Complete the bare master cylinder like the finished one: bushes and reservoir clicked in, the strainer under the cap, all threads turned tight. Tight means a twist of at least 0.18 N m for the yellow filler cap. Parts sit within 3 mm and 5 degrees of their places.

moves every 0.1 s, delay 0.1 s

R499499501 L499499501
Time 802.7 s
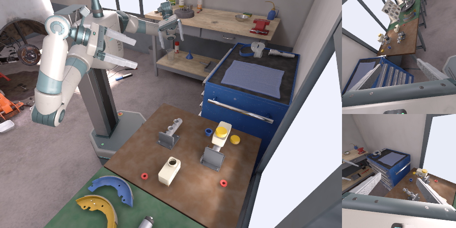C542 R465583434585546524513525404128e376627397 L503622553515559421411543516128e499643665

R499497501 L499497501
R499492501e500493500 L499493501e500494500
R499485502e500486500 L499486501e499487500
R499477502e500478500 L499478502e499480500
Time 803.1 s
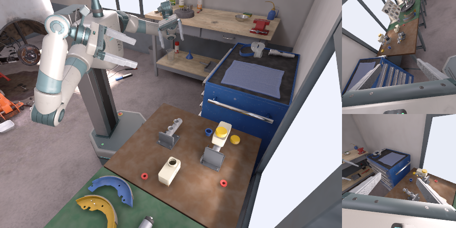C542 R465583434585546524513526404128e375626397 L503622553515560421411543516128e499642665

R498471502e499472500 L499472502e501474499
R498467502e498467499 L499468502e503471498
R499469501e499469499 L499469501e502471498
R499472501e500472500 L499472501e501474499
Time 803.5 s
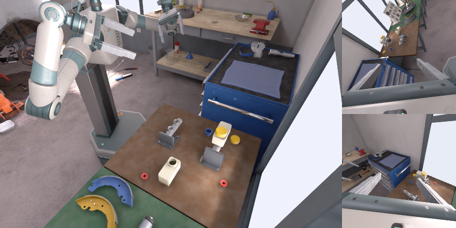C542 R465572434585546524513525404128e375617397 L503611554515560421411543516128e499634665

R499474501e500475500 L499474501e500475500
R499475502e500477500 L499476501e499477500
R499473502e500474500 L499473501e500475500
R499473502e500474500 L499473501e499475500
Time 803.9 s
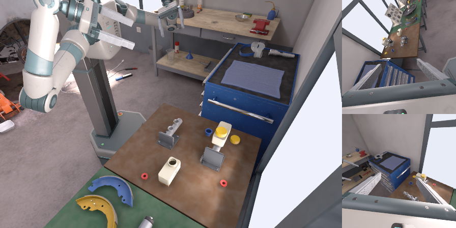C542 R465563434585546524513526404128e375608397 L503602553515560421411543516128e500624665

R499472502e500473500 L499472501e500474500
R499473502e500474500 L499473502e499475500
R499472502e500473500 L499472502e500474500
R499472501e500473500 L499473502e500474500
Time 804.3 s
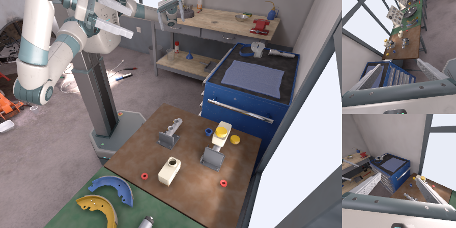C542 R465553434585546524513525404128e375598397 L503592553515560421411543516128e500615665

R499474501e500475500 L499475501e499476500
R499479501e501481501 L499480501e497480501
R499487502e502489501 L499486501e497487501
hold
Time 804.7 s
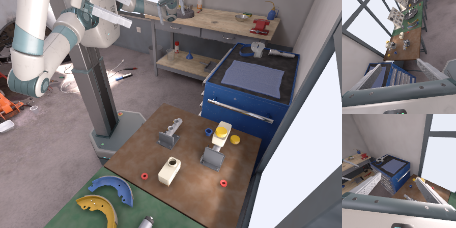C542 R465545434585546524513526404128e375589397 L503584553515560421411543516128e499606665

hold
R499498501
hold
hold
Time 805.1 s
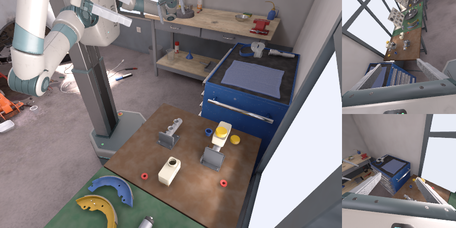C542 R465545434585546524513525404128e376589397 L503584553515560421411543516128e499604665

hold
B505502500
B515506500
L501500502 B528511500
B539516500
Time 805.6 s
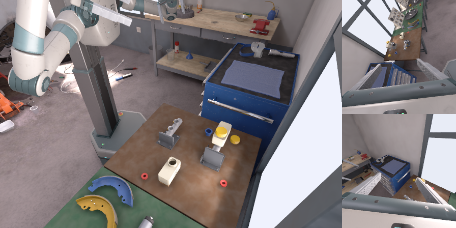C542 R465544434585546524513525404128e378588397 L504583554515560421411544516128e502604666

B547519500
B553522500
B556523500
B556523500
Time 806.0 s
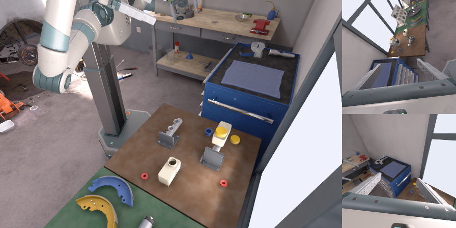C542 R488545438585547524513525404128e398588401 L526584558515559421411543516128e521605670

B553521500
B548519500
B540516500
B531512500
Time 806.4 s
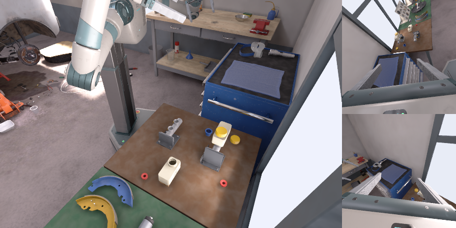C542 R512545442585547524513525404128e422589406 L550584562515560421411543516128e545604674

B519508500
hold
hold
hold
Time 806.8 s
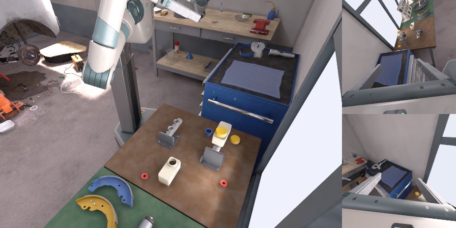C542 R522545444585547524513525404128e432589407 L560584564515559421411543516128e555604676

hold
hold
hold
hold
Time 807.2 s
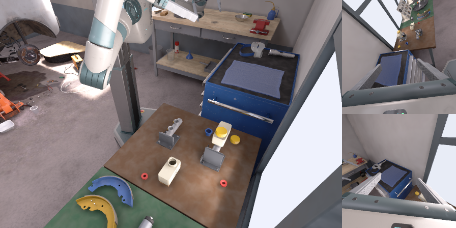C542 R520544444585546524513526404128e431588407 L558583564515560421411543516128e554604676

hold
hold
hold
hold
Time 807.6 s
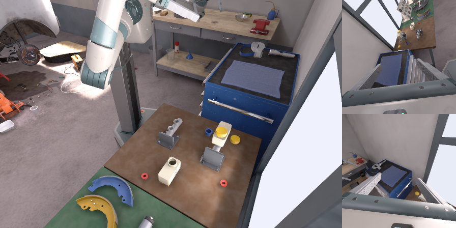C542 R521544444585546524513525404128e431589407 L559583564515559421411543516128e555604676

hold
R504502492499501500460
R508507481498502501460
R514520467498503501460
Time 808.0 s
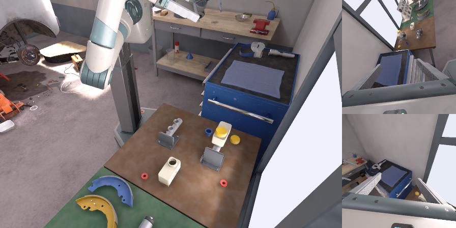C542 R521545443585546524513525404122e431589407 L559584564515560421411543516128e555604676

R518533458497504501463
R520543453497505502500
R520547453496505502500
R519548455496505502500
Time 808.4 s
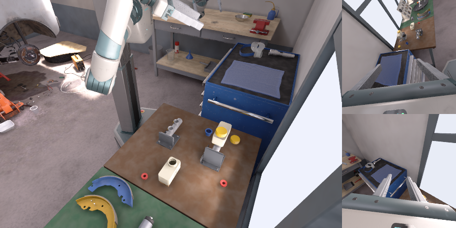C542 R527555430585548519509523403055e433598410 L559584564515560421411543516128e555604676

R519549456496505502500
R519550456496505502500
R519550457496505502500
R518552457496505502500
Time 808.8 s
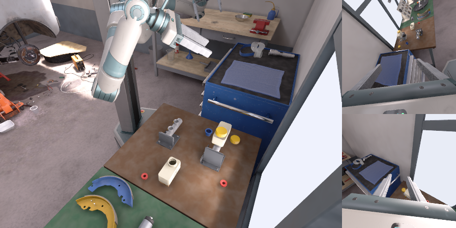C542 R534572413585551513503519402055e434610414 L559583564515560421411543516128e555604676

R518552458496506502500
R517553459496506502500
R517553460496505502500
R516553461497505502500
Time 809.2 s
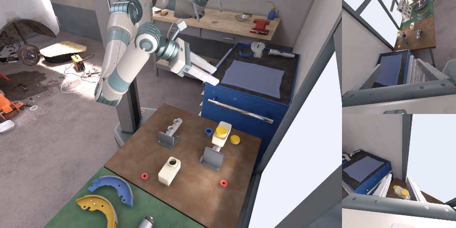C542 R540591398584554506497515401055e433619418 L559583564515560421411543516128e555604676

R516554461497505503500
R516554462497505503500
R516555463496505503500
R515556464496505502500
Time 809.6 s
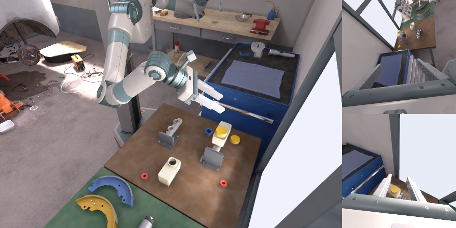C542 R546611383582557500492512401055e434624421 L559583564515560421411543516128e555604676

R515557465497505502500e513513508
R514558466497505502500e516514509
R514559467497505503500e519513509
R513559470497505503500
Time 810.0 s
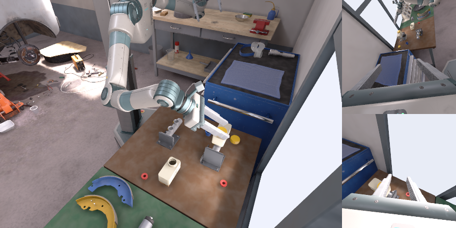C542 R551630372581559494487508401055e438628424 L559583564515560421411543516128e555604676

R512560472497505503500
R510561474497505502500
R509562477497505502500
R507562481497505502500e524512512
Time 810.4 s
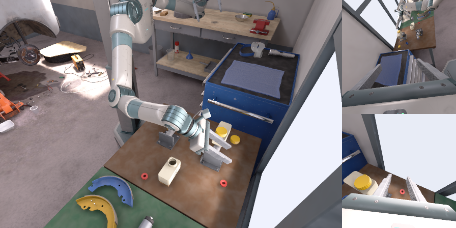C542 R556655360577562488481504402055e444632426 L559583564515560421411543516128e555604676

R506559485497505503500e524512512
R504552491e521511512
R502543495498503502500
R500532498
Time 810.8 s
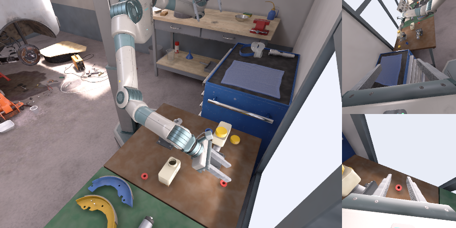C542 R558677354575564483476501403055e451636430 L559584564515560421411543516128e555604676

R499523499
R499512500
R499504500500501500500
hold
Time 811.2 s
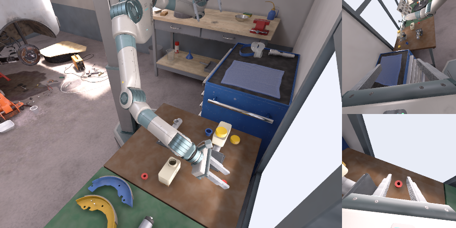C542 R558687353574565481475500403055e454638432 L559583564515560421411543516128e555604676

R499498501
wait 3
R499497502
R499496502
hold
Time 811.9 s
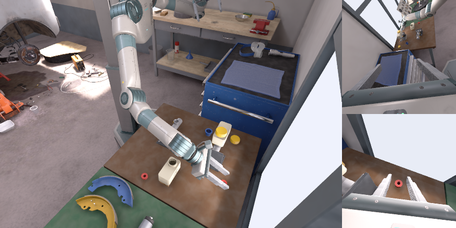C542 R558687353574565480474500403055e454638432 L559583564515560421411543516128e555604676

hold
hold
R497502500
R495505500
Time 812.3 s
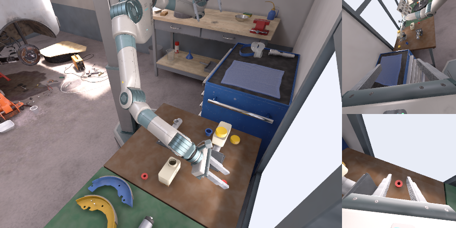C542 R558687353574565480474500403055e454638432 L559583564515560421411543516128e555604676

R496507500
R498507501
R499505501
R499504501
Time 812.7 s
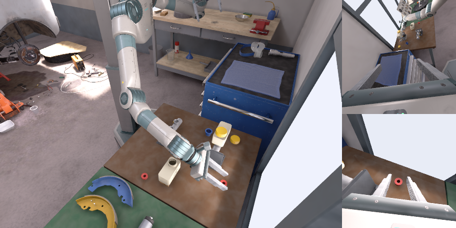C542 R557690353574565480474500403055e454638432 L559583564515560421411543516128e555604676

R499502501
hold
hold
R499498501500500500460
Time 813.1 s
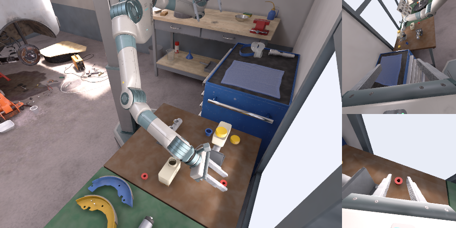C542 R557691353574565480474500403055e454638433 L559583564515560421411543516128e555604676

R499498501500500500460
R499498501500500500460
R499498501499500500490
R499498501499500500490
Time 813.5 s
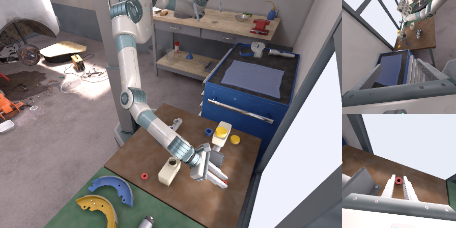C542 R557691353574565480474500403027e454638432 L559583564515560421411543516128e555604676

R499498502500500500490
hold
hold
R500498501
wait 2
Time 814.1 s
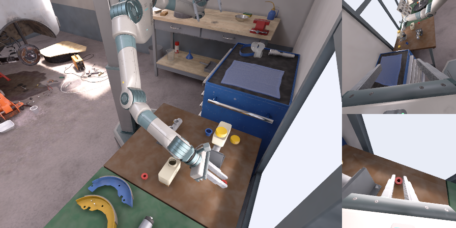C542 R557691353574565480474500403027e454638433 L559583564515560421411543516128e555604676

hold
R497486501
R494472501e490498497
R485456504499501500500e476498495
R477448510e464499496
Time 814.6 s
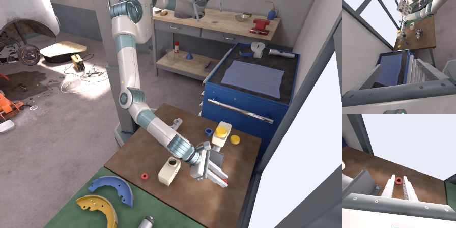C542 R556687353574565480474500403027e452638432 L559584564515560421411543516128e555604676

R468449521500501499500e452501499
R463454531501501499500e448505504
R460463540e447509511
R459470545500501500500
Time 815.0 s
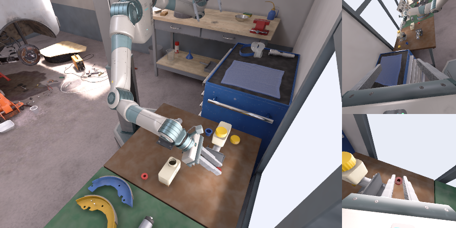C542 R547670359573564478472500404027e437639432 L559583564515559421411543516128e555604676

R459478549500501500500
R459484552
R460489554501501500500
R460493555501501500500
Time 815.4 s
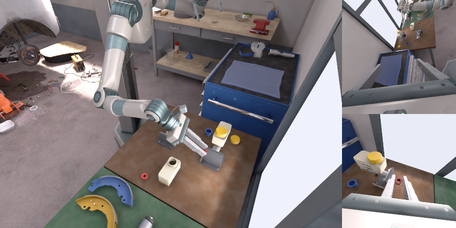C542 R533661375573564477471499404027e418643439 L559583564515559421411543516128e555604676

R462496556501501500500e462518539
R463498557500501500500e464518542
R465501559500501500500
R467503560500502500500
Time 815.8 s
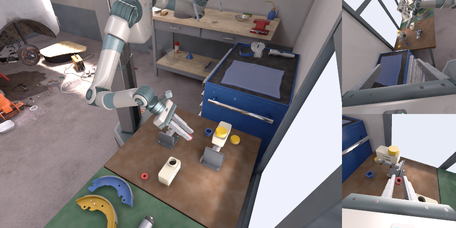C542 R520659394573564476469499405027e404649452 L559583564515560421411543516128e555604676

R470506561
R473509561501501499500
R479512560501501500500
R487514557501501500500
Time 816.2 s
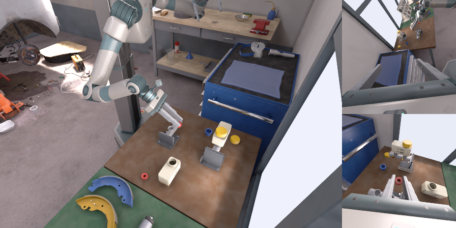C542 R509661416572564474467499406027e393654470 L559583564515559421411543516128e555604676

R498514547
R505512534
R507507518
hold
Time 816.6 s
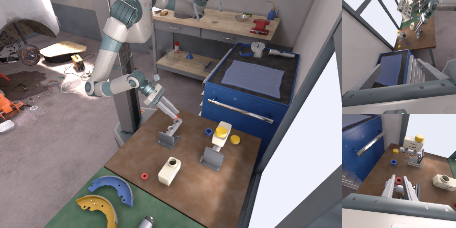C542 R507666432572564473465499406027e391659486 L559583564515559421411543516128e555604676

R500501502
hold
hold
hold
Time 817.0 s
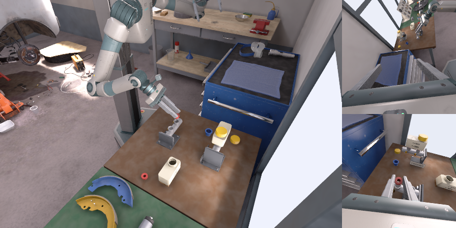C542 R508667435572565474466500406027e392659487 L559583564515559421411543516128e555604676

hold
R500500500
R499501499
hold
hold
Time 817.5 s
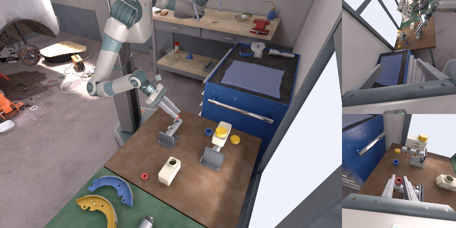C542 R509667435572565474466500406027e392659487 L559583564515559421411543516128e555604676

hold
R499508500
R499517500500501499500
R499520500
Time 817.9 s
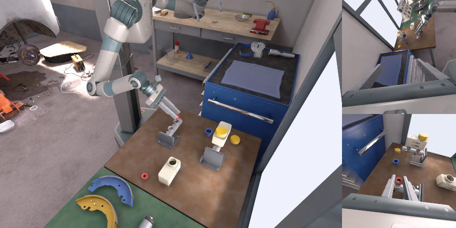C542 R508669434572565474466500406027e391659488 L559583564515559421411543516128e555604676

R499516500
R499514501
R500515501
R500516500
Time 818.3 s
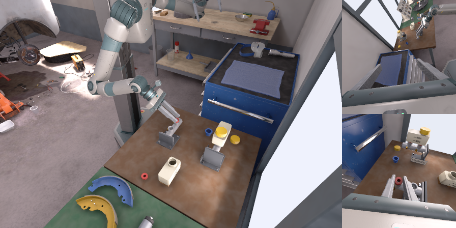C542 R508675435572564473465500406027e391660493 L559583564515559421411543516128e555604676

R499518500
R499521500
R499524500
hold
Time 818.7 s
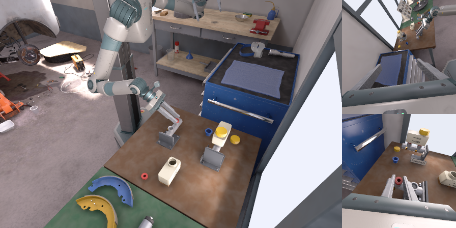C542 R508676435574561471465499406028e390660496 L558583565515559421411543516128e554604676

R500520500
R500515500
R500508500
R500502500
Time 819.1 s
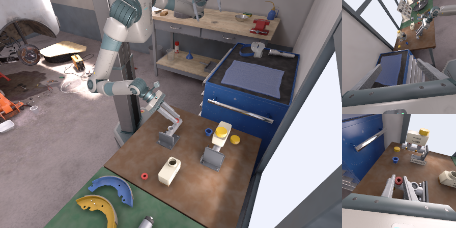C542 R508676435574561472465500406027e390660496 L558584565515559421411543516128e555605676

R500497500
R500496500
hold
hold
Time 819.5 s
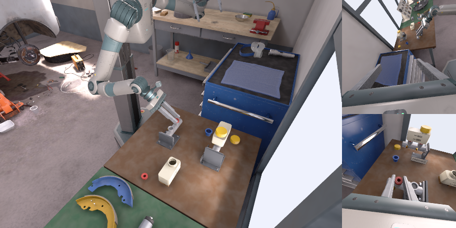C542 R508676434572564473465500406027e391661493 L559584564515560421411543516128e555604676

hold
hold
R499495500500500499520
hold
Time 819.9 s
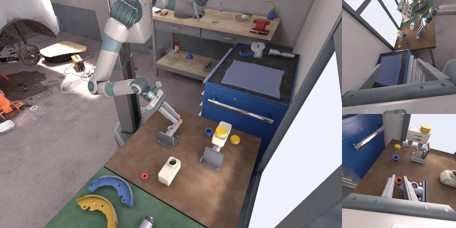C542 R508676434572565473465500406030e391661493 L559583564515559421411543516128e555604676

R498498501500500500500
R499500501
R499499500
R498490497500501500500
R495481491500503500507
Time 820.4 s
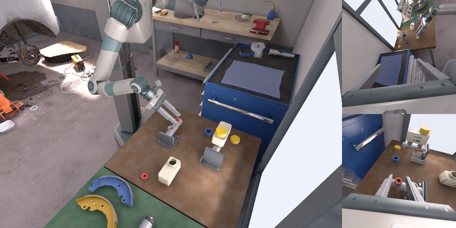C542 R508675434572564473465500406047e391660493 L559583564515559421411543516128e555604676

R487480475500507500500
R479485458500511500500
R473493447501513501500
R472498443500514501500e498495485
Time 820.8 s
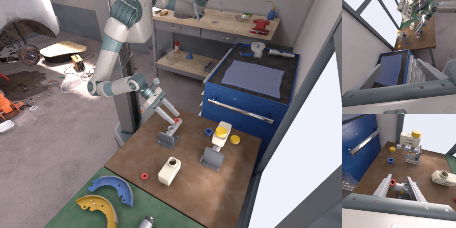C542 R505669427570564468458500409054e391660489 L559583564515559421411543516128e555604676

R471502442500514501500
R471504442500514500500
R471506443500515500500
R471507443500515500500
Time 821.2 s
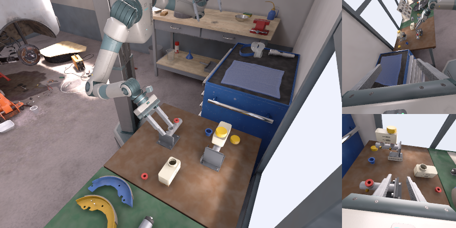C542 R495670407563565458444500417054e391658484 L559583564515559421411543516128e555604676

R471509444500515501500
R471509444500514501500
R471511444500515501500
R471512445500515501500
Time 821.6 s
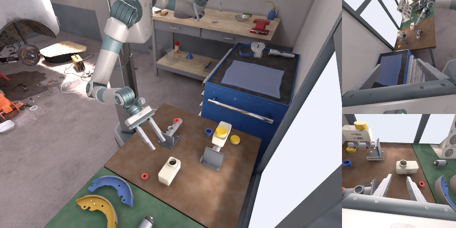C542 R484673387554566448430501428054e393658480 L559583564515559421411543516128e555604676

R472514447500514501500
R474516452500513501500
R479519462500511500500
R485522474500509500500
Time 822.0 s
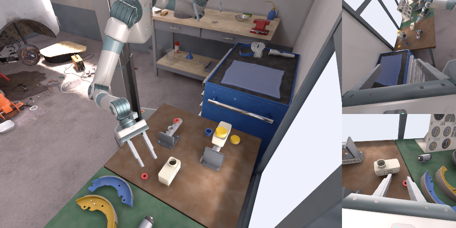C542 R474678368544567440419500441054e398658474 L559583564515559421411543516128e555604676

R492523486
R497521495
R499514500
R499506501
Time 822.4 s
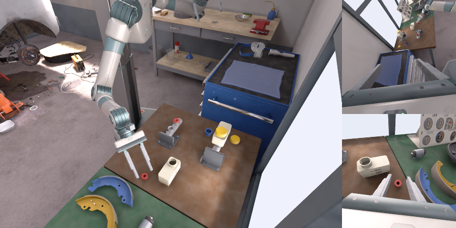C542 R471686360540567437415501447054e401660474 L559583564515560421411543516128e555604676

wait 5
R500498501
hold
hold
hold
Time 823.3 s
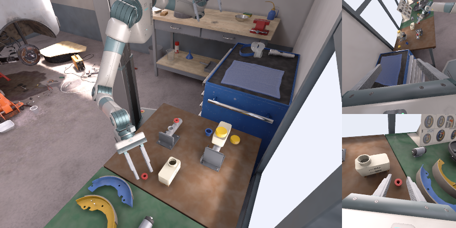C542 R471688361539567437415500447054e402660475 L559583564515559421411543516128e555604676

R499503501
R499507501499500500500
R499509501
R499507501
hold
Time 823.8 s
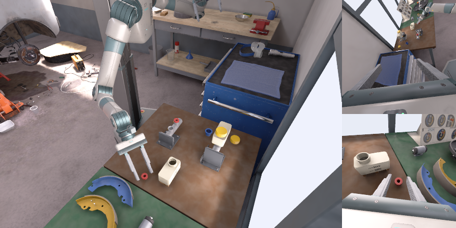C542 R471690361539566436415500447054e402661476 L559583564515559421411543516128e555604676

hold
hold
R500499500500500500460
R500499500500500500460
R500499500500500500460
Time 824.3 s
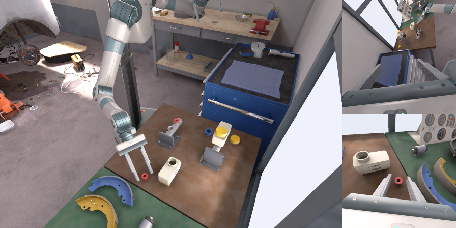C542 R471691361539566436415500447048e402661476 L559583564515559421411543516128e555604676

R499499501500500500490
R499499501500500500490
R499499501500500500490
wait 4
R500488503500499500500
R502477507500497500500
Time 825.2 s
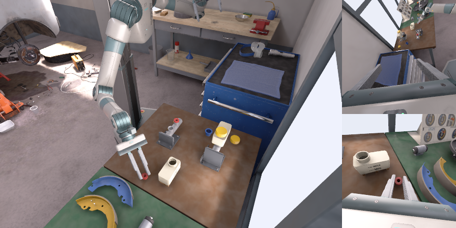C542 R471691361539566436415500447027e402661476 L559583564515559421411543516128e555604676

R509467520500494500500
R516467535500490500500
R522469547500488500500
R524473552500487500500
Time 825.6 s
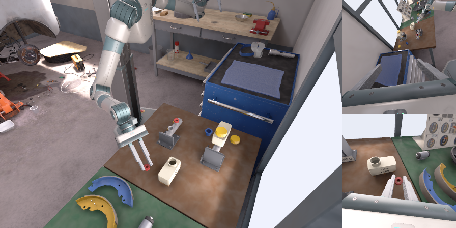C542 R475681368544567440419499441027e399659476 L559583564515560421411543516128e555604676

R525476553500487499500
R526479554500486499500
R526481555501486499500
R526482556501486500500
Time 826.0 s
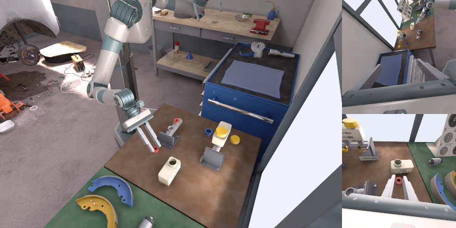C542 R483673384552566446428499430027e394658479 L559583564515559421411543516128e555604676

R526484557500487500500
R526485557500487500500
R526489555500487500500
R524492551501487500500
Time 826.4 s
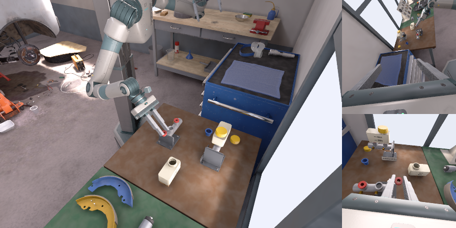C542 R494667406560566456442499419027e392658482 L559583564515559421411543516128e555604676

R519499542501489500500
R513503531501492499500
R507505518
R502502508500498499500
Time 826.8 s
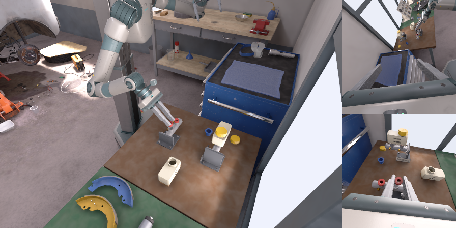C542 R500667420565567464452500412027e392659485 L559584564515559421411543516128e555604676

hold
hold
hold
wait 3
R499500499
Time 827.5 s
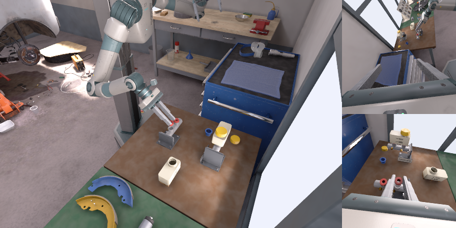C542 R501667421566566465453500412027e392659486 L559583564515559421411543516128e555604676

hold
hold
hold
R499508501
R499517501
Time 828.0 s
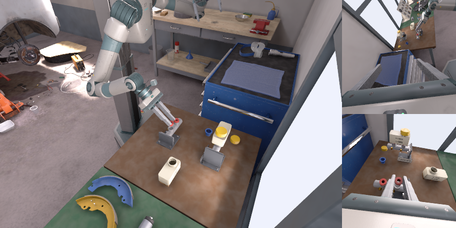C542 R501668421566566465453500412027e392659486 L559583564515559421411543516128e555604676

R499520501
R499517501
R499514501
R499515501
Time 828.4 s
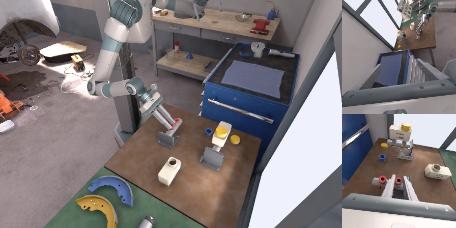C542 R501674421566566465453500412027e391660490 L559583564515559421411543516128e555604676

R499515500
R499517500
R499520500
R499522500
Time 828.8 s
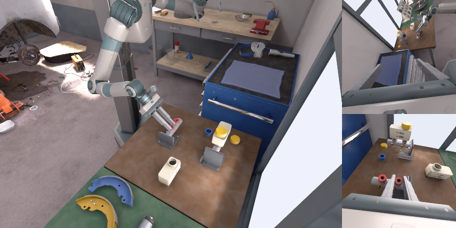C542 R501676421568564463453499412027e391660493 L558583565515559421411543516128e555604676

R499522500
R499520500
R499515500e501499492
R499508500
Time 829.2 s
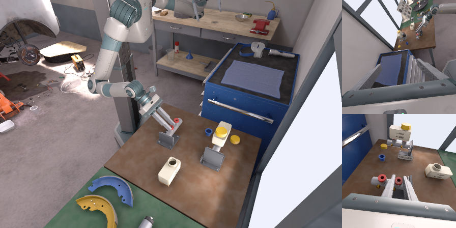C542 R501676421568562462452499412027e391660494 L559583565515559421411543516128e555605676

R499502500
R499497501
R499495501
hold
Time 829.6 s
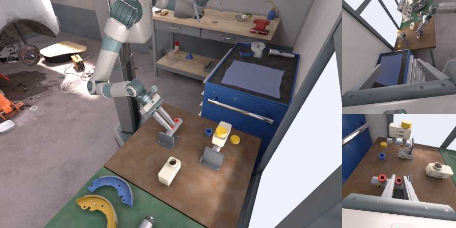C542 R501676421566566464452500412027e391660491 L559584564515560421411543516128e555605676

hold
hold
hold
R499495501500500500520
hold
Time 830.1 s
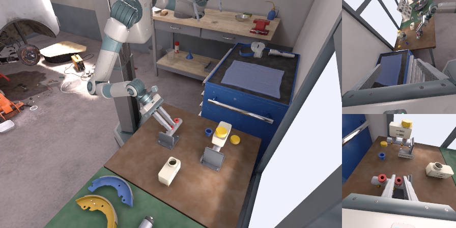C542 R501676421565567465453500412027e391660490 L559583564515560421411543516128e555604676

hold
hold
R499500500500499500500
R499491498501495502500
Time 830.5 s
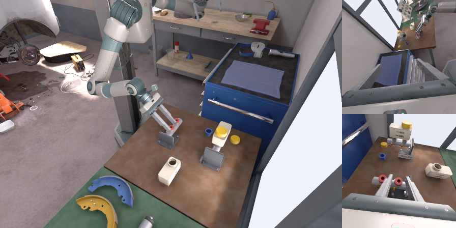C542 R501675421565567464453500412047e391660490 L559583564515559421411543516128e555604676

R499481494502490505537
R500479483503482510500e506478434
R500483472504474514500e515471419
R499488463504467517500e519458407
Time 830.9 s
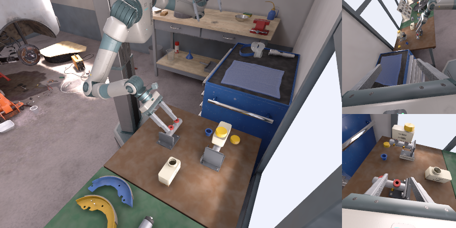C542 R501670419565571473462499407084e390655477 L559583564515559421411543516128e555604676

R498491458503464520500e519443402
R497494454501462521500e525433404
R496496449498460523500e534427411
R495498445494458523500e543424420
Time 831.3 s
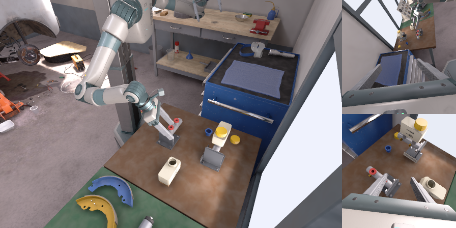C542 R501668405552585501504499400084e396638445 L559583564515559421411543516128e555604676

R495500441491457523500e549423431
R495502440488458521500e551427444
R495504441486460518500e548436458
R495506445485463515500e544449470
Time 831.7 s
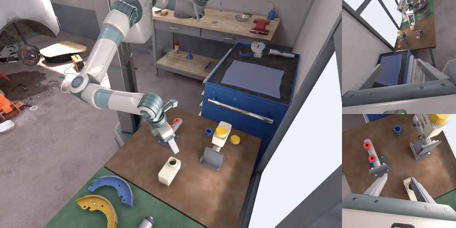C542 R499668385522596514554500416084e412611419 L559583564515560421411543516128e555604676

R495512454486469512500
R496517466487475509500
R497514481491485505500
R499508492
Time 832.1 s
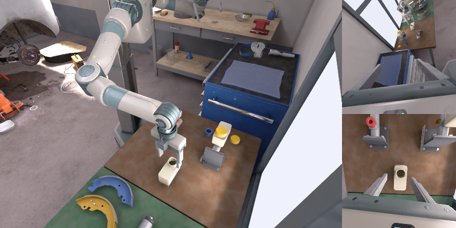C542 R498672367502600504583501444084e425597410 L559584564515560421411543516128e555604676

R499501499498498500500
hold
hold
hold
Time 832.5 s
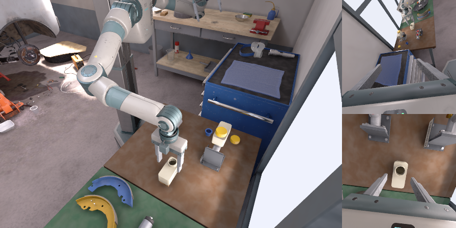C542 R497675365500600500586500449084e426597410 L559583564515560421411543516128e555604676

hold
R500499502
R500499503
hold
hold
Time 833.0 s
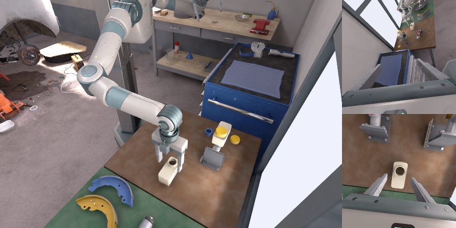C542 R498675365500600500586500449084e426597410 L559583564515560421411543516128e555604676

hold
R499510501
R499521501
R499529501
R499528501
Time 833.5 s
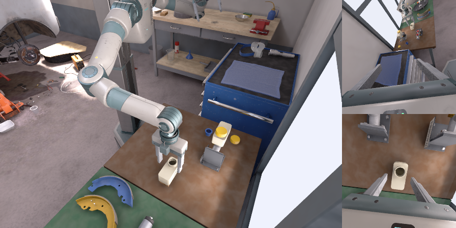C542 R498678365500600500586500449084e426599411 L559583564515559421411543516128e555604676

R499523501
R499516501
R499509501
hold
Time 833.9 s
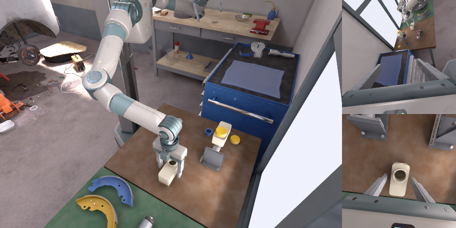C542 R498687365500600500586500449084e428604412 L559583564515560421411543516128e555604676

R499501501
hold
R499499501500500500460
R499498501500500500460
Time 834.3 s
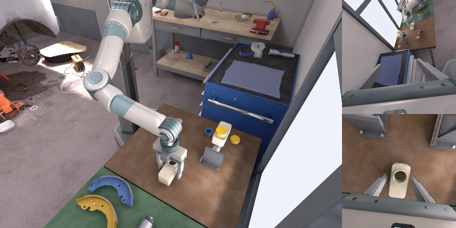C542 R498689365500600500586500449084e428605412 L559583564515560421411543516128e555604676

R499498501500500500460
R499498501500500499490
R499498501500500499490
R499498501500500500490
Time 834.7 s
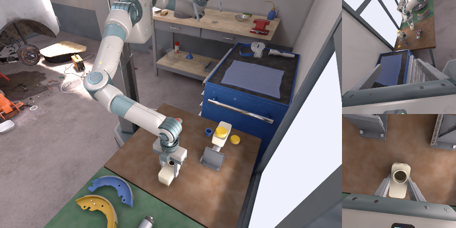C542 R498689365500600500586500449053e428605412 L559583564515560421411543516128e555604676

hold
hold
hold
hold
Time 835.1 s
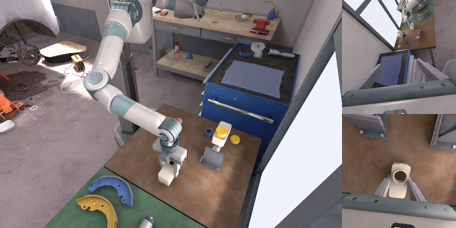C542 R498689365500600500586500449053e429605412 L559583564515560421411543516128e555604676

hold
hold
hold
R499497501
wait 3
R499487501500503500500e499498500
R499475503500509500500e496492498
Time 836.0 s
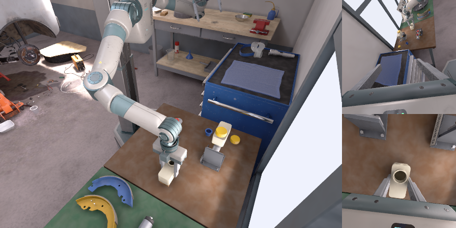C542 R498688365500600500586500449053e428605412 L559583564515560421411543516128e555604676

R499464508500524500500e491487497
R499461517500539500500e488487497
R500462525500549500500e487491499
R501466532501552500500e488497501
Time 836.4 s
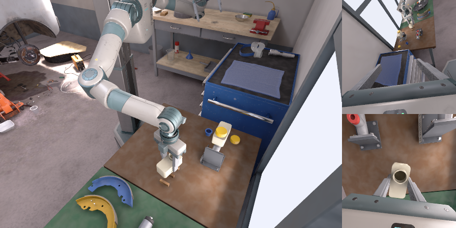C542 R498677368500600499565500424053e425601411 L559584564515560421411543516128e555604676

R501471537501553500500e489506504
R501475540501554500500
R501477542500554500500
R502479543500554500500
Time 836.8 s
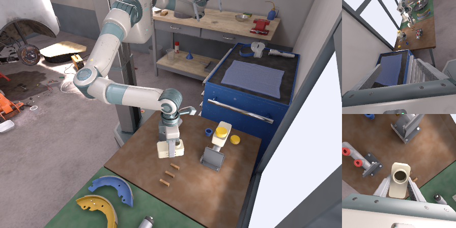C542 R499667381500600500506500400053e420602413 L559584564515560421411543516128e555604676

R501482544501554500500e499522509
R502485544501554500500e503525510
R502487545501554500500e506527511
R502489545500554500500e508527511
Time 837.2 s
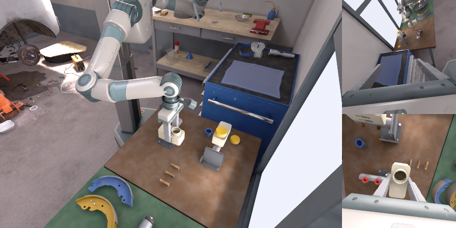C542 R500662394500600500451500413053e419609416 L559583564515560421411543516128e555604676

R502491546500554500500e511529513
R503493546501554500500
R502497546501554500500e513526513
R503501546501553500500e508515507
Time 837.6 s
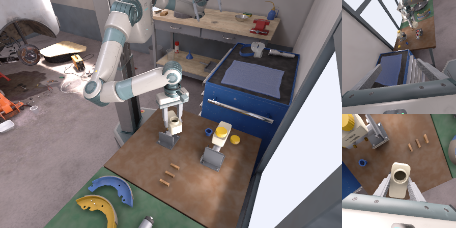C542 R502658412500600500405500469053e422620420 L559583564515560421411543516128e555604676

R502507543500552500500e500499499
R502513538501549500500e495485491
R500517527501541500500e492478488
R500517516501531499500e492478489
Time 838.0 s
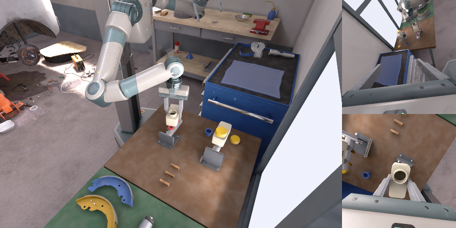C542 R503661425500600499403500524053e423622421 L559584564515560421411543516128e555604676

R499512507501518499500e495484493
R499505503
hold
R499498501500501500500
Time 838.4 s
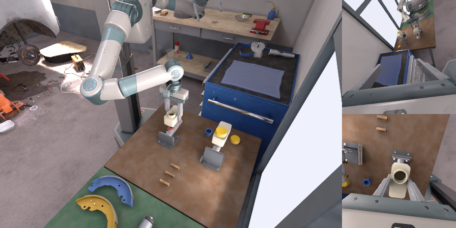C542 R503666429500600500413500550053e420616419 L559583564515560421411543516128e555604676

hold
hold
R500506501e500493496
R500512500e499487494
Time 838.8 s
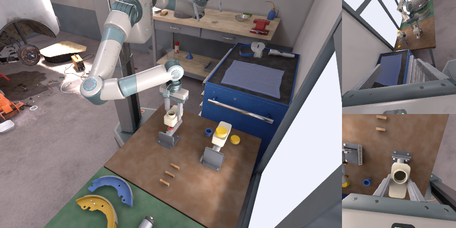C542 R503666429500600500414500551053e420616418 L559583564515560421411543516128e555604676

R499515500e498489495
R499514500
R499514501
R499514502
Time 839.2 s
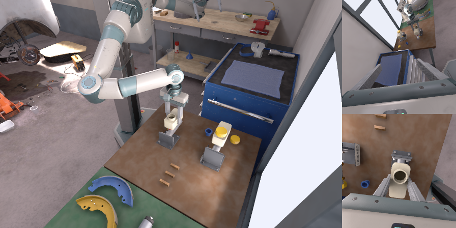C542 R503671428500600500414500551053e419612417 L559584564515560421411543516128e555604676

R499515501
R499517501
R499521501
R499524501
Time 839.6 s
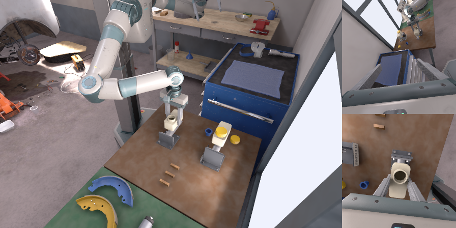C542 R503673428500600500414500551053e419614418 L558583565515559421411543516128e555604676

R499524501
R499523501
R499517501
R498510501
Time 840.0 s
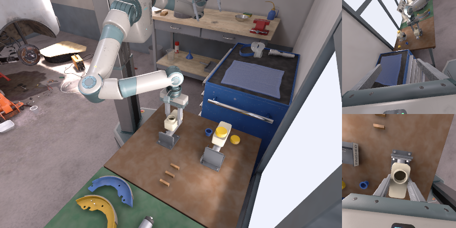C542 R503673428500600500414500551053e420614418 L558583565515559421411543516128e554605676

R498502501
R499496501
R499495501
hold
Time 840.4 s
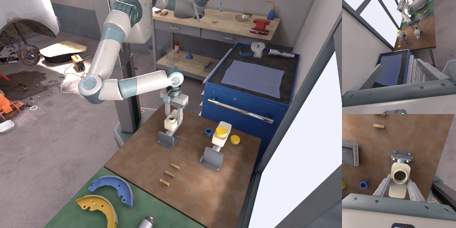C542 R503673428500600500414500551053e419614418 L559584564515560421411543516128e555605676

hold
hold
hold
R499495501499500500526
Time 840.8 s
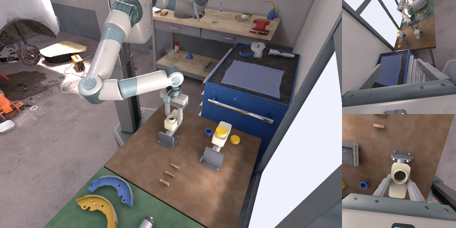C542 R503673428500600500414500551053e419614418 L559583564515560421411543516128e555604676

hold
hold
hold
R499498501
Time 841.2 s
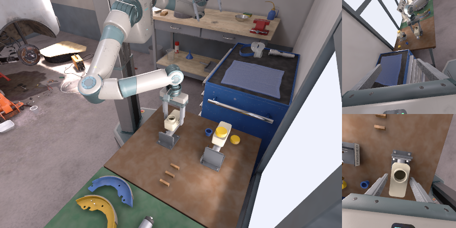C542 R503672429500600499414501551079e419613417 L559583564515559421411543516128e555604676

R499488501e503485493
R499475501500499500500e504469486
R501458500499493501500e509454480
R504450501498488501500e515447479
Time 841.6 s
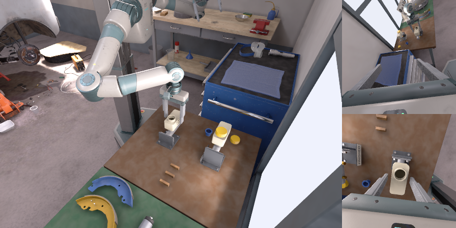C542 R503667428500600499413500550079e419609415 L559583564515560421411543516128e555604676

R510459501497485502500e522445480
R514477501496486502500e525461486
R517491499496487502500e526488494
R519495499496487501500
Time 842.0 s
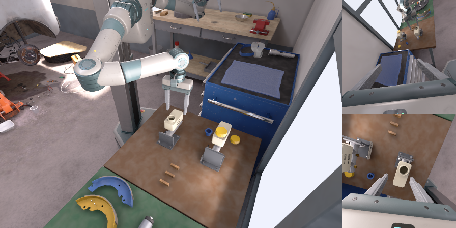C542 R506655428498600496407500536079e426591408 L559583564515559421411543516128e555604676

R521496499496486501487
R529505499493481501500
R541516499490475501500e544536510
R550526499487470500500e546535512
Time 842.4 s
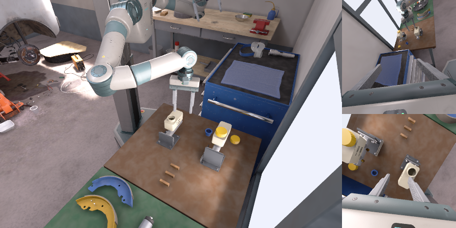C542 R516655427498599488401500515066e435597409 L559583564515560421411543516128e555604676

R552530498485468499500
R550533497483468497500
R548534497483468495500
R546534498483469493500
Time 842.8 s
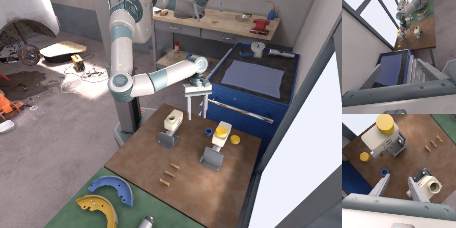C542 R532665426504596474402499482066e450609413 L559584564515560421411543516128e555604676

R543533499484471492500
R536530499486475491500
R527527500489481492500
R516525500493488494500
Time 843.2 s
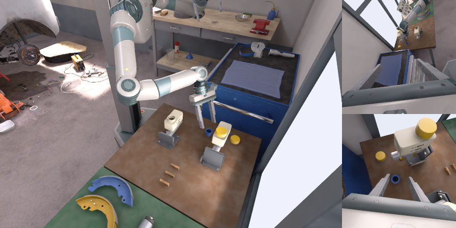C542 R549678425525588460416499446066e454616417 L559583564515560421411543516128e555604676

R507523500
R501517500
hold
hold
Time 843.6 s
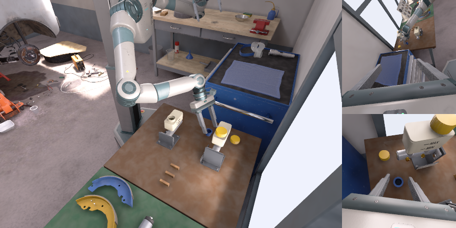C542 R552686424531585458420500440066e453620419 L559583564515559421411543516128e555604676

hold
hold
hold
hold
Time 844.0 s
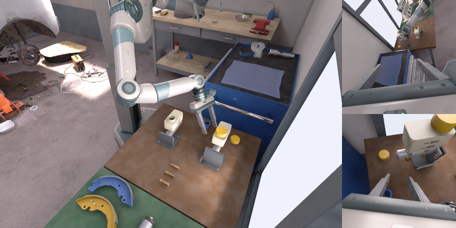C542 R552686424532585458420500440066e453620419 L559583564515559421411543516128e555604676

R499498501500499500500
R500495503499494500500
R501492506499487500500
R501490511499478499500
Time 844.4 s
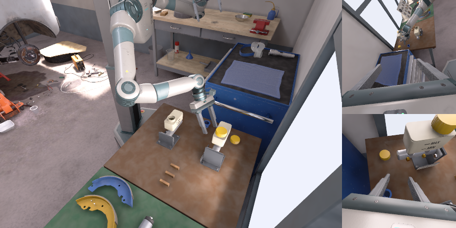C542 R552686425532585459421500438066e452619419 L559584564515560421411543516128e555604676

R500490516499471499500
R499491519499467498500
R500492521499466498500
R500493522500465498500
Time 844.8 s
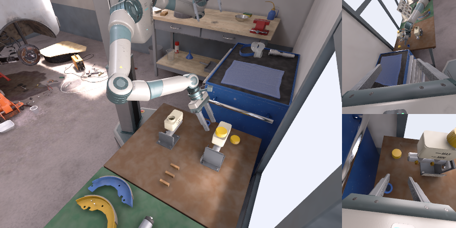C542 R552683429545584469444499417066e446612415 L559583564515559421411543516128e555604676

R499494523500465498500
R498495523500466498500
R498496522500469498500
R498499518500474498500
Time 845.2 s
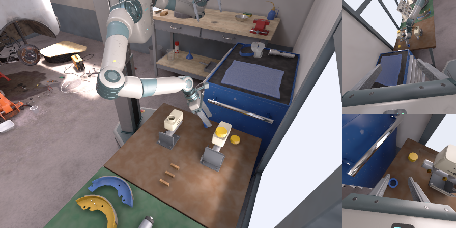C542 R552681438556583493488500401066e440602411 L559583564515559421411543516128e555604676

R498503514500480498500
R498511509500488499500e503497499
R499516505e505506502
R499513502
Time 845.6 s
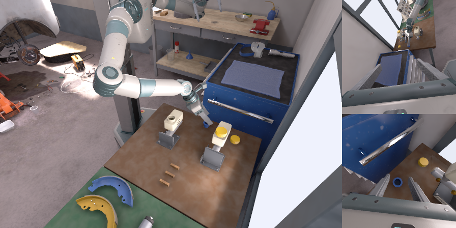C542 R552683442557582506511500401066e439598409 L559583564515560421411543516128e555604676

R499507501
hold
hold
hold
R499502501
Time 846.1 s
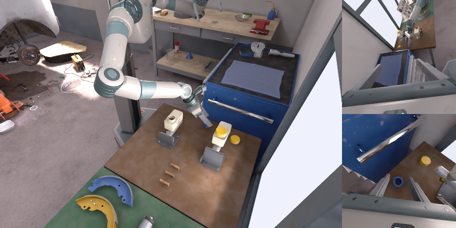C542 R552686442557582506511500401066e440599410 L559583564515559421411543516128e555604676

R499506502
R499508502
R499506502
hold
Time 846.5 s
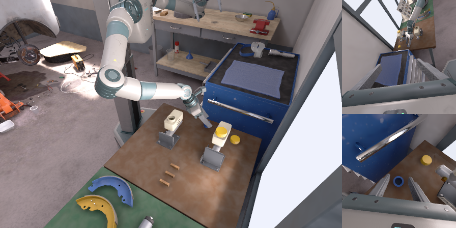C542 R552688442557582506511500401066e440601410 L559584564515560421411543516128e555604676

R499500501
hold
R500499501500500500467
hold
hold
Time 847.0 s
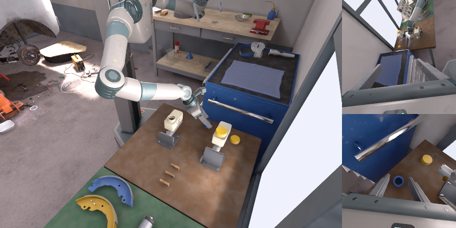C542 R552689442557582506511500401051e440601410 L559583564515560421411543516128e555604676

hold
hold
R499499501500500500493
R499499501500500500504
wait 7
R499500501
hold
hold
R499488500500501500500
R498475498500502500500
R496457494500504500500
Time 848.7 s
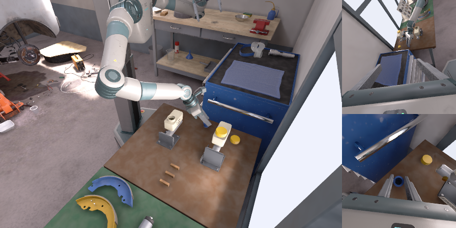C542 R552687442557582506510500401038e440601410 L559584564515560421411543516128e555604676

R491447490500505500500
R484443487500506500500
R477444485500506500500
R470448483500506500500
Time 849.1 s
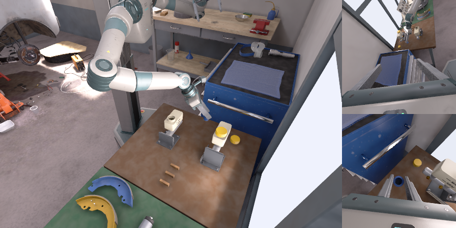C542 R550672439558582503505500400038e436590407 L559583564515559421411543516128e555604676

R466450482500506500500
R461455482500506500500
R458459481500506500500
R453464480500506500500e466429512
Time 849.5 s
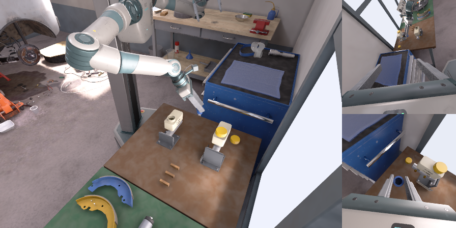C542 R537652432558582497496500400038e426567406 L559583564515559421411543516128e555604676

R450469480501507500500
R446476481501507500500
R444485482500507500500
R446500487500506501500
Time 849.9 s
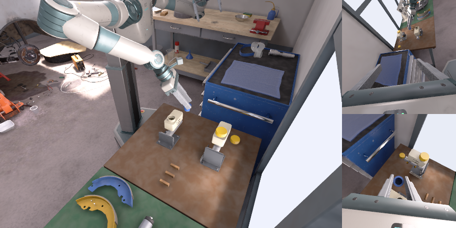C542 R519642425558581493488500401038e413542412 L559583564515559421411543516128e555604676

R452513493500506501500
R466523499500505501500
R480524503
R492517503500502500500
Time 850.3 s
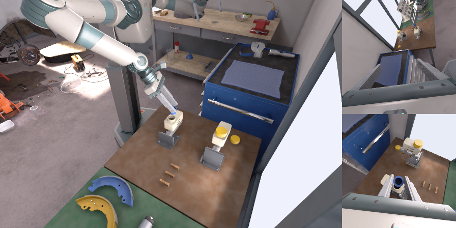C542 R504647422557582489481500402038e401536417 L559583564515559421411543516128e555604676

hold
R499501502
hold
hold
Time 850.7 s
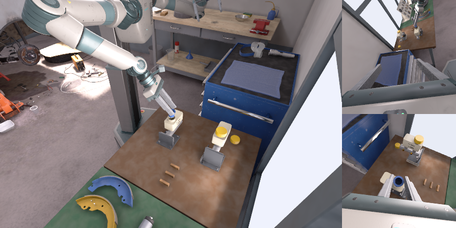C542 R503650423557582489480501402038e400541416 L559584564515560421411543516128e555604676

R499505500499500500500
R499512500
R499517500
R499518501e502521495
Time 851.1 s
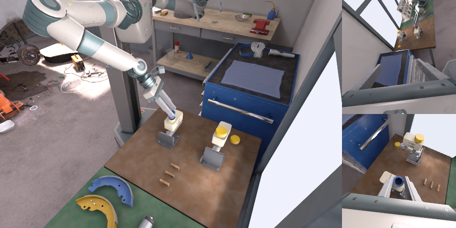C542 R502653423557582488480500402038e401542416 L559583564515560421411543516128e555604676

R499516501e501518495
R499513502e502515496
R499508502e503509497
R499505501500500500519
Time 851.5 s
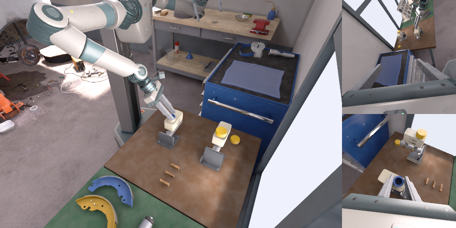C542 R502659423557582488480500402038e401548414 L559583564515560421411543516128e555604676

hold
R499500501
hold
R499497502
R501487505500499500500
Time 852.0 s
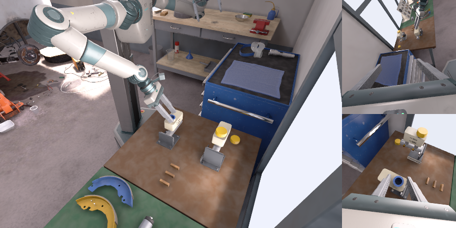C542 R502660423557582488480500402057e401550414 L559583564515560421411543516128e555604676

R506476509500497500519
R521468514500494501500
R537466519500491502500
R553471518500489503500
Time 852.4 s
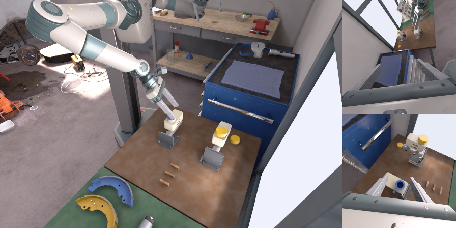C542 R507652426556582491484500401076e402546415 L559583564515559421411543516128e555604676

R560478515500488503500
R564486510500488504500
R565492507500488504500
R565497505500488506500
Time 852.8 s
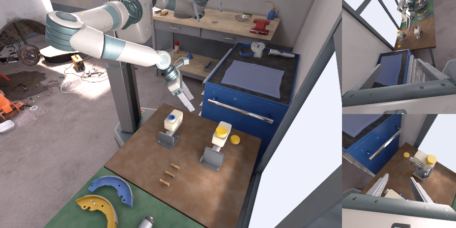C542 R528645430553585499499499400076e415552409 L559584564515560421411543516128e555604676

R564502503500488507500
R563507501499488508500
R563512499498489509500
R561518496497489510500e580557514
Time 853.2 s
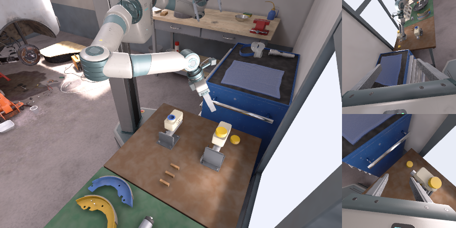C542 R551647429545589507514501401076e435578405 L559583564515560421411543516128e555604676

R558524493496489511500
R554531490495488512500
R549537487494488513500
R541545484494489514500
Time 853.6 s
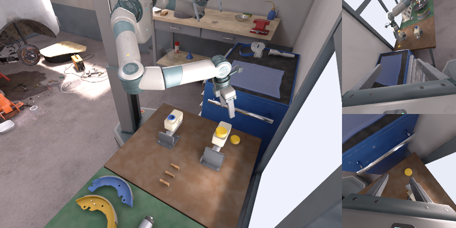C542 R572656427530595510528501404076e463596411 L559584564515560421411543516128e555604676

R533551481493489514500
R522554478491490514500
R513555478491490514500
R505553480491492512500
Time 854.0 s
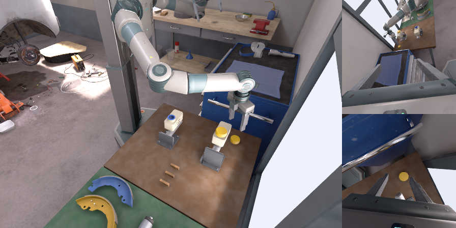C542 R583674421511599507541502409076e488603422 L559584564515560421411543516128e555604676

R500548483492493509500
R497531488494496505500
R497515493
hold
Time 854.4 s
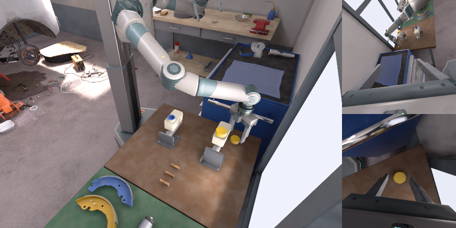C542 R584689416500600501548501412076e501607432 L559584564515560421411543516128e555604676

hold
hold
hold
hold
R499506500
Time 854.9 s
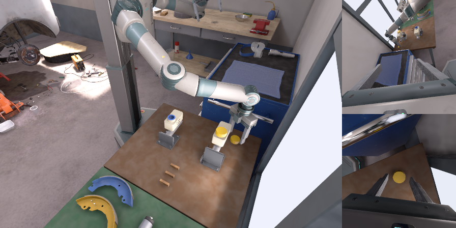C542 R584690415500600500548500412076e501607432 L559583564515559421411543516128e555604676

R499512500
R500515500
R500511501
hold
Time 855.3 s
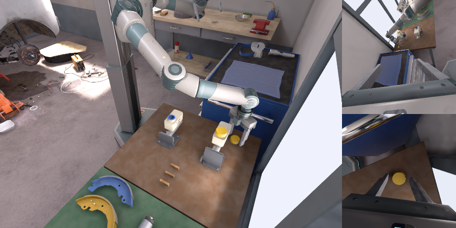C542 R584694415500600500548500412076e502608434 L559584564515560421411543516128e555604676

R499501501
hold
R499499501500500500460
R499498501500500500460
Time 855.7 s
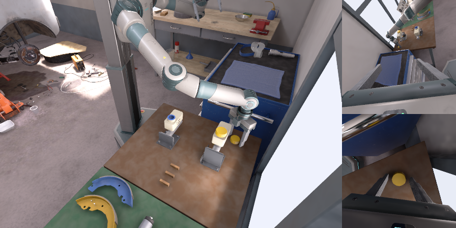C542 R584695415500600500548500412076e502609434 L559583564515559421411543516128e555604676

R499498501500500500460
R499498500500500500490
R499498500500500500490
R499498501500500500490
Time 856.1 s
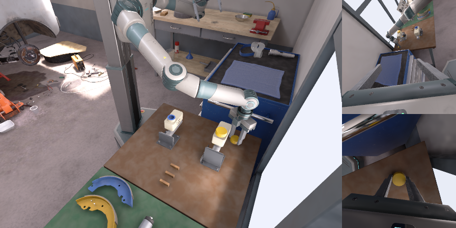C542 R584695415500600500548500412048e503609435 L559584564515559421411543516128e555604676

hold
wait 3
R498486503500495500500
R497472505500489500500
R490454510500475500500
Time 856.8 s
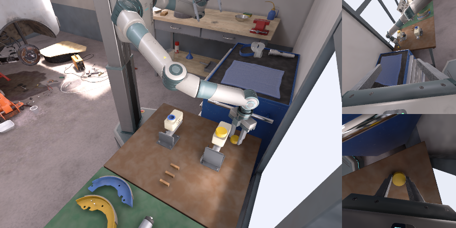C542 R584695415500600500549500413048e502609434 L559584564515559421411543516128e555604676

R481445516500463500500
R468443519500455500500
R458447520500453501500
R449455519501452502500
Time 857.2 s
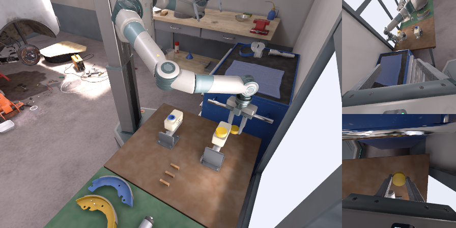C542 R579677420501600499578499438048e493602425 L559584564515559421411543516128e555604676

R444461518501452502500
R439468516501452502500
R435472515501452501500
R433477513501452502500
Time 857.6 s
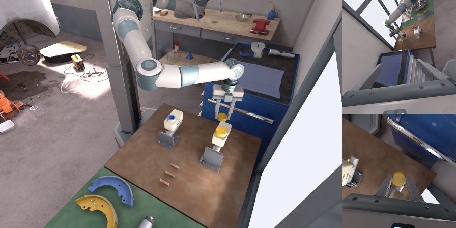C542 R561663426501600499600499491048e476594414 L559583564515559421411543516128e555604676

R431481511501452502500
R431485508500452502500
R430488506500452501500
R429491503501451501500
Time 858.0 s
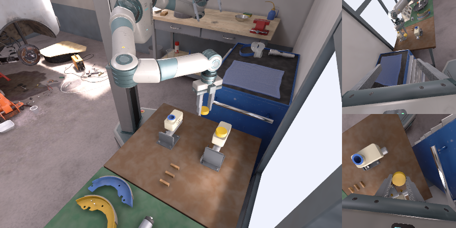C542 R538656430501600499588500548048e455585407 L559583564515559421411543516128e555604676

R429494500501452501500
R432498494501453502500
R438502488500456502500
R454505482500464501500
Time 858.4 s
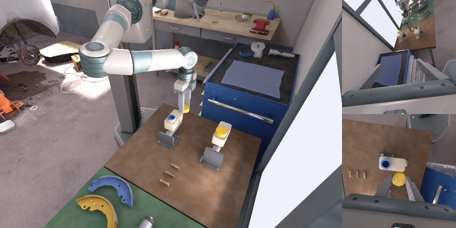C542 R513654430501600499547500588048e433573405 L559583564515559421411543516128e555604676

R470507480500473500500
R485505485500484500500
hold
hold
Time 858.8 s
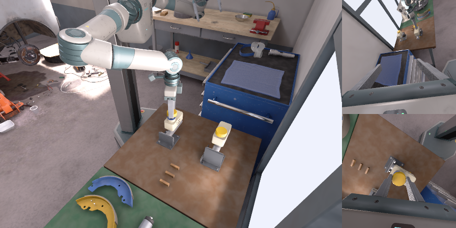C542 R501656425500600500513500599048e421564407 L559583564515559421411543516128e555604676

hold
hold
hold
R499505502
R499510502
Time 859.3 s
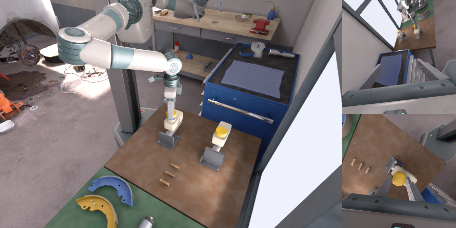C542 R500656423500600500510500600048e420563407 L559583564515560421411543516128e555604676

R499513502
R500511501500499500500
R499509501
R499507501500503500500
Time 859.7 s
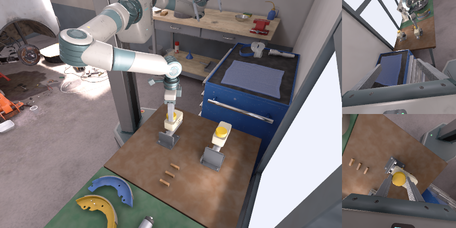C542 R500660424500600500510500600048e421565407 L559584564515560421411543516128e555604676

R499504502500522500500
R499503502500544500500
R499503502500559500500
R499502502500565500500
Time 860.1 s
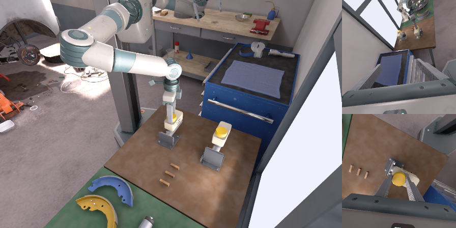C542 R500662423500600500531500595048e422565406 L559583564515559421411543516128e555604676

R499502502500566500500
R499502502500566500500
R499502502500566500500
R499502502500566500500
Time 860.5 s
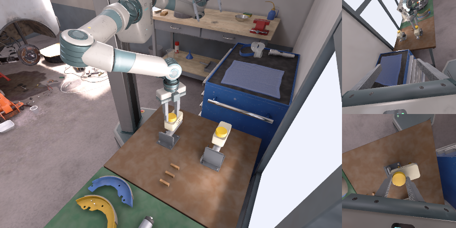C542 R500662423500600500589500545048e422565407 L559584564515560421411543516128e555604676

R499502502500566500500
R499502502500566500500
R499502502500566500500
R499502502501566500500
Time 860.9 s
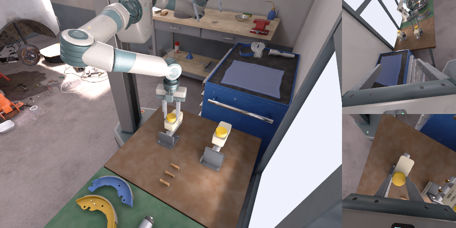C542 R500662423500600499595499467048e422565406 L559583564515560421411543516128e555604676

R499502502501566500500
R499502502501566500500
R499501502501566500500
R499501502501566500500
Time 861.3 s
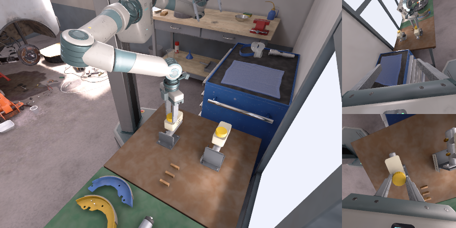C542 R500662423500600499542499409048e422565406 L559583564515559421411543516128e555604676

R499501502501566499500
R499501502501566499500
R499501502501566499500
R499501502501566499500
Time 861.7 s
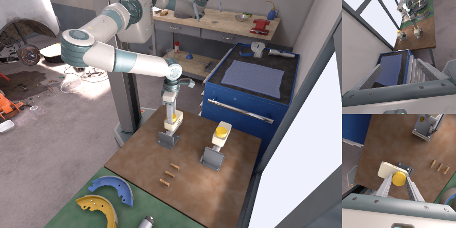C542 R500662423500600499465499406048e422565406 L559583564515560421411543516128e555604676

R499501502500566499500
R499501502500566499500
R499501502500566499500e499505500 Le500501499
R499501502500566499500
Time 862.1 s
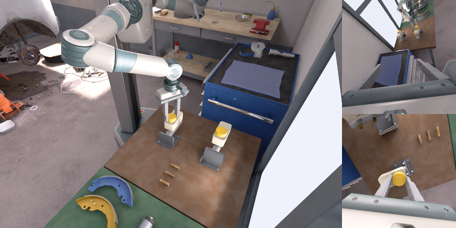C542 R500662423499600499408499460048e423565406 L559583564515560421411543516128e555604676

R499501502500568499500
R499500502500569499500
R499500502500567499500
R499500502499562499500
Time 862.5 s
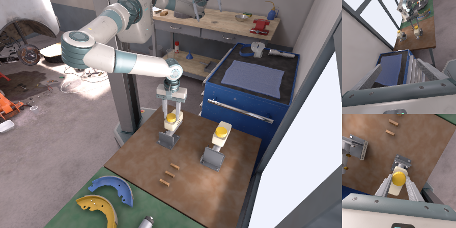C542 R500662423499600500404499529048e422566406 L559583564515560421411543516128e555604675

R499500502499544499500
hold
R499500502499507499500
hold
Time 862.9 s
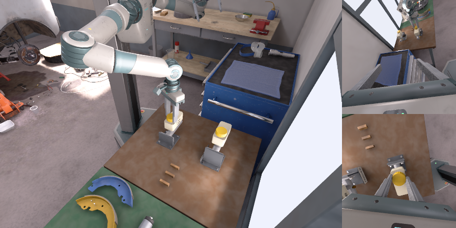C542 R500662423499600501443499582048e422566406 L559583564515560421411543516128e555604676

hold
R499500502499500499516
hold
hold
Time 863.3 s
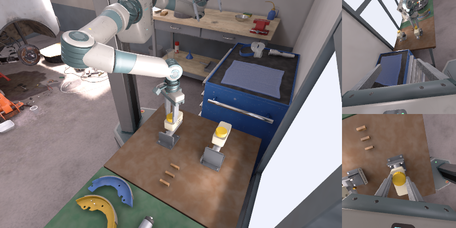C542 R500662423499600501444499583048e422566406 L559583564515560421411543516128e555604676

hold
R499499501499497500500
R500499500500478500500
R500499500500456500500
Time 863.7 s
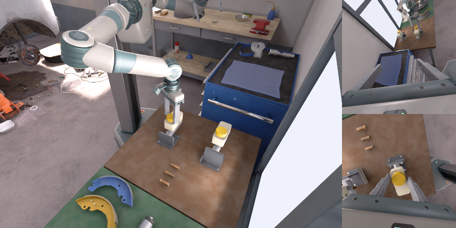C542 R500663424500600500443500582064e422566406 L559583564515560421411543516128e555604676

R500498500500441500500
R499498501500436500500
R499498501500435500500
R499498501500434500500
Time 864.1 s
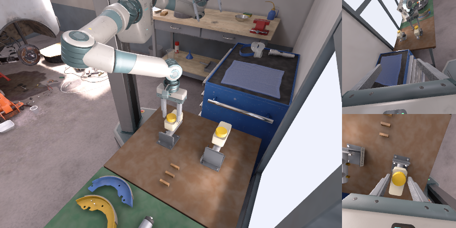C542 R500663423499600500406499535064e422566406 L559583564515560421411543516128e555604676

R500499501500434500500
R500499501500434500500
R500499502500434500500
R499498501500434500500
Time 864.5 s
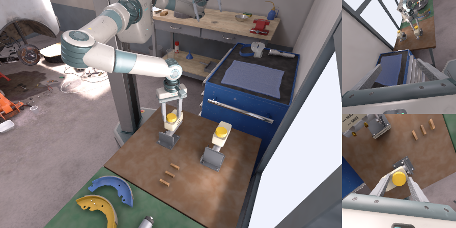C542 R500663423499600500410499457064e422566406 L559583564515560421411543516128e555604676

R499498502500434500500
R499498501500434500500
R499499501500434500500
R499499501500435500500
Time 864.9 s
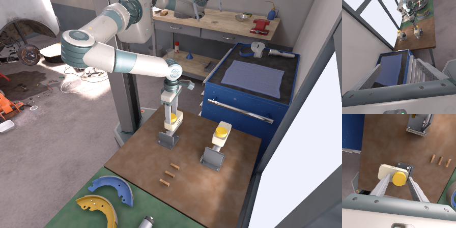C542 R500662424499600500469500405064e422565406 L559583564515560421411543516128e555604676

R499499501500435500500
R499498501500434500500
R499498501500434500500
R500498501500434500500
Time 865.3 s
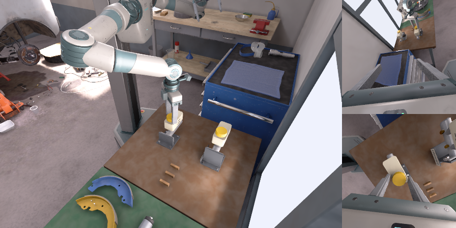C542 R500662424500600500547500412064e422565406 L559583564515560421411543516128e555604676

R499499502500434500500
R499499501500434500500
R499499501500435501500
R499498501500438501500
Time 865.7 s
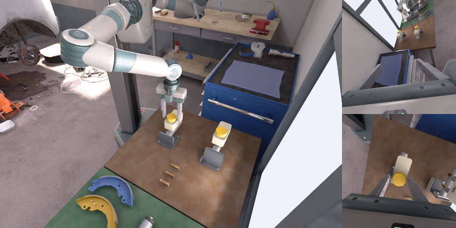C542 R500662424500600500596500473064e422565406 L559583564515560421411543516128e555604676

R499498501500457500500
R499499501500478500500e500504499
hold
R499499502500499500460
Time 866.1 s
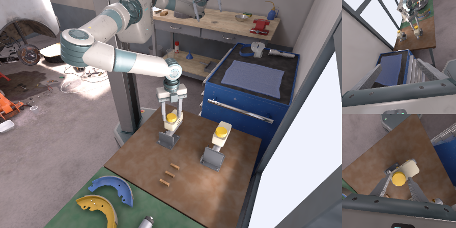C542 R500662423500600500596500530064e422565406 L559584564515560421411543516128e555604675

R499498501500500500460
R499498501500500500460
R500498501500500500490
R500498501500504500490
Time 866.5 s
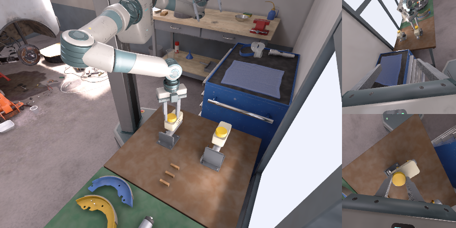C542 R500662424500600500595500531048e422565406 L559583564515560421411543516128e555604675

R500499501500523500490
R500499501500544500500
R500499501500559500500
R499499501500564500500
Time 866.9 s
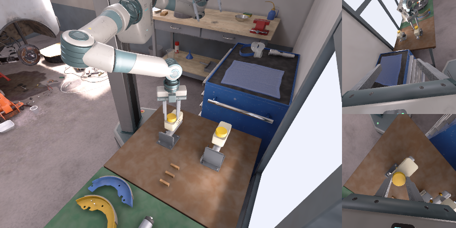C542 R500662424499600500600501498048e422566406 L559583564515560421411543516128e555604675

R499499501499566499500
R499499501499566500500
R499499501500566500500
R499499501500566500500
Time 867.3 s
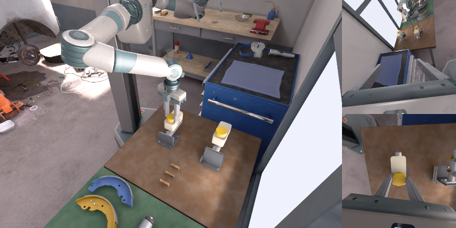C542 R500662424499600500569501427048e422565406 L559584564515560421411543516128e555605675

R499499501499566500500
R499499501499566500500
R499499501500566500500
R499499502500566500500
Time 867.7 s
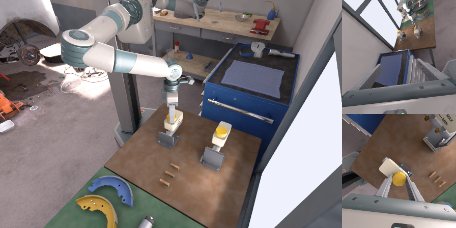C542 R500662423500600500505500400048e422565406 L559583564515560421411543516128e555604675

R499499502499566500500
R499499502499566500500
R499499502500566500500
R499499502500566500500
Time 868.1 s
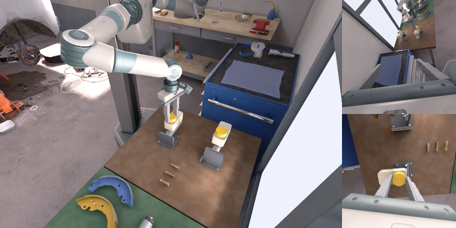C542 R500662423500600500424500435048e422565406 L559583564515560421411543516128e555604675

R499499502500566500500
R499499502500566500500
R499499502500566500500
R499499502500566500500
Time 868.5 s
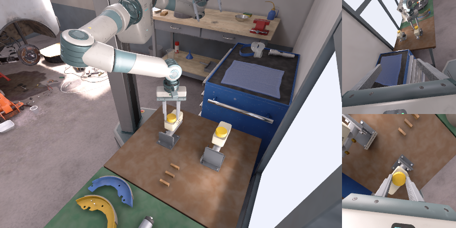C542 R500663423500600500400500510048e422565406 L559583564515560421411543516128e555605675

R499499502500566500500
R499499502500562500500
R500499502500543500500e501506500 Le499501499
R500499502500522500500
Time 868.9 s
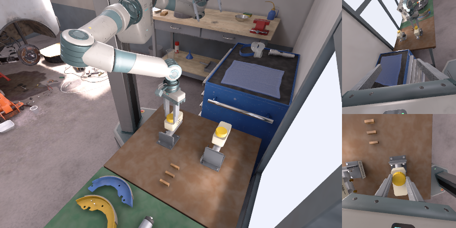C542 R500663423500600500436500577048e422565406 L559583564515560421411543516128e555605675

hold
hold
hold
hold
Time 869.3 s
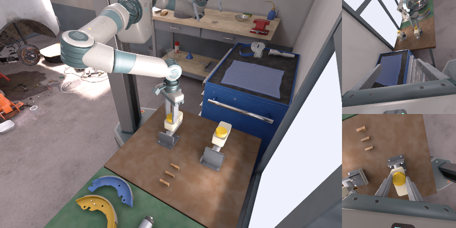C542 R500663423500600500445500584048e422566406 L559583564515560421411543516128e555605675

R500499502500500500516
hold
hold
hold
R499498501500496500500
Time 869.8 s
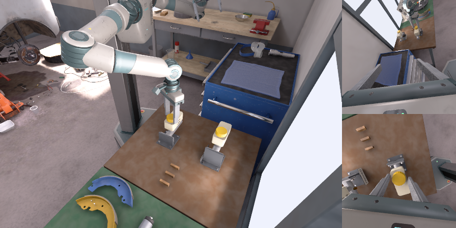C542 R500663424500600500445500584064e422566406 L559584564515560421411543516128e555605675

R499498501500479500500
R499498500500459500500
R499499501500445500500
R499499501500440500500
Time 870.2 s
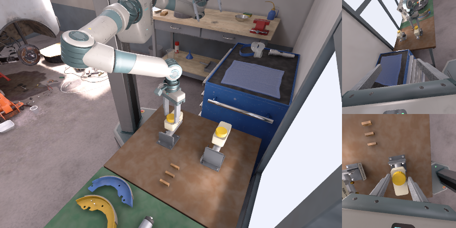C542 R500663424500600500429500570064e422566406 L559583564515560421411543516128e555605675

R499499501500440500500
R499498501500439500500
R499498501500439500500
R499499501500439500500
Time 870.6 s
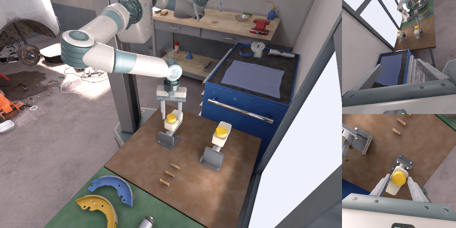C542 R500663423500600500400500504064e422566406 L559583564515560421411543516128e555605675

R499499501500439500500
R500499501500439500500
R500498501500439500500
R500499501500440500500
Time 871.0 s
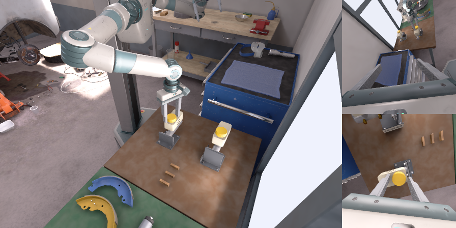C542 R500663423499600500418500442064e422566406 L559583564515560421411543516128e555605675

R499499501500440500500
R499499502500440499500
R499498502500439499500
R499498501500442500500
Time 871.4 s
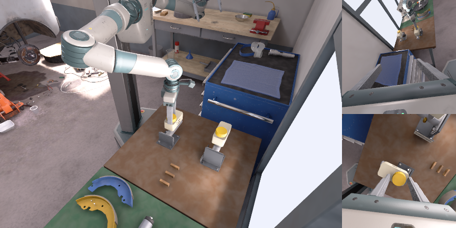C542 R500663423499600500488500401064e422565406 L559583564515560421411543516128e555605675

R499498501500460500500
R499499501500480500500
hold
R499499501500499500460
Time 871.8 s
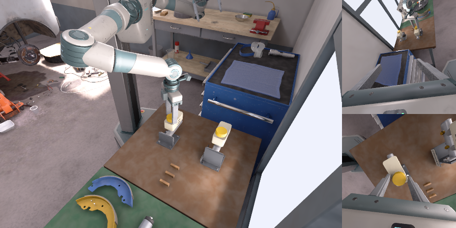C542 R500662423500600500539500408064e422565406 L559583564515560421411543516128e555605675

R499499501500500500460
R499499501500500500460
R499499501500500500490
R499499501500504500490
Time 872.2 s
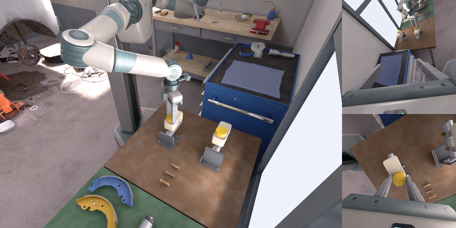C542 R500662423500600500541500409048e422565406 L559583564515560421411543516128e555605675

R499499501500522500490
R499499501500543500500
R499499501500558500500
R499499501500563500500
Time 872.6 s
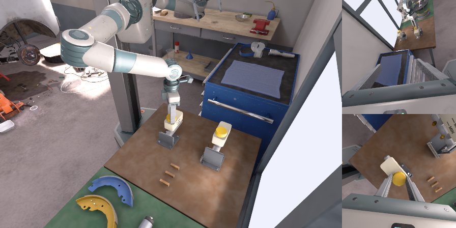C542 R500663423500600500510500401048e422565406 L559583564515560421411543516128e555605675

R499499501500564500500
R499499501500564500500
R499499501500564500500
R499499501500564500500
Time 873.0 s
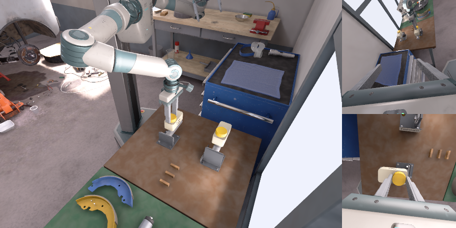C542 R500663423500600500437500422048e422565406 L559583564515560421411543516128e555605675

R499499501500564500500
R499499501500564500500e501506500 Le500501499
R499499501500564500500
R499499501500564500500
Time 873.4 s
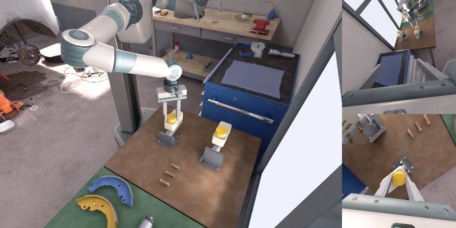C542 R500663423500600500401500487048e422565406 L559583564515560421411543516128e555605675

R499499501500558500500
R499499501500547500500
R499499501500535500500
R499499501500526500500
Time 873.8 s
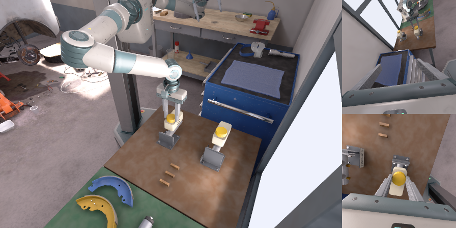C542 R500663423500600500414500551048e422566406 L559583564515560421411543516128e555605675

R499499501500517500500
hold
hold
hold
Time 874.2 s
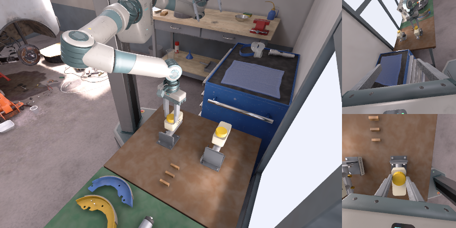C542 R500663423500600500424500565048e422566406 L559583564515560421411543516128e555605675

R499499501500503500526
hold
hold
hold
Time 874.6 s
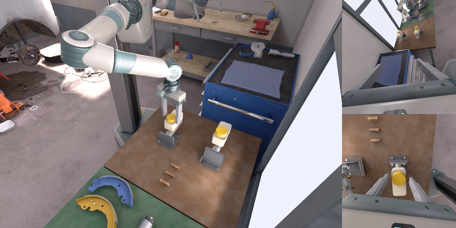C542 R500663423500600500425499566074e422566406 L559583564515560421411543516128e555605675

R500496501
R500487501
R499475501499499500500
R494467498499493500500
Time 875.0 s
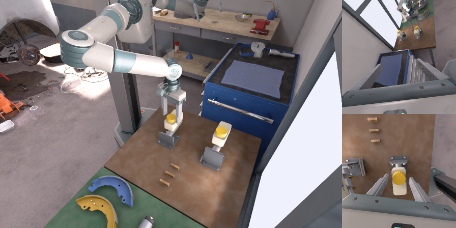C542 R500661423500600500426500567074e422566407 L559583564515560421411543516128e555605675

R489464495500486500500
R482467490500481500500
R477472486500479500500
R473478483500479500500e472481509
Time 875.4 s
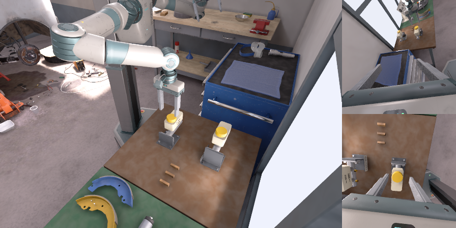C542 R496649421500600500415500553074e416560408 L559583564515559421411543516128e555605675

R473482483500481500500
R476487485500484500500
R481491488500488500500
R489495494500493500500
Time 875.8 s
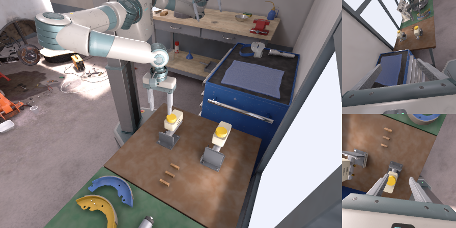C542 R487643415500600500406500533074e406553412 L559583564515559421411543516128e555605675

hold
R498499501
hold
hold
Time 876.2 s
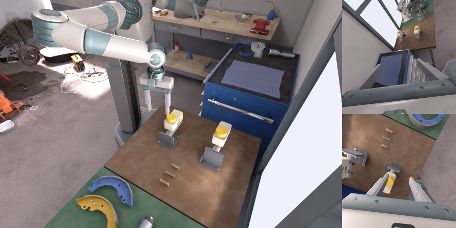C542 R486643414500600500404500529074e404551413 L559584564515560421411543516128e555605675

R499499501
hold
hold
hold
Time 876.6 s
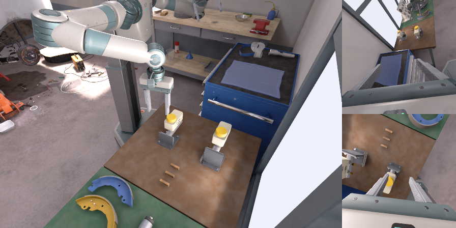C542 R485643414500600500404500529074e404551413 L559583564515560421411543516128e555605675

hold
hold
hold
hold
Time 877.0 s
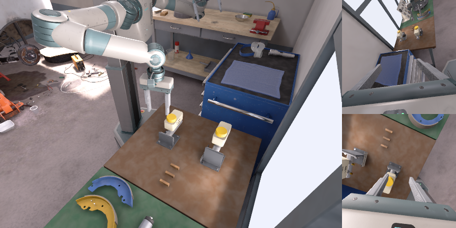C542 R485643414500600500404500529074e404551413 L559583564515560421411543516128e555605675

done
